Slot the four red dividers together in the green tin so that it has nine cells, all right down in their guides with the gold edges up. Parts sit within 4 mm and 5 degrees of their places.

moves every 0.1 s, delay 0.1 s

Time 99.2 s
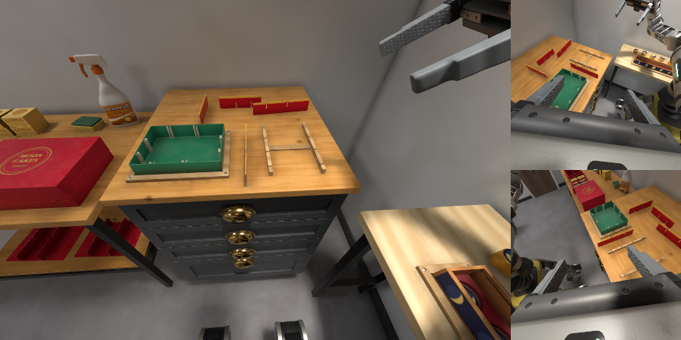C545 R543522316420558515517498599110e619546275 L433515300579548538537512408110e370538231 E496546

hold
R500498500 L500497500
R500491500e500491500 L500491500e500491500
R500483500e500483500 L500483500e500484500
R500476500e499478501 L500477500e500476499
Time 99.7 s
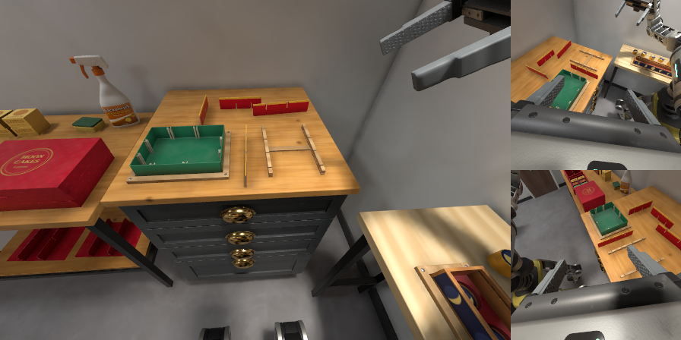C545 R543522316420558515517498599110e619547275 L433514300579548538537512408110e370538231 E496546

R500473500e499476503 L500473500e500471498
R500476500e499478502 L500477500e500475499
R500480500e500480500 L500479500e500479500
R500481500e501480499 L500481500e500481501
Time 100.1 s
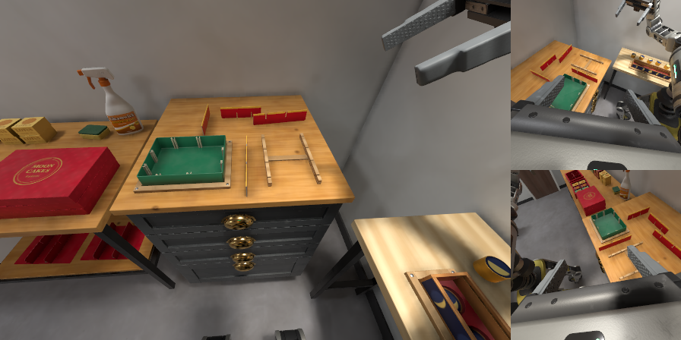C545 R543521316420558515517498599110e618547276 L433513300579548538537512408110e370536230 E496546

R500483500e501482499 L500483500e500484500
R500486500e500485498 L500486500e500487501
R500491500e502488496 L500491500e501494502
Le500501502
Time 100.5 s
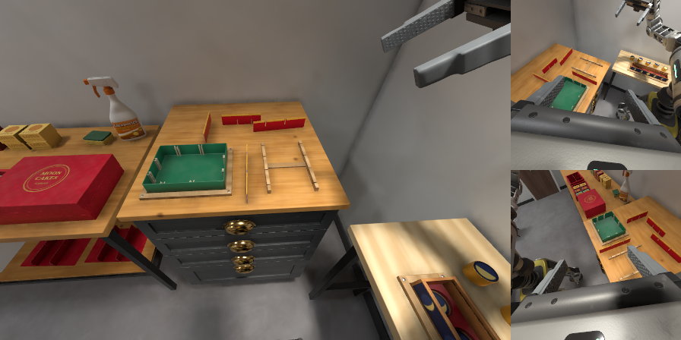C545 R543521316420558515517498599110e618547276 L433513300579548538537512408110e370537231 E496546

hold
hold
hold
R499500501500501500492
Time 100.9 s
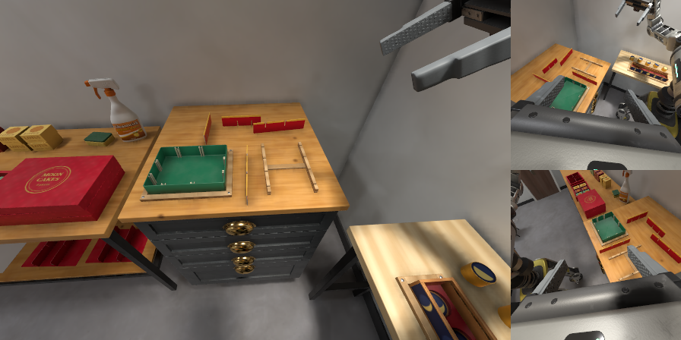C545 R543522316420558515517498599110e619546275 L433514300579548538537512408110e370538231 E496546

R495506505499504499500
R490513509498507497478
R484520515497512495500
R480526519497515494484
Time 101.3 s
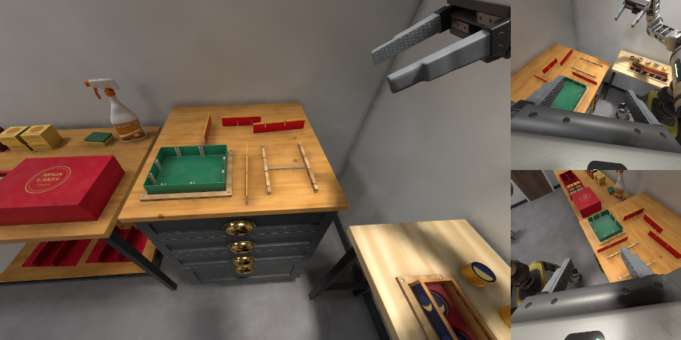C545 R540526319423561520524499597086e618546275 L433514300579548538537512408110e370537231 E496546

R478529521496517494500
R477529521495518495485
R477530521495518495500
R477530520495518495489
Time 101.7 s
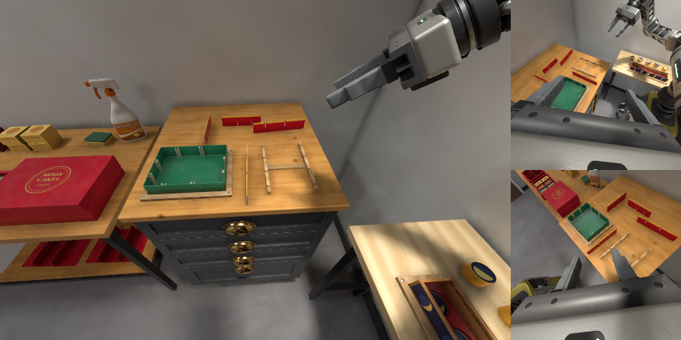C545 R531538328436569533548502588055e614547281 L433514300579548538537512408110e370537231 E496546

R478530519496518496500
R478531518497519497492
R479532516497519498500
R480531515498519498496
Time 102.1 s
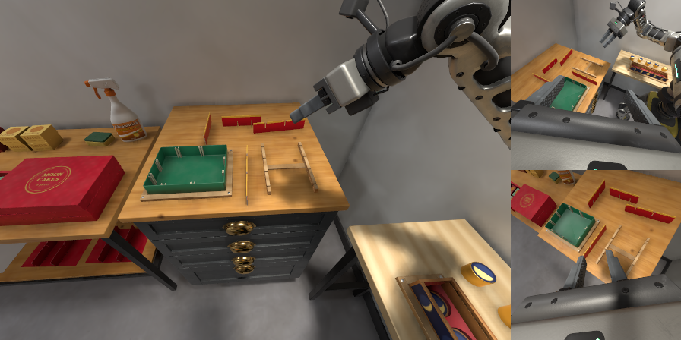C545 R521552336451575545570504571037e606549290 L433514300579548538537512408110e370537231 E496546

R480531513499519499500
R480531512500520499500
R482532511500520499500
R483531510501519499500
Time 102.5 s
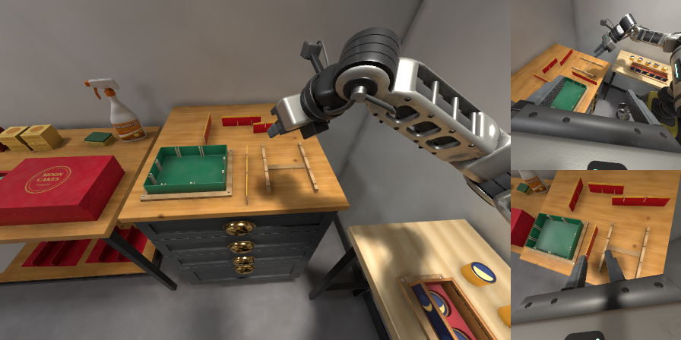C545 R512566341467576555588503548033e595555297 L433514300579548538537512408110e370537231 E496546

R483531508502519499500
R483530507502519499500
R483530507502519499500e470508508
R485528506502517499500e473498509
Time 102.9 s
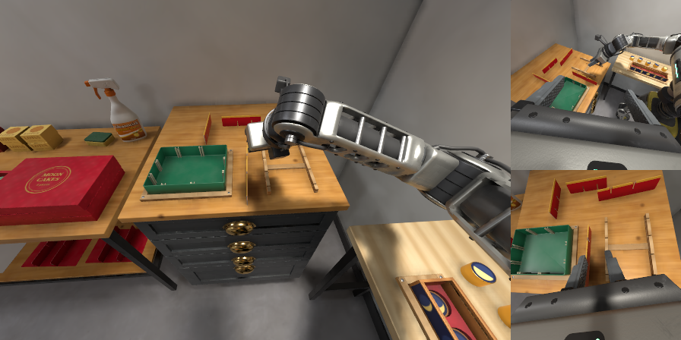C545 R504580345485576564598501521033e582561301 L433514300579548538537512408110e370537231 E496546

R489521505502513499500e480492509
R493514503501509500500e486493507
R496506502e493494504
R499502500500501500500
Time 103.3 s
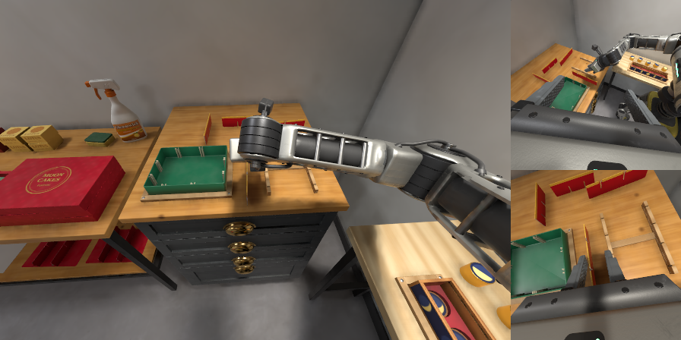C545 R500588347498574567600500503033e573560305 L433515300579548538537512408110e370538231 E496546

R500500500
hold
hold
R495505504e496495503
R490512509e492492505
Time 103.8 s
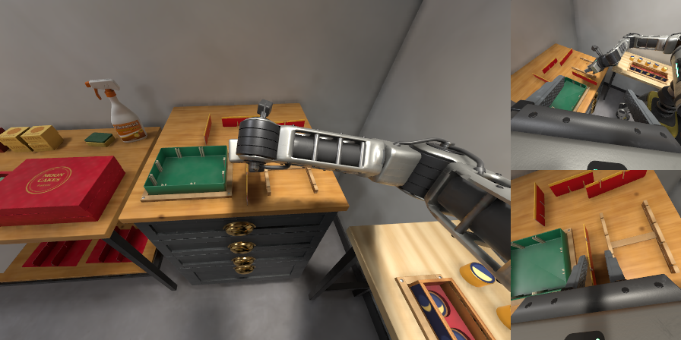C545 R500589347498574567600500503033e572560305 L433515300579548538537512408110e370539232 E496546

R486518512e488499503
R486522512e486507500
R491523507e490508499
R497520503
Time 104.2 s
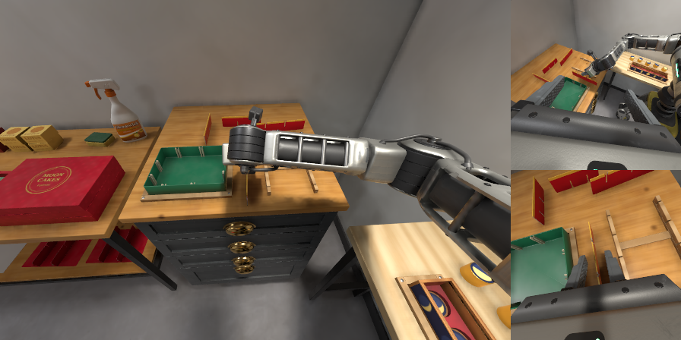C545 R495596351498574567600500503033e567559306 L433514300579548538537512408110e370538231 E496546

R499517501
R500515500
R500508499
hold
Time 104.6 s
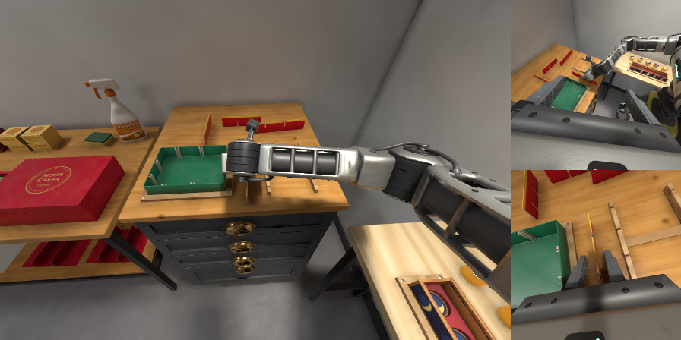C545 R494603352498574567600500503033e566562305 L433514300579548538537512408110e370538231 E496546

R500500500
R500500500500501500467
R500500500
R500500500500500500500
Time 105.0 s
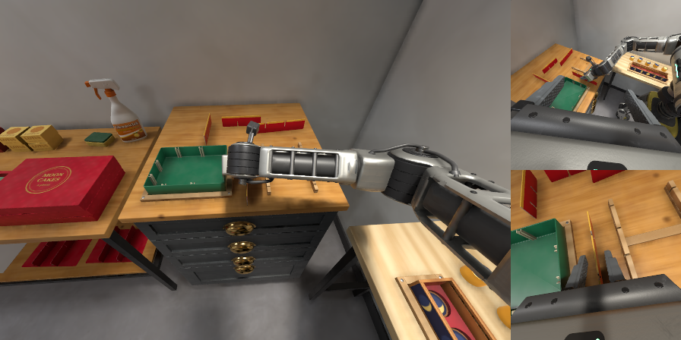C545 R494604352498574567600500503019e566562305 L433514300579548538537512408110e370538231 E496546

hold
hold
hold
R500490500
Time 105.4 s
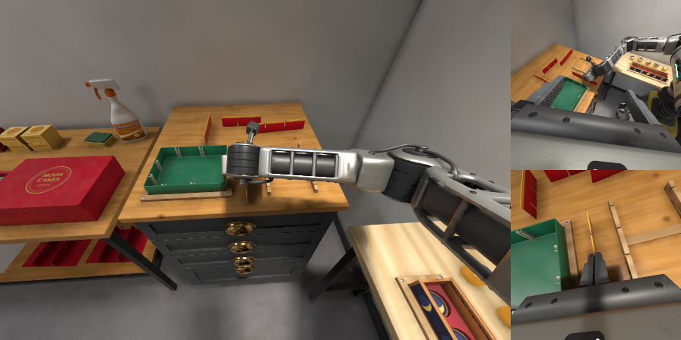C545 R494604352498574567600500503001e566562305 L433514300579548538537512408110e370538231 E496546

R500478500
R500465501
R501458499500499500500
R508462495500494500500
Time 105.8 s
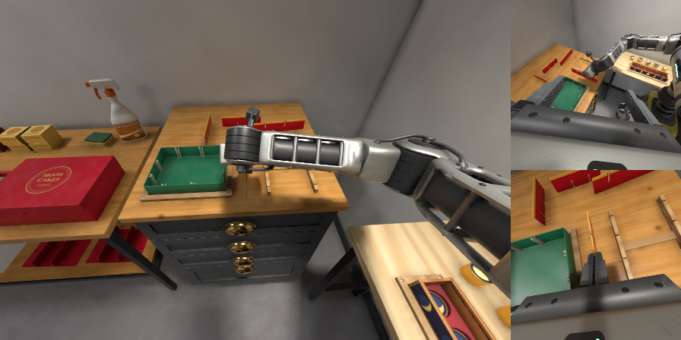C545 R494593352498574567600500503001e566559307 L433514300579548538537512408110e370538231 E496546

R516472491500488500500
R521485489500485500500
R523495488500483500500
R523500487500482500500
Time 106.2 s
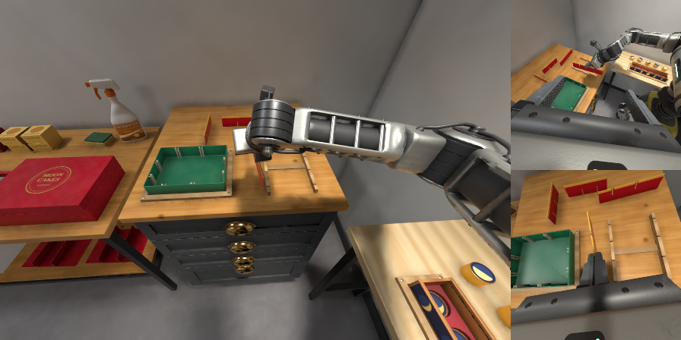C545 R501583348486574566598500521001e577553306 L433514300579548538537512408110e370538231 E496546

R523501486500482500500
R524501486500482500500
R524501486500482500500
R524500486500482500500
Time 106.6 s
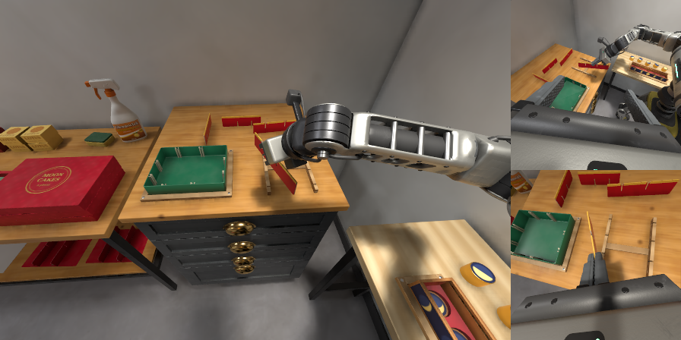C545 R511583342469574560588500547001e596552297 L433514300579548538537512408110e370538231 E496546

R524500485500482500500
R524500485499483500500
R524501485499483499500
R523500486500483499500
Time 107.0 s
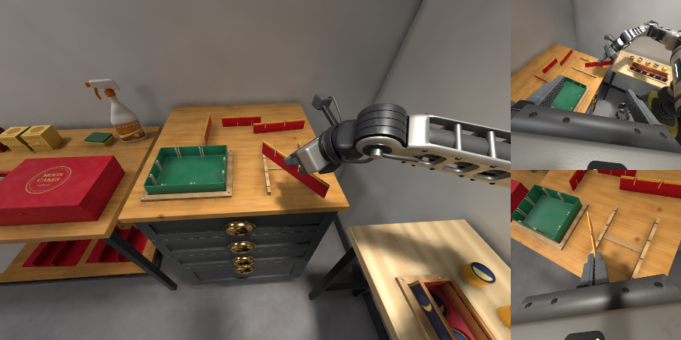C545 R522583336454574549573500568001e612548284 L433514300579548538537512408110e370538231 E496546

R521500487500484500500
R516500490500488500500
R511500494500492500500
R505500497500495500500
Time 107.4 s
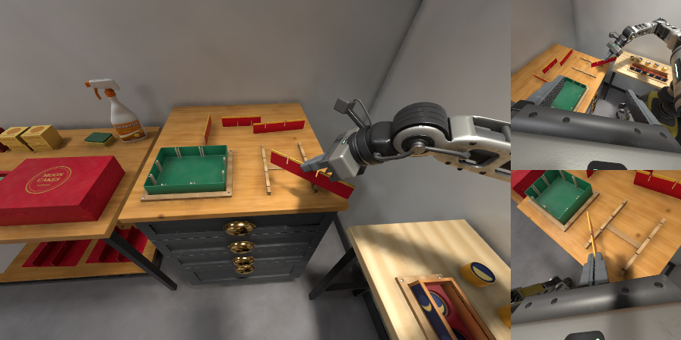C545 R530583331445574539558500582001e621543272 L433514300579548538537512408110e370538231 E496546

hold
hold
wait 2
B500500504
B500500517
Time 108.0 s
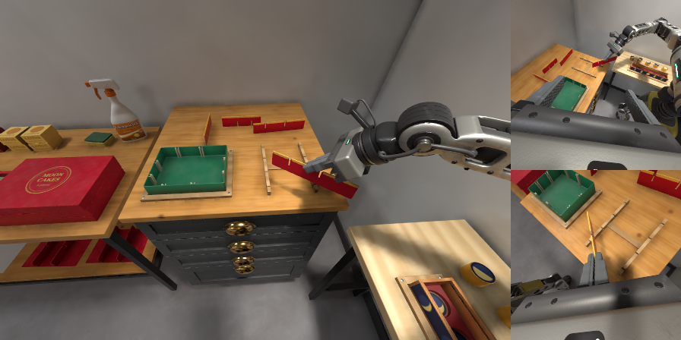C545 R531583330444574537555500583001e622543270 L433514300579548538537512408110e370538231 E496546

B500500535
R499500500 B500500551
R498500500 L499500499 B500500560
L499500499 B500500563
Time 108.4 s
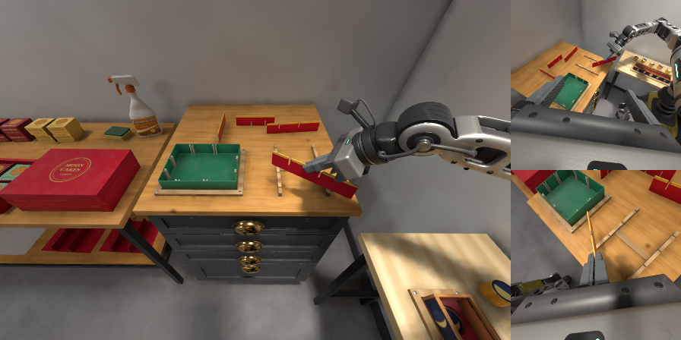C545 R530583330444574537555500583001e622543270 L433514300579548538537512408110e370538231 E496546

B500500558
B500500547
R501500500 B500500531
L501500501 B500500515
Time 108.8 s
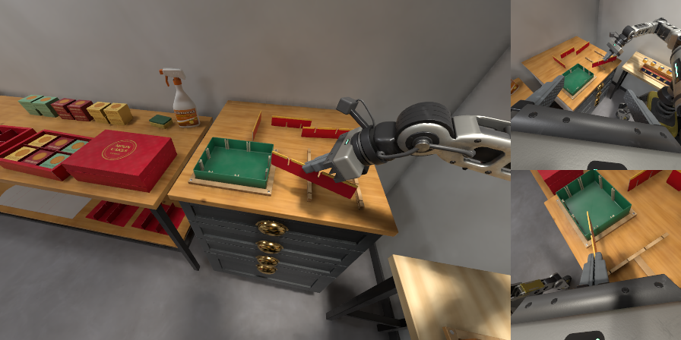C545 R530583330444574537555500583001e622543271 L433514300579548538537512408110e370539232 E496546

B503500511
R502500500 B509500522
R500500501 B516501540
L499501501 B521501555
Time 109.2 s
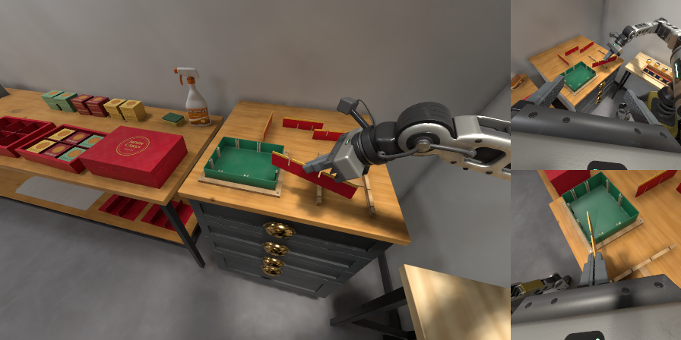C545 R530583330444574537555500583001e621543271 L433514300579548538537512408110e370538232 E496546

R498500501 B525501564
R499500500 B526501567
L500500500 B525502565
B522502559
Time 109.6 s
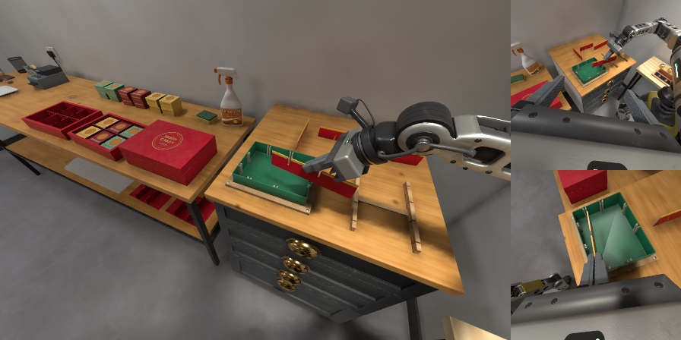C545 R530583330444574537555500583001e621543271 L433514300579548538537512408110e370538232 E496546

B518501549
B513500534
R502500499 B506500516
L502500500
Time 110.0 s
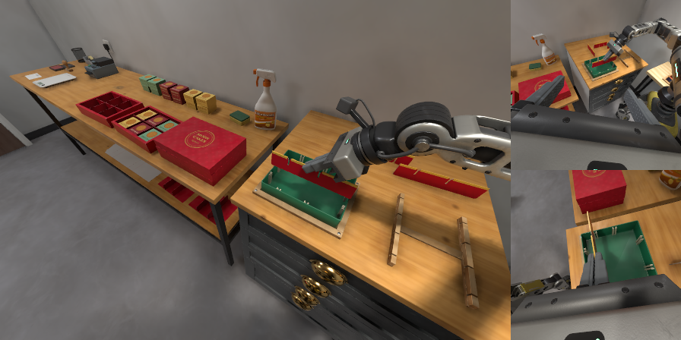C545 R530583330444574537555500583001e622543271 L433514300579548538537512408110e370539231 E496546

hold
hold
hold
hold
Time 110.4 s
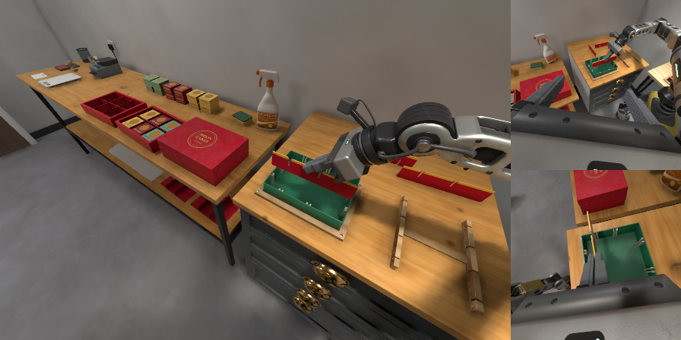C545 R530583330444574537555500583001e622543270 L433514300579548538537512408110e370538232 E496546

hold
E496499
E476495
E447488
E419482
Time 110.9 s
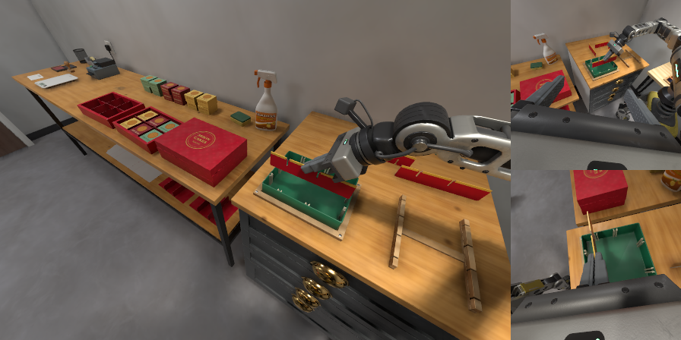C545 R528583331443574536553500585001e621543273 L431515299578548540539512409110e370538228 E495545

E408480
E420483
E449489
hold
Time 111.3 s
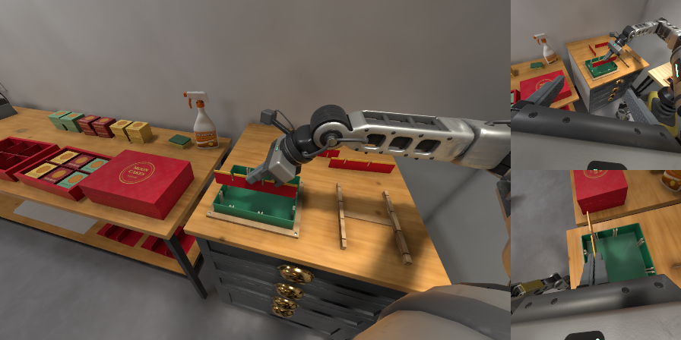C541 R492585334434574514521500598001e599545311 L412516270560548564568512428110e379540183 E475541

hold
hold
hold
hold
hold
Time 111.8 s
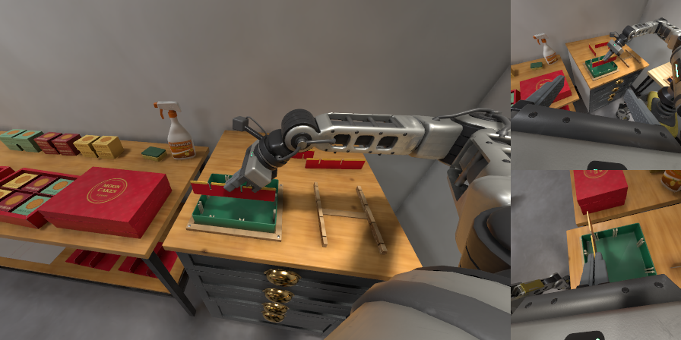C539 R483585333433574509513500599001e592545320 L409516262554548569574512434110e384540173 E470540

R501507500
R502515500
R503518500
R503517500
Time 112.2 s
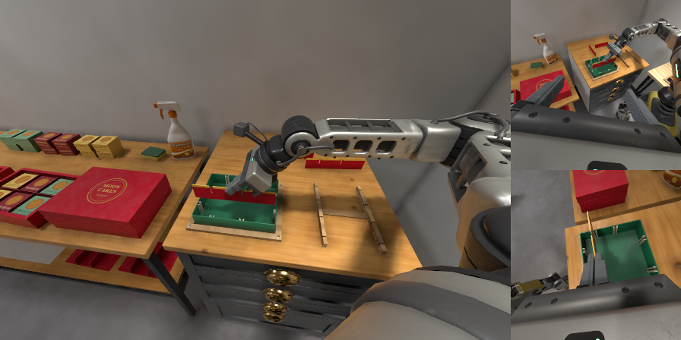C539 R484589333433574509513500599001e592546319 L409516262554548569574512434110e384540173 E470540

R502514500
R501511501
R500512500
R500513500
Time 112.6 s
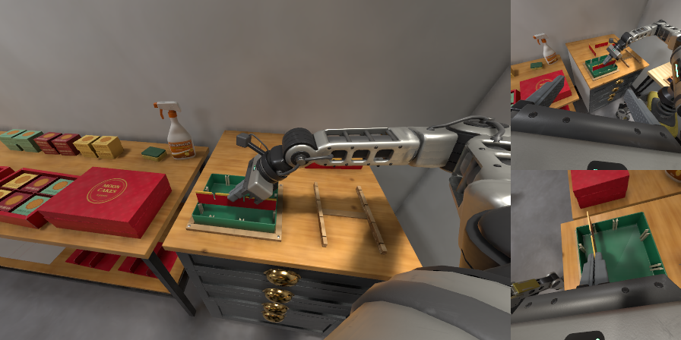C539 R484595333433574509513500599001e592548318 L409516262554548569574512434110e384540173 E470540

R500516500
R500520500
R500520500
R500518500
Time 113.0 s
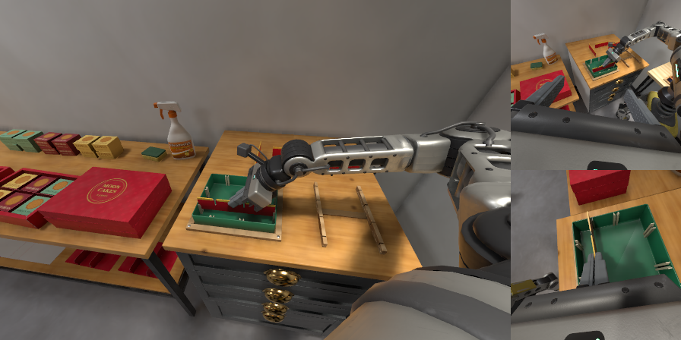C539 R484601333433574509513500599001e592550318 L409516262554548569574512434110e384540173 E470540

R500511500
hold
hold
R500502500
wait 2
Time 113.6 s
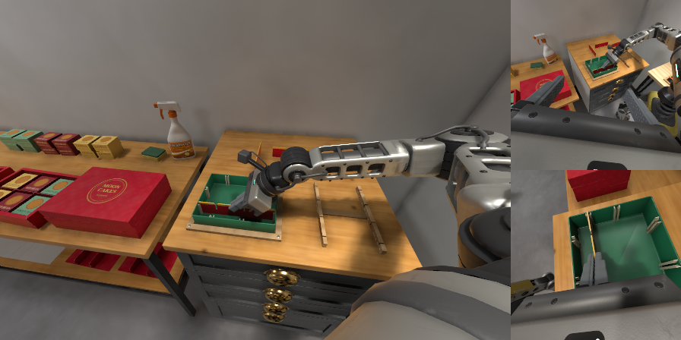C539 R484605333433574509513500599001e591551318 L409516262554548569574512434110e384540173 E470540

hold
R500501500499500499531
hold
hold
R500500500
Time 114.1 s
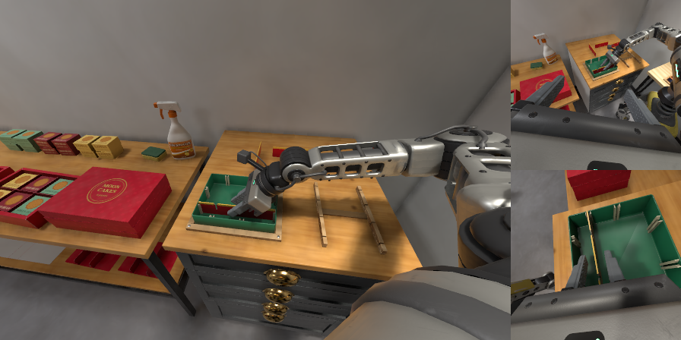C540 R484605333434574508513500599032e591551318 L409516262554548569574512434110e384540173 E470540

R500495500
R500485500
R505474502
R512467505
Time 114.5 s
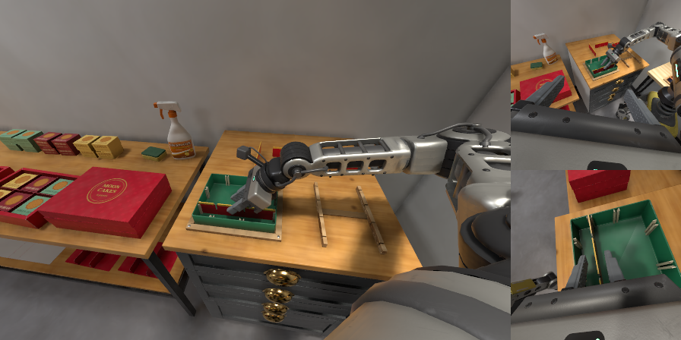C540 R484601333434574508513500599032e591550318 L409516262554548569574512434110e384540173 E470540

R524472510501499501500
R537486516501499502500
R545496520500498502500
R547499521500498502500
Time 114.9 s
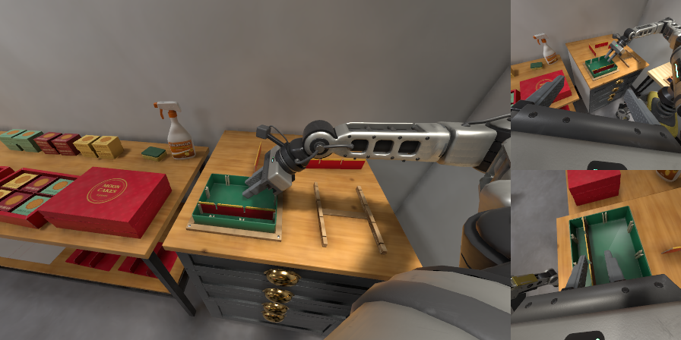C539 R497592338432573508512500599032e600543312 L409516262554548569574512434110e384540173 E470540

R547499521500498502500
R547499521500498502500
R547499521500498502500
R547500521500498502500
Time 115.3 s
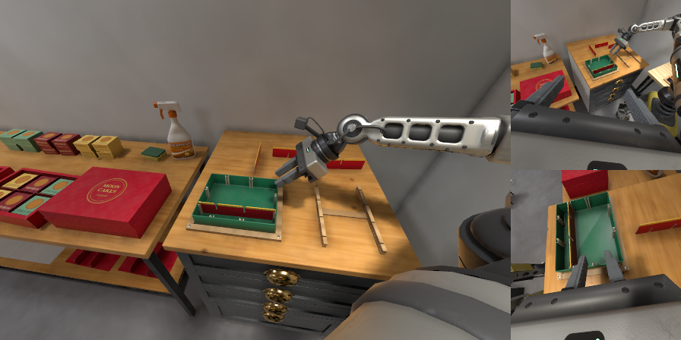C539 R518591347430571506509500600032e610536301 L409516262554548569574512434110e384540173 E470540

R547500521501498502500
R547499521501498502500
R547499520
R546499520500498502500
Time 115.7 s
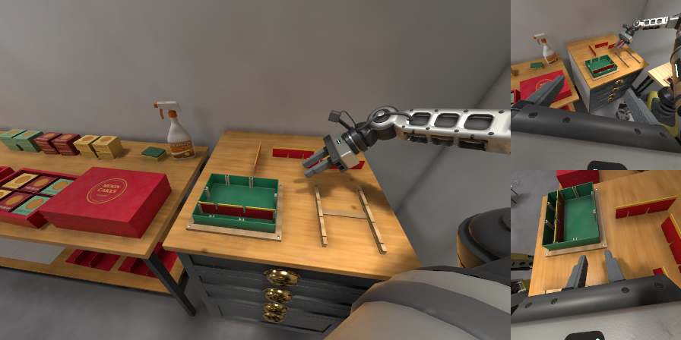C539 R538591357428569505507500600032e613532295 L409516262554548569574512434110e384540173 E470540

R546499521500498502500
R547499521500498502500
R546500520
R543500519500499501500
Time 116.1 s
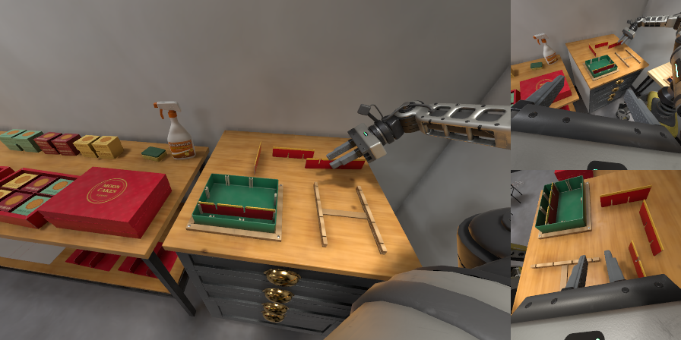C539 R559590365426567503504500600032e613533295 L409516262554548569574512434110e384540173 E470540

R536500516500499501500
R526500512500499501500
R515500507
R506500503
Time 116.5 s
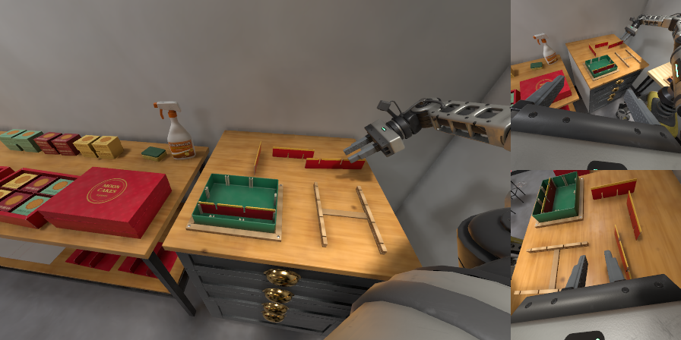C540 R573590372424565502502500600032e610536300 L409516262554548569574512434110e384540173 E470540

hold
hold
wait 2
R497504510
R493509520
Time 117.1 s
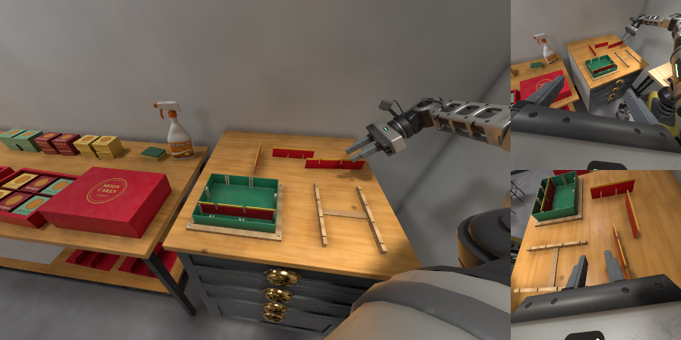C539 R573590372424565502502500600032e610537301 L409516262554548569574512434110e384540173 E470540

R489515530
R488519533
R491522524
R495523512
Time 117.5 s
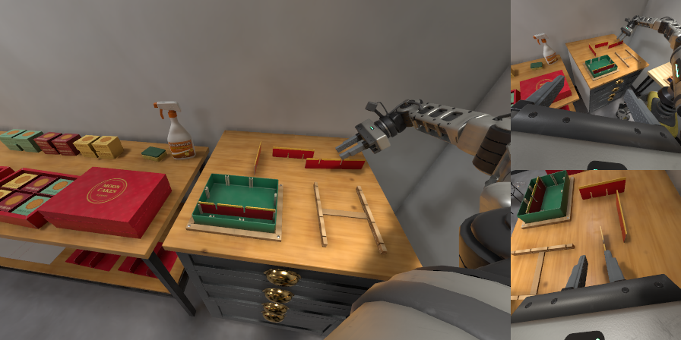C539 R570596383424565502502500600032e599545313 L409516262554548569574512434110e384540173 E470540

R499521503
R500518501
R501511500
hold
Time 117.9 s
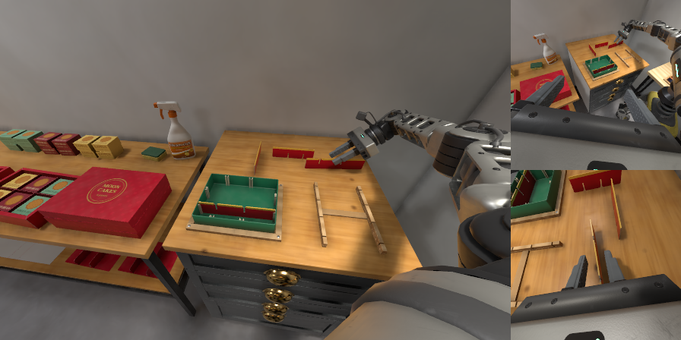C539 R568605386424565502502500600032e592550318 L409516262554548569574512434110e384540173 E470540

hold
hold
R500500501500500500468
hold
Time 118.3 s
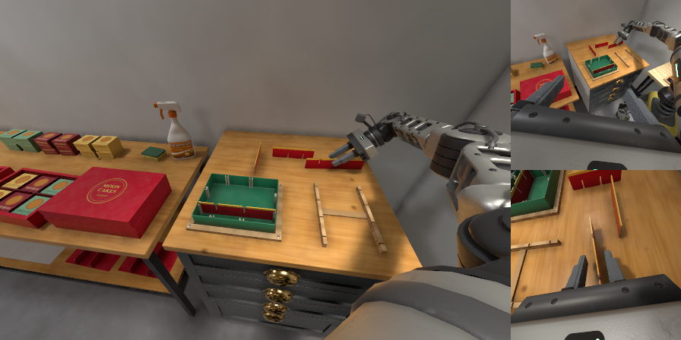C539 R568606386424565502503500600032e592551318 L409516262554548569574512434110e384540173 E470540

hold
hold
hold
hold
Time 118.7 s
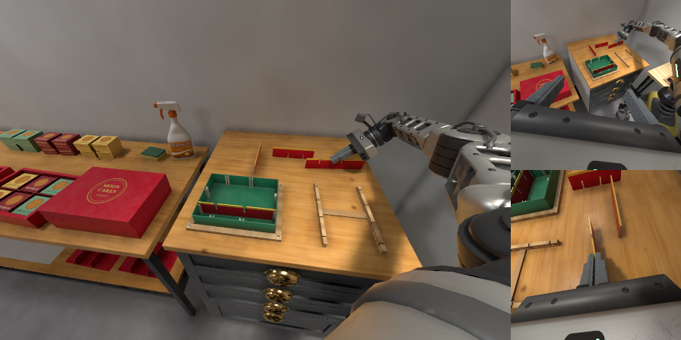C539 R568606386424565502502500600001e592551318 L409516262554548569574512434110e384540173 E470540

R500489500
R500477500
R500464499
R497457498
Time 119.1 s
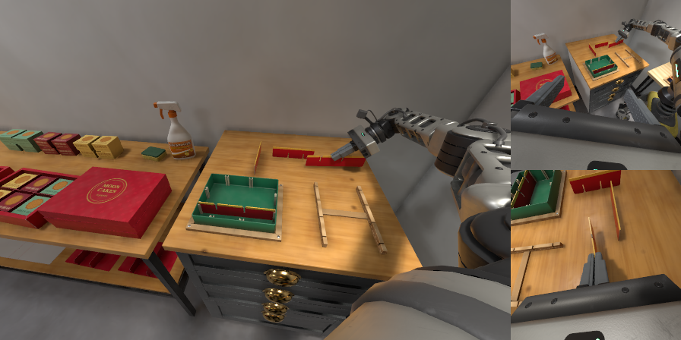C540 R568601386424566502503500600001e594548317 L409516262554548569574512434110e384540173 E470540

R485462493
R470474486500501500500
R459487480500502500500
R454496478
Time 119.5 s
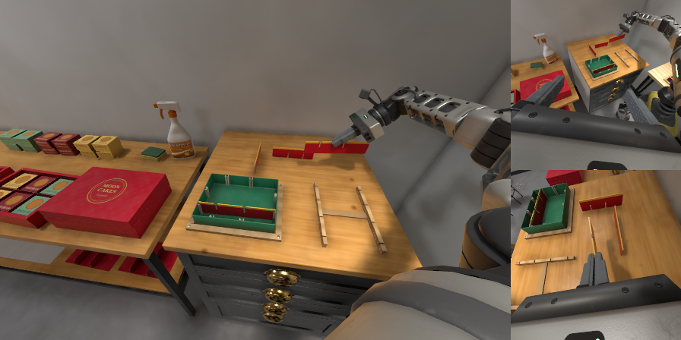C539 R562586383425566503503500600001e602541310 L409516262554548569574512434110e384540173 E470540

R452500477500502501500
R452501477500502501500
R452500477500502500500
R452500478500502500500
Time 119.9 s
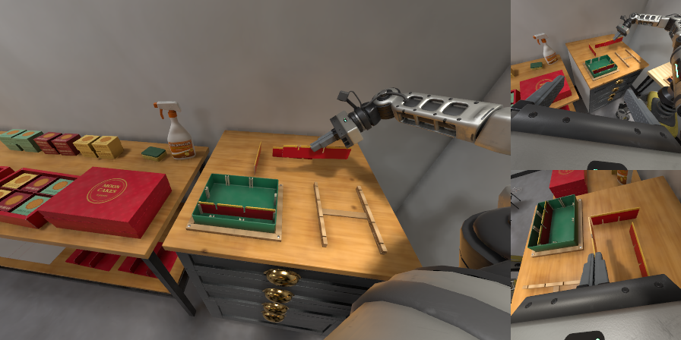C539 R542585374425566505507500600001e608538304 L409516262554548569574512434110e384540173 E470540

R452500478
R453500478500502501500
R453500478
R453501477500502500500
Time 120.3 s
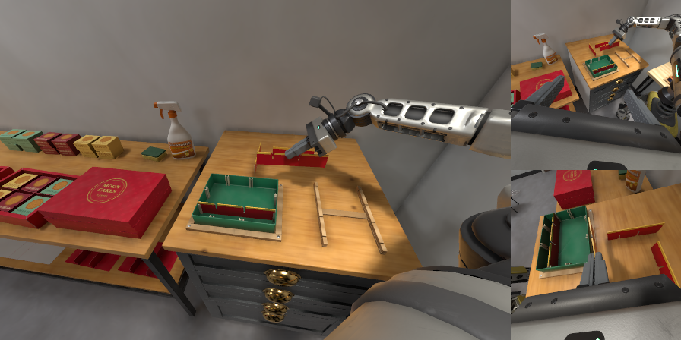C539 R521585364425566507510500600001e607538305 L409516262554548569574512434110e384540173 E470540

R452502477500502500500
R453502478e484507518
R456504479499501500500e482506519
R460504481
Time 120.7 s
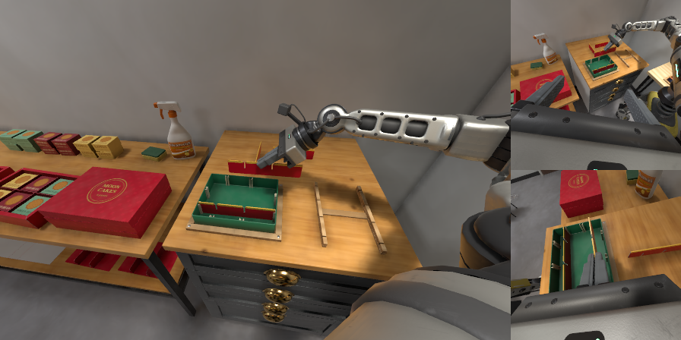C539 R500586354425566509512500599001e602542311 L409516262554548569574512434110e384540173 E470540

R469505485500501500500
R480503491
R490502495
hold
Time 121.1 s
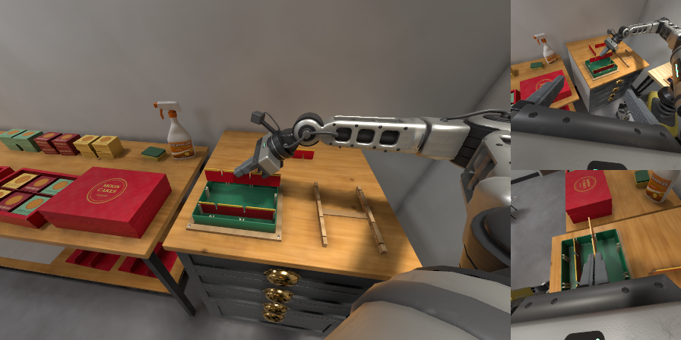C539 R486587348425566510513500599001e595544317 L409516262554548569574512434110e384540173 E470540

hold
hold
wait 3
R500508500
R500515500
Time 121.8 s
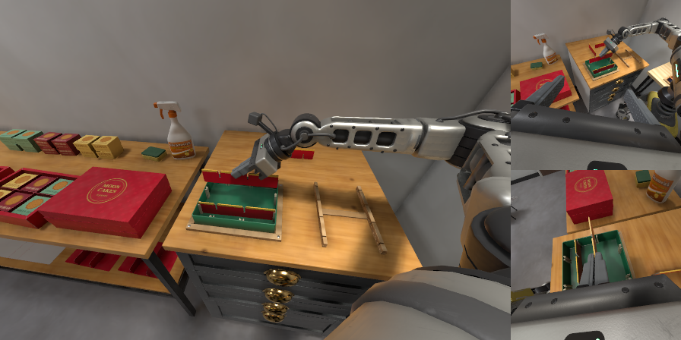C539 R486587347425566510513500599001e594545317 L409516262554548569574512434110e384540173 E470540

R500515500
R500513500
R499512500
R500513500
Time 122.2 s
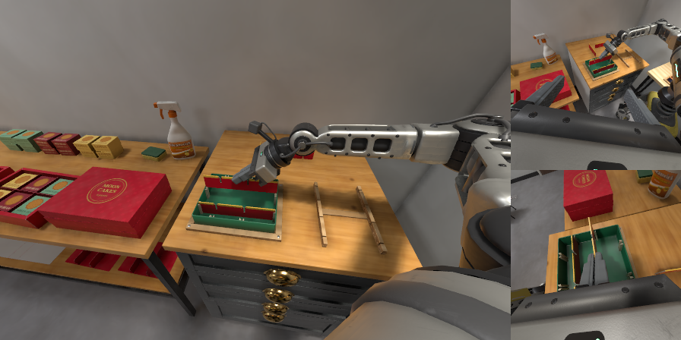C539 R486593347425566510513500599001e594546317 L409516262554548569574512434110e384540173 E470540

R500516500
R501520500
R501521500
R501519500
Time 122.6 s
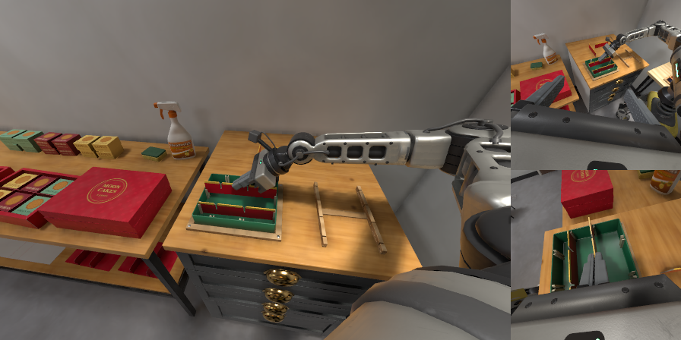C539 R485600347425565510513500599001e593549318 L409516262554548569574512434110e384540173 E470540

R501512500
hold
hold
hold
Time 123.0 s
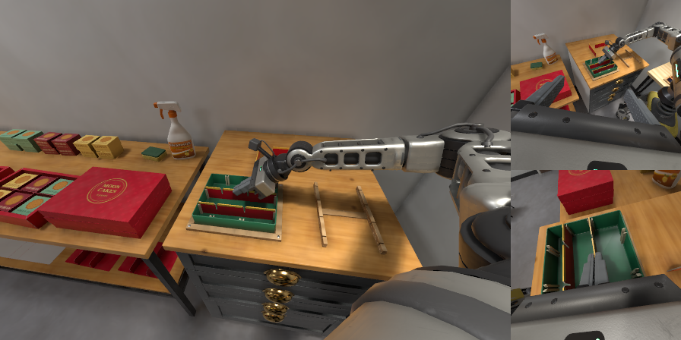C539 R485604347425565510513500599001e592550318 L409516262554548569574512434110e384540173 E470540

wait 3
R501501500500500500531
hold
R500501501
hold
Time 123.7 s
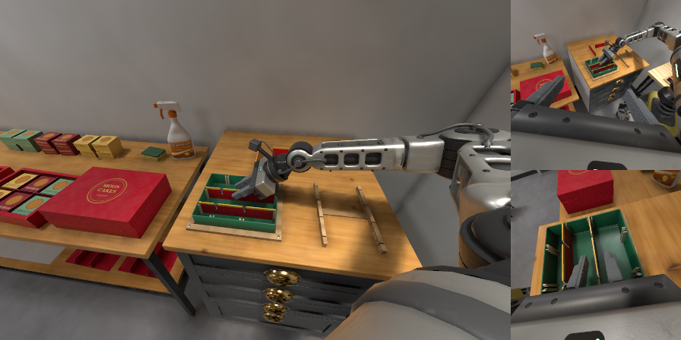C539 R486605347425566510513500599032e592550318 L409516262554548569574512434110e384540173 E470540

R500493500
R500482500
R505473504
R514468511501500500500
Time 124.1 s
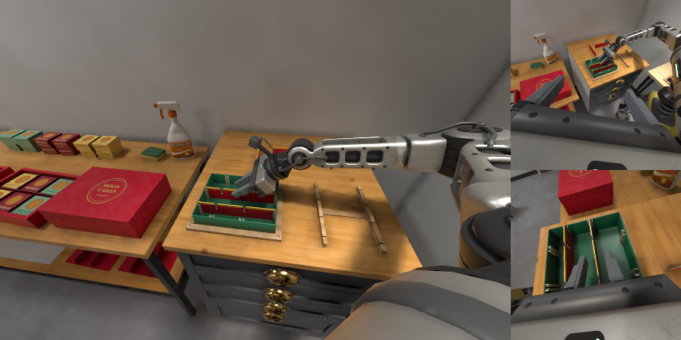C540 R486601347425565510513500599032e593549318 L409516262554548569574512434110e384540173 E470540

R526474521503500500500
R536486529504499499500
R542496535504499499500
R544499536505500500500
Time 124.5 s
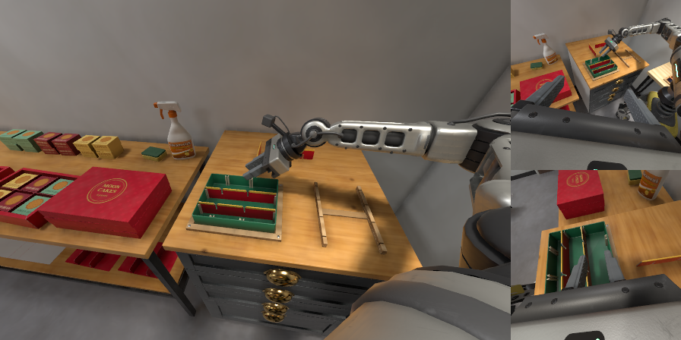C539 R496591356426566512513496599032e599544314 L409516262554548569574512434110e384540173 E470540

R544499536505500500500
R544499536505500499500
R544499536505499499500
R544499535505499499500
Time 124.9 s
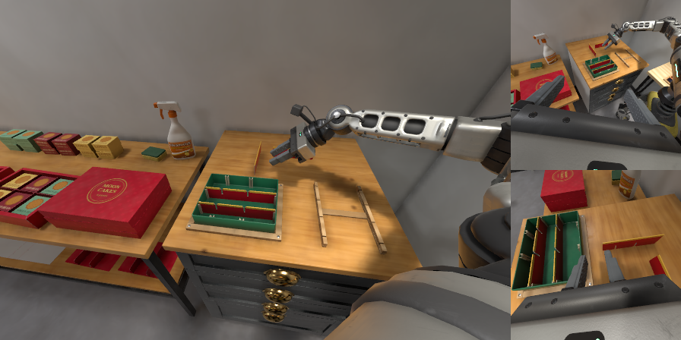C539 R515590372426565517513489599032e603542309 L409516262554548569574512434110e384540173 E470540

R543498535505500499500
R541499534505500499500
R534500528504500499500e494500508
R525500520503500500500
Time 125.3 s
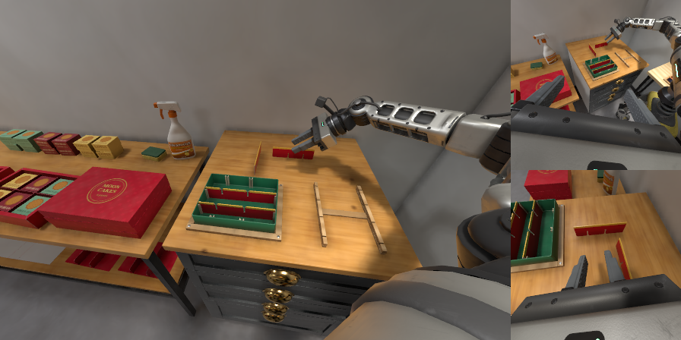C539 R534590387426564521512482598032e602543310 L409516262554548569574512434110e384540173 E470540

R515499513
R506500505
hold
hold
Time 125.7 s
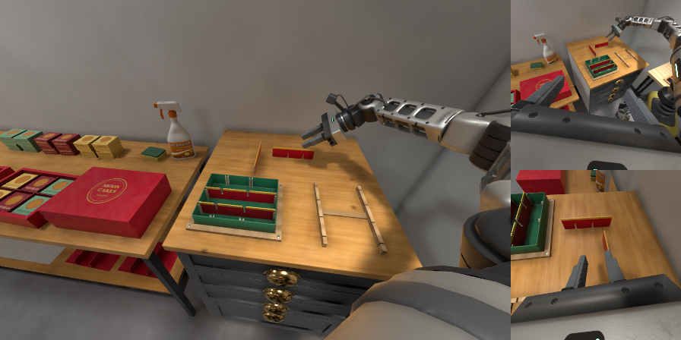C539 R541590393426564522511479597032e601543312 L409516262554548569574512434110e384540173 E470540

hold
hold
R497506508
R494512516
R491518523
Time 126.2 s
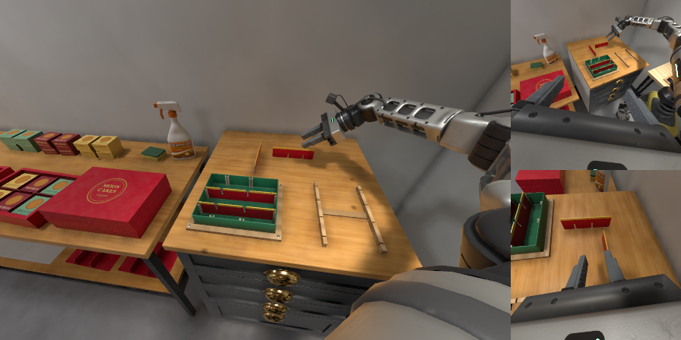C539 R541590394426564522512479597032e600544313 L409516262554548569574512434110e384540173 E470540

R490521525
R493523517
R497522507
R500520502
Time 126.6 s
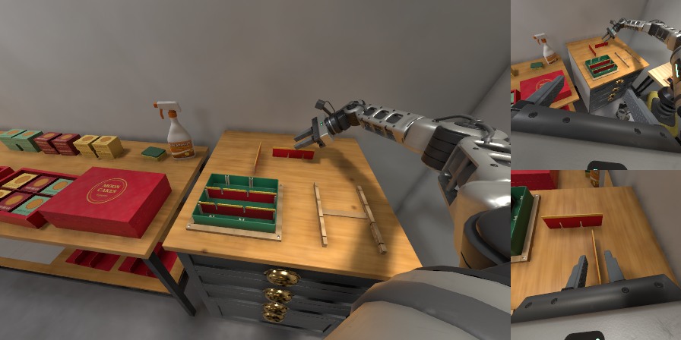C540 R537599403426564522511480597032e589550321 L409516262554548569574512434110e384540173 E470540

R500516501
R500509500
R500502500
hold
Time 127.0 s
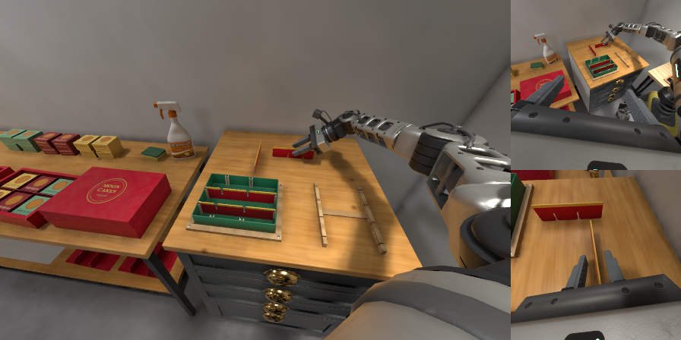C540 R537606403426564522511479597032e586553321 L409516262554548569574512434110e384540173 E470540

R500500500500500499468
hold
hold
hold
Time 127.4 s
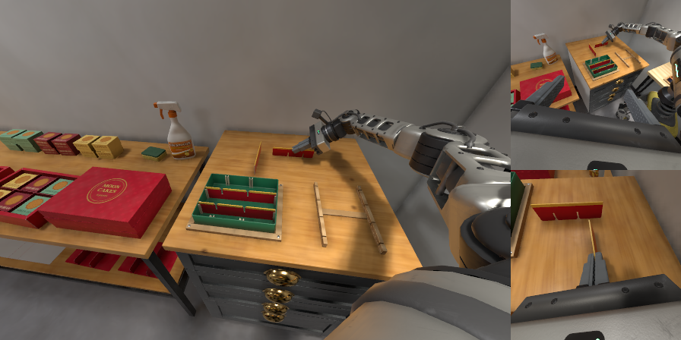C539 R537606403427564522511479597001e586553322 L409516262554548569574512434110e384540173 E470540

hold
hold
R500489500
R500476500
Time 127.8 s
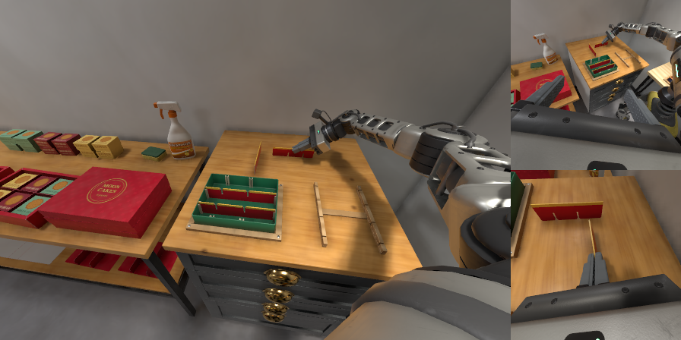C539 R537605403427565522511479597001e586553322 L409516262554548569574512434110e384540173 E470540

R500462500
R499455499500501500500
R499461494498507501500
R497474489496513501500
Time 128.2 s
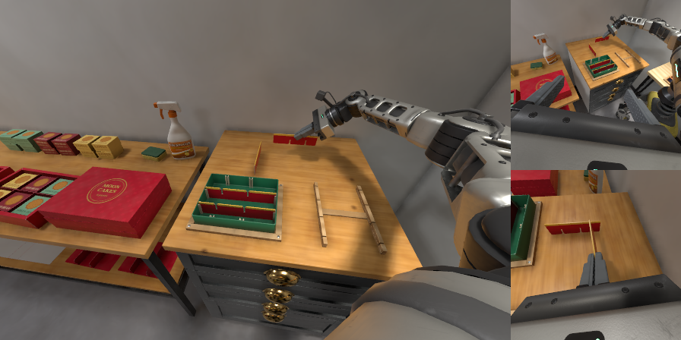C540 R537589403427564524513479597001e590547320 L409516262554548569574512434110e384540173 E470540

R496487486495516502500
R495494485494517503500
R495498484494518503500
R495498484494518503500
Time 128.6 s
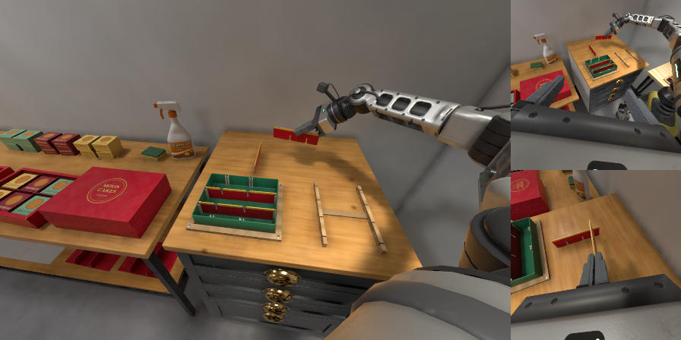C539 R535583397433565536537488592001e600541312 L409516262554548569574512434110e384540173 E470540

R495498485494518503500
R495498485495517503500
R495498485495517504500
R496498485495518504500
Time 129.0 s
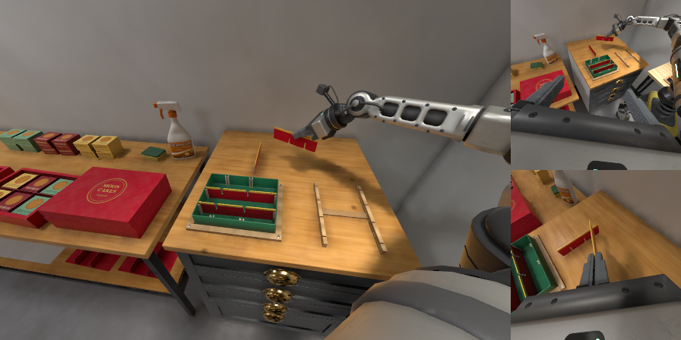C540 R533582390441565548560496580001e606538306 L409516262554548569574512434110e384540173 E470540

R496499484495519504500
R495499483495519504500
R493499482496518504500
R490500481497518504500
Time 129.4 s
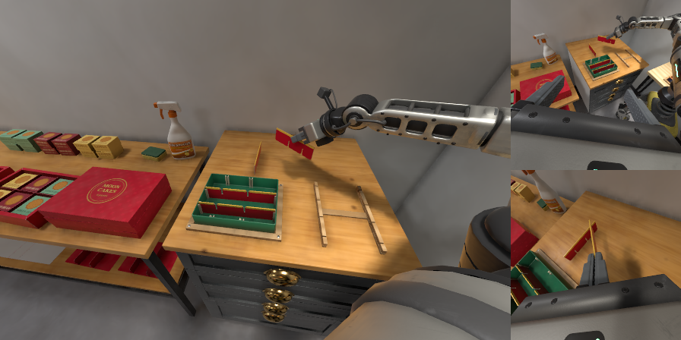C539 R531582383452566558579505561001e609536302 L409516262554548569574512434110e384540173 E470540

R486501479498519503500
R482501477499520502500
R478501474500520500500
R475502471500519499500
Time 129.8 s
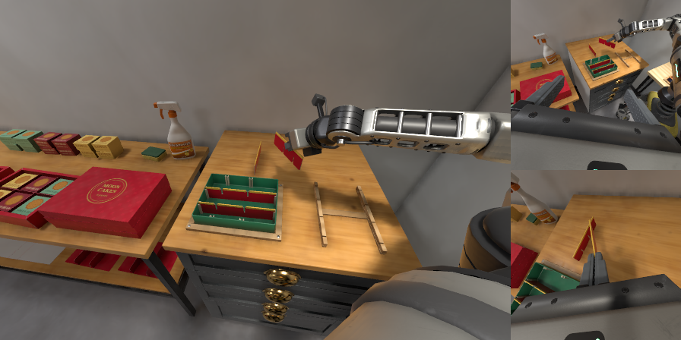C539 R524582373467566568593509536001e608537304 L409516262554548569574512434110e384540173 E470540

R471503469500519499500e463516537
R469504468501519498500
R467504467501519496500
R467506465499519496500e427519539
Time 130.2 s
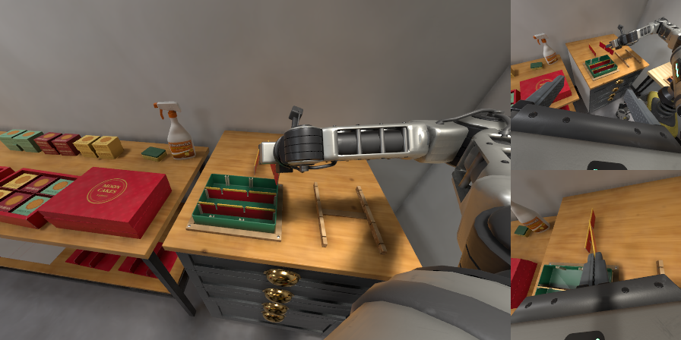C539 R511584359489565575599506510001e593545319 L409516262554548569574512434110e384540173 E470540

R468507465499516496500e425507531
R470507467500512496500e430497522
R476506475500507497500e446490513
R484505484e465487506
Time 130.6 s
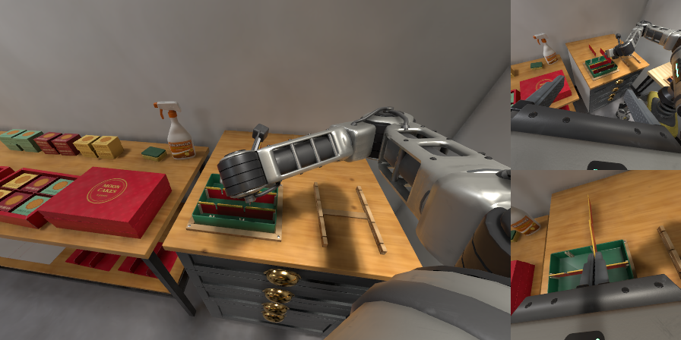C539 R497586345508566575599501489001e562549332 L409516262554548569574512434110e384540173 E470540

R492504492499501499500e483491503
hold
hold
hold
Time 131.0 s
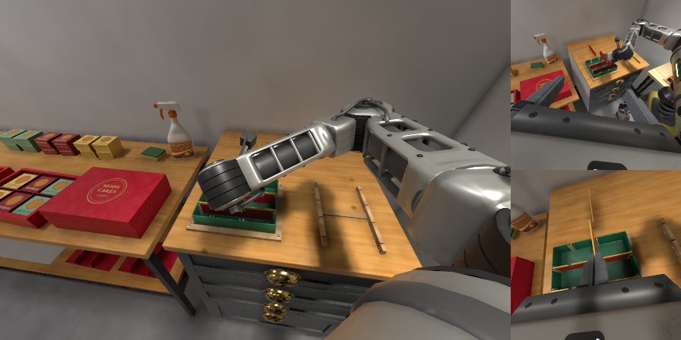C539 R494588342510566575599500487001e552545334 L409516262554548569574512434110e384540173 E470540

hold
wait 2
R500507500e500497501
R500514500e497495501
R499514500e496495501
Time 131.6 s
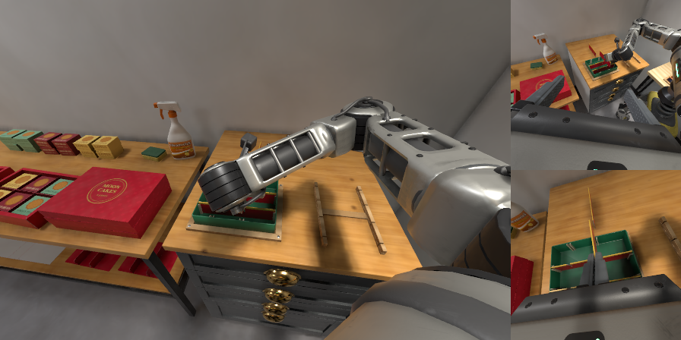C539 R494590342510566574599500487001e552545334 L409516262554548569574512434110e384540173 E470540

R500512500e496497500
R500512500e497495501
R500514500e494493501
R500517500e494495501
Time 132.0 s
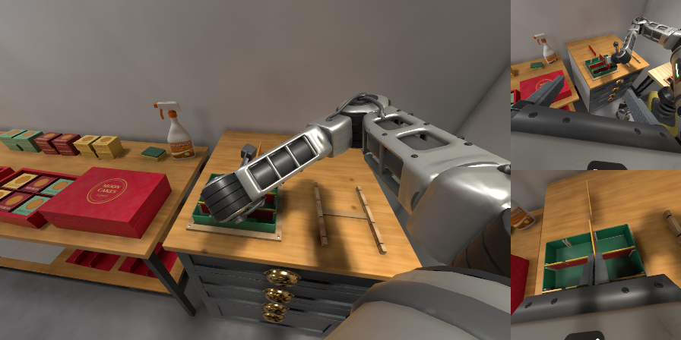C539 R494595342510566575599500487001e551543334 L409516262554548569574512434110e384540173 E470540

R500521500e491498500
R500521500e490497500
R500518500e491497500
R500512500e494497500
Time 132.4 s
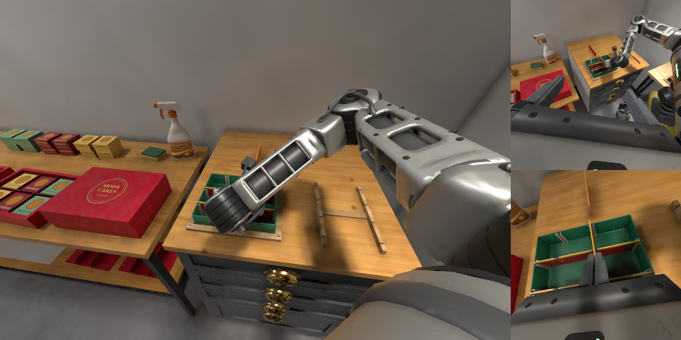C539 R494603342510566575599500487001e547541335 L409516262554548569574512434110e384540173 E470540

hold
hold
hold
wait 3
R500502499500500500531
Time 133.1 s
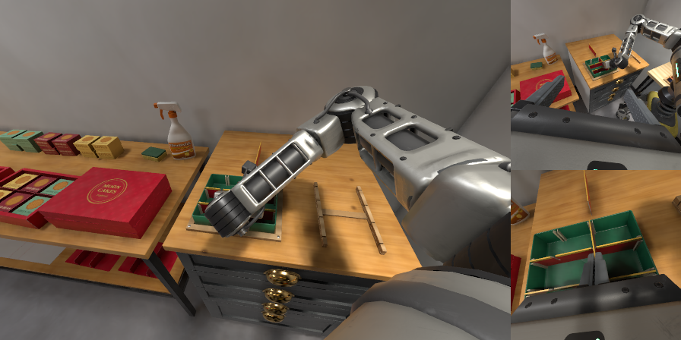C539 R494605342510566575599500487001e545540335 L409517262554548569574512434110e384541173 E470540

hold
R500500500
hold
R500494500
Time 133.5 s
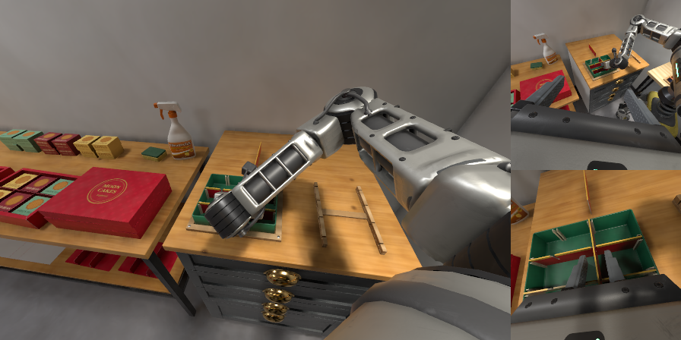C539 R494605342510566575599500487032e545540335 L409517262554548569574512434110e384541173 E470540

R500485500
R501475504
R503468511
R507472523
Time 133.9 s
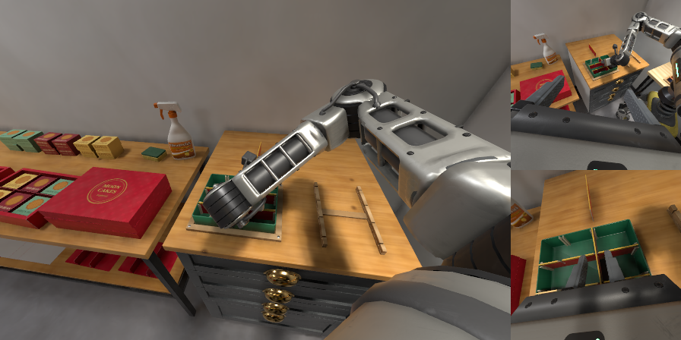C539 R494598343510566575599500487032e547537335 L409517262554548569574512434110e384541173 E470540

R511485536
R513495546
R514498549500501500500e526492496
R514498548
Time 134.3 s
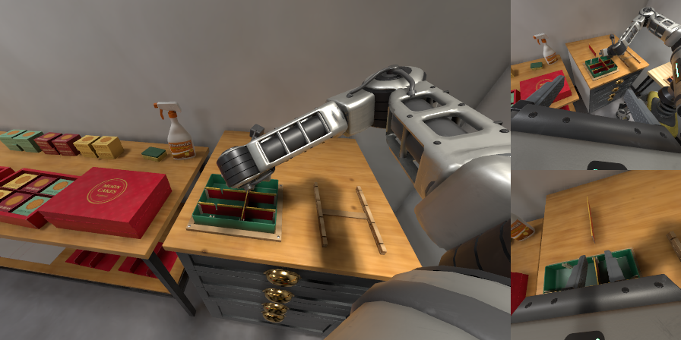C540 R499592359510566574599500487032e558532334 L409517262554548569574512434110e384541173 E470540

R513498548
R513499547
R513498544501501500500
R511498536
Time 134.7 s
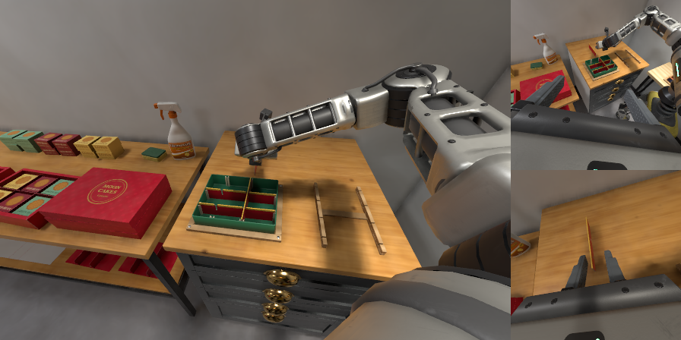C540 R505591380511566574599500486032e566531332 L409517262554548569574512434110e384541173 E470540

R507499525
R504499515
hold
R500500501
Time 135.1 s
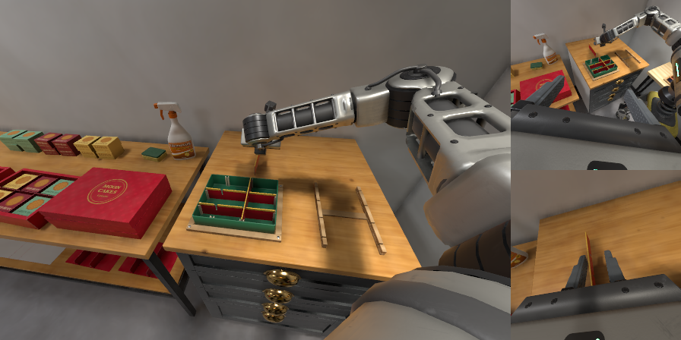C539 R508591390512566575599500485032e568531332 L409517262554548569574512434110e384541173 E470540

hold
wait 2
R495506505
R491512510
R488518514
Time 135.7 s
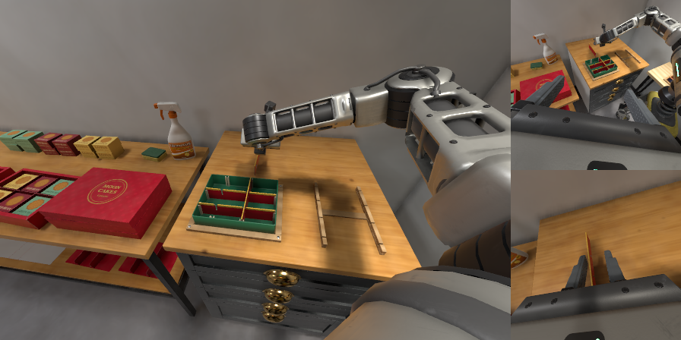C539 R507592391512565575599500485032e566532332 L409517262554548569574512434110e383541173 E470540

R489522514e481508504
R492522509
R497520503
R499517500
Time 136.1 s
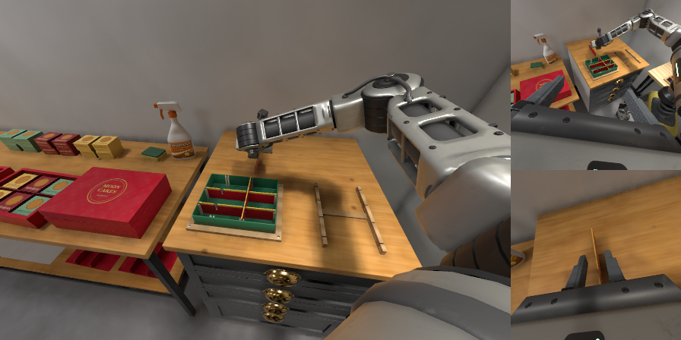C540 R503600396512565575599499485032e559535334 L409517262554548569574512434110e384540173 E470540

R500514500
R500508500
hold
hold
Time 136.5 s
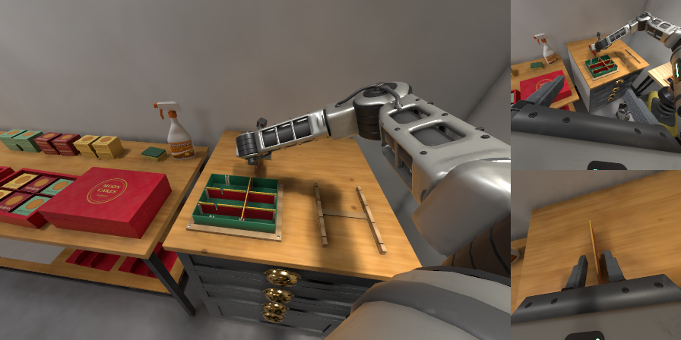C540 R503606396512565575599500485032e558538334 L409517262554548569574512434110e384540173 E470540

R500499500500500500468
hold
R500500500
hold
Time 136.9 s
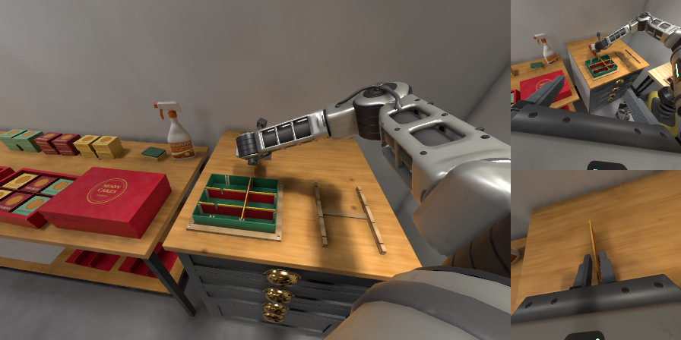C539 R503606396512565575599500485001e558538334 L409517262554548569574512434110e384540173 E470540

hold
hold
R500490500
R500477500
R500463500
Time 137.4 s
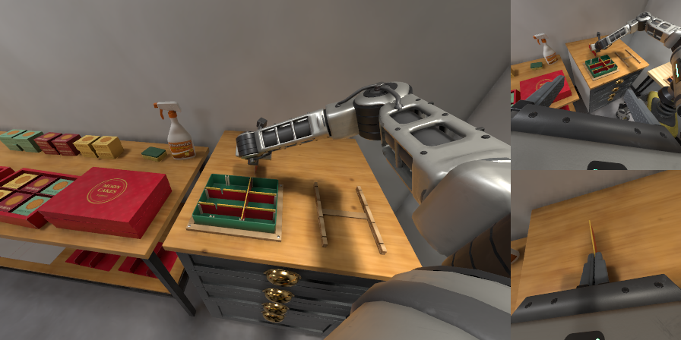C540 R503604396512565575599500485001e558537334 L409517262554548569574512434110e384541173 E470540

R498456497e507478498
R491462484e503478498
R484475469500500500500
R478488459
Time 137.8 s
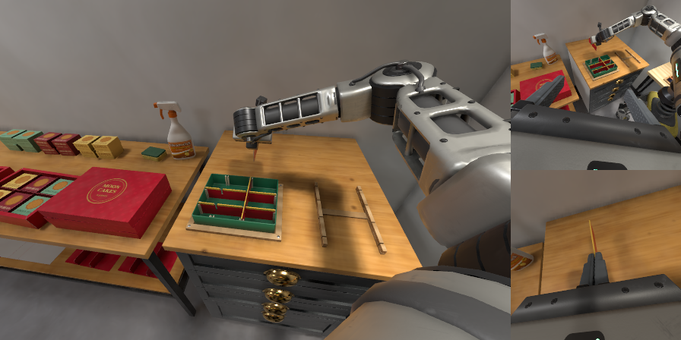C539 R501588393511565575599500485001e561529333 L409516262554548569574512434110e384540173 E470540

R475496455500499500500
R474501453
R474501453
R475501453e468497501
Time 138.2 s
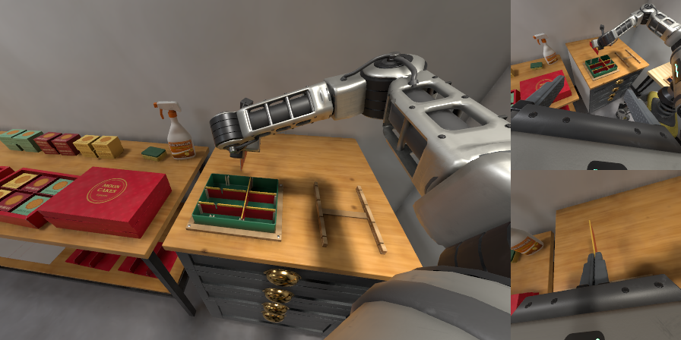C539 R491584374510565575599500486001e554527334 L409516262554548569574512434110e384540173 E470540

R475502453500499500500
R476504456
R478506460
R483506469e471499496
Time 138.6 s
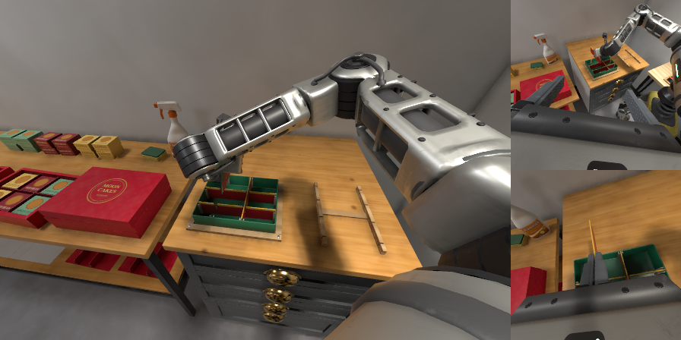C539 R480585354510565575599500487001e540528334 L409516262554548569574512434110e384540173 E470540

R489505479e478491495
R495503490
hold
hold
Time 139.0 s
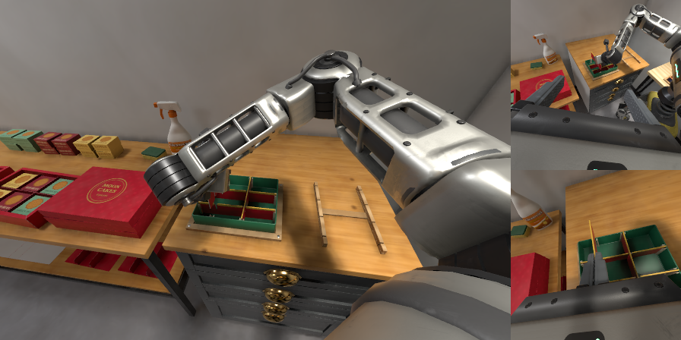C539 R475587344510565575599500487001e530526333 L409516262554548569574512434110e384540173 E470540

hold
hold
hold
hold
R500506500
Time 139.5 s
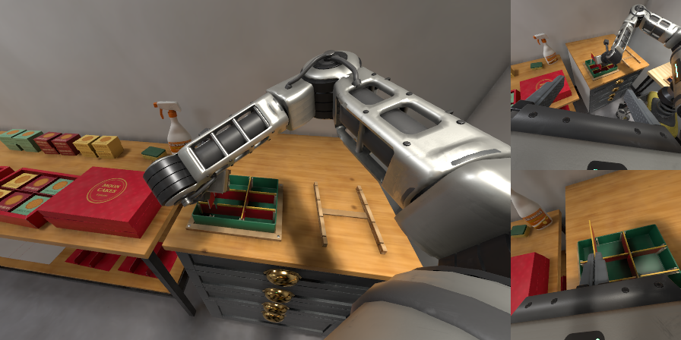C539 R475587344510565575599500487001e530526332 L409516262554548569574512434110e384540173 E470540

R499513499
R499514499
R500512500
R500513500
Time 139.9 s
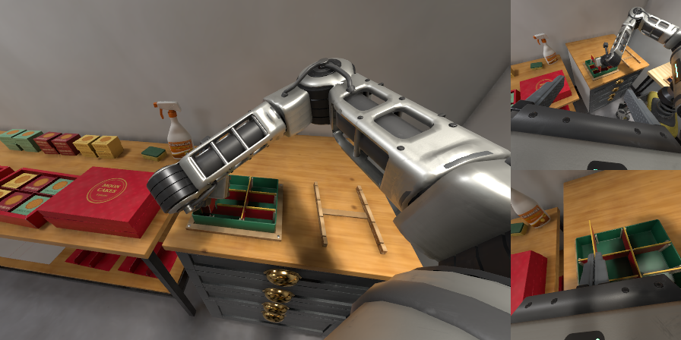C539 R475592344510565575599500487001e529529332 L409516262554548569574512434110e384540173 E470540

R500515500
R500517500
R500520500
R500521500
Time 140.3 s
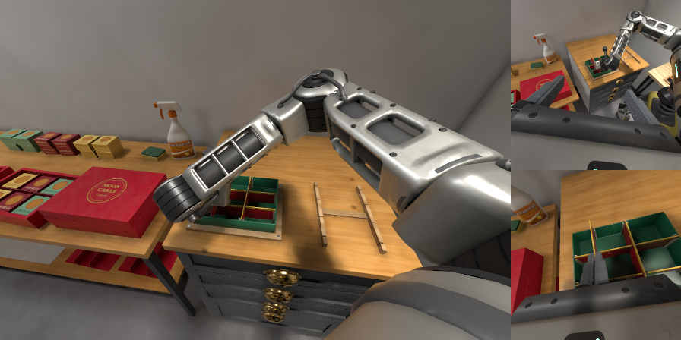C539 R475598344510565575599500487001e528533333 L409516262554548569574512434110e384540173 E470540

R500519500
R500512499
hold
R500502500
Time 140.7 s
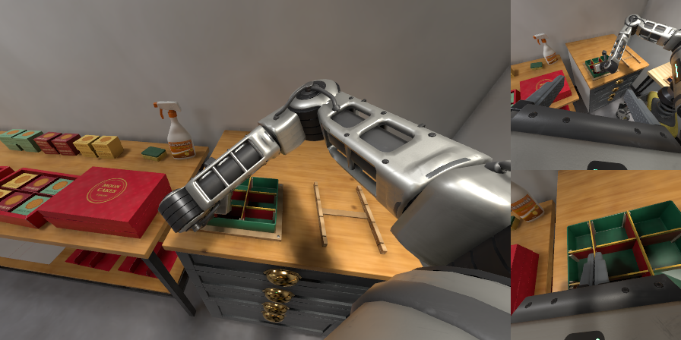C539 R475604344510565575599500487001e527537332 L409516262554548569574512434110e384540173 E470540

hold
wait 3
R500501500500500500531
hold
hold
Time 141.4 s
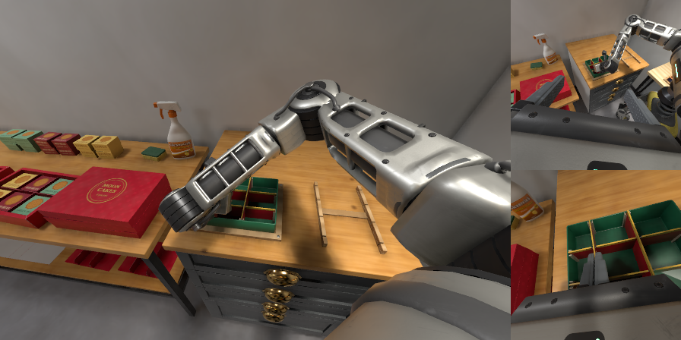C539 R475604344510565575599500487005e527537332 L409516262554548569574512434110e384540173 E470540

hold
R500494500
R500484500
R503473499500500500504e508481502
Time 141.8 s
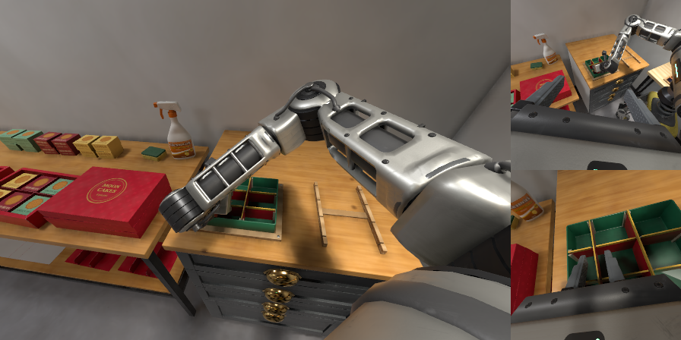C539 R475604344510565575599500487032e527537332 L409516262554548569574512434110e384540173 E470540

R508463497e512474502
R519461495500500500510
R532467492e529472502
R540474490500500500510e533471500
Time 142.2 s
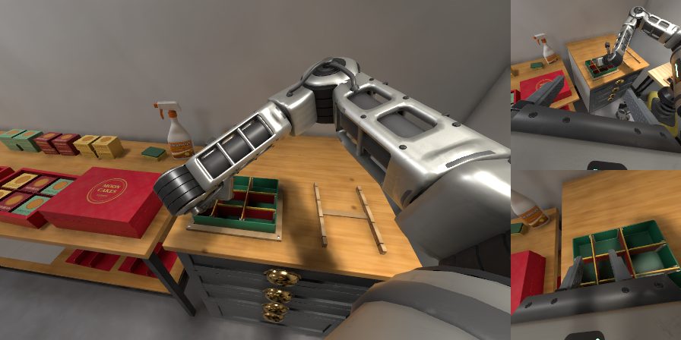C539 R479590343509565575599500487046e533528333 L409516262554548569574512434110e384540173 E470540

R540476489e534476498
R534481491500500499504e529481497
R524487494e519480495
R514492497e510485495
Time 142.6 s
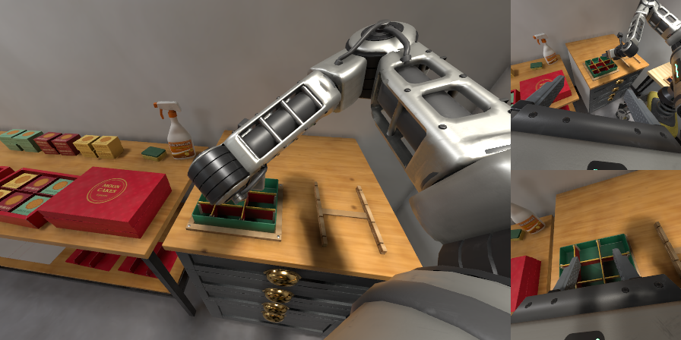C539 R495579338509565575599500488060e547517333 L409516262554548569574512434110e384540173 E470540

R506497498500501500500e504493498
hold
hold
hold
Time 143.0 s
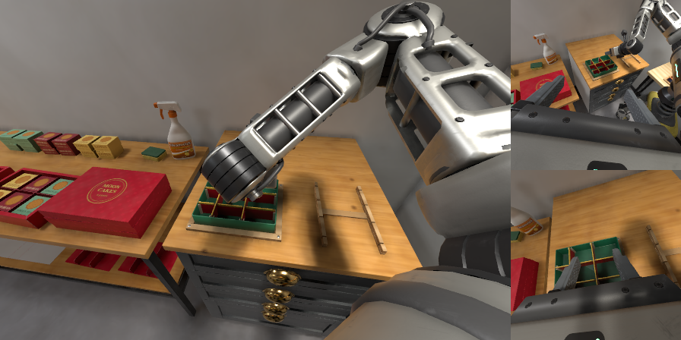C539 R499577337509565575599500487060e550513331 L409516262554548569574512434110e384540173 E470540

hold
hold
hold
hold
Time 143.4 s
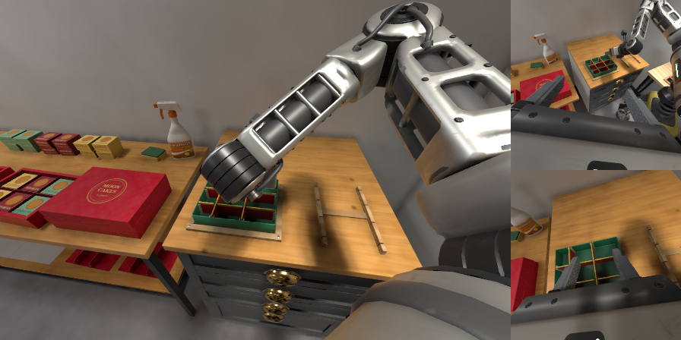C539 R499577337510565575599500487060e549513331 L409516262554548569574512434110e384540173 E470540

hold
hold
hold
hold
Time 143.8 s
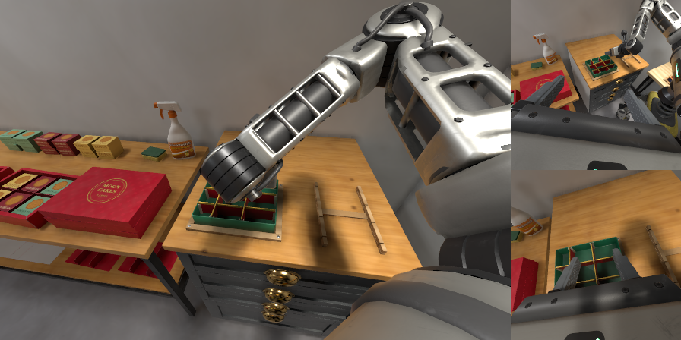C539 R499577337510565575599500487060e549513331 L409516262554548569574512434110e384540173 E470540

done
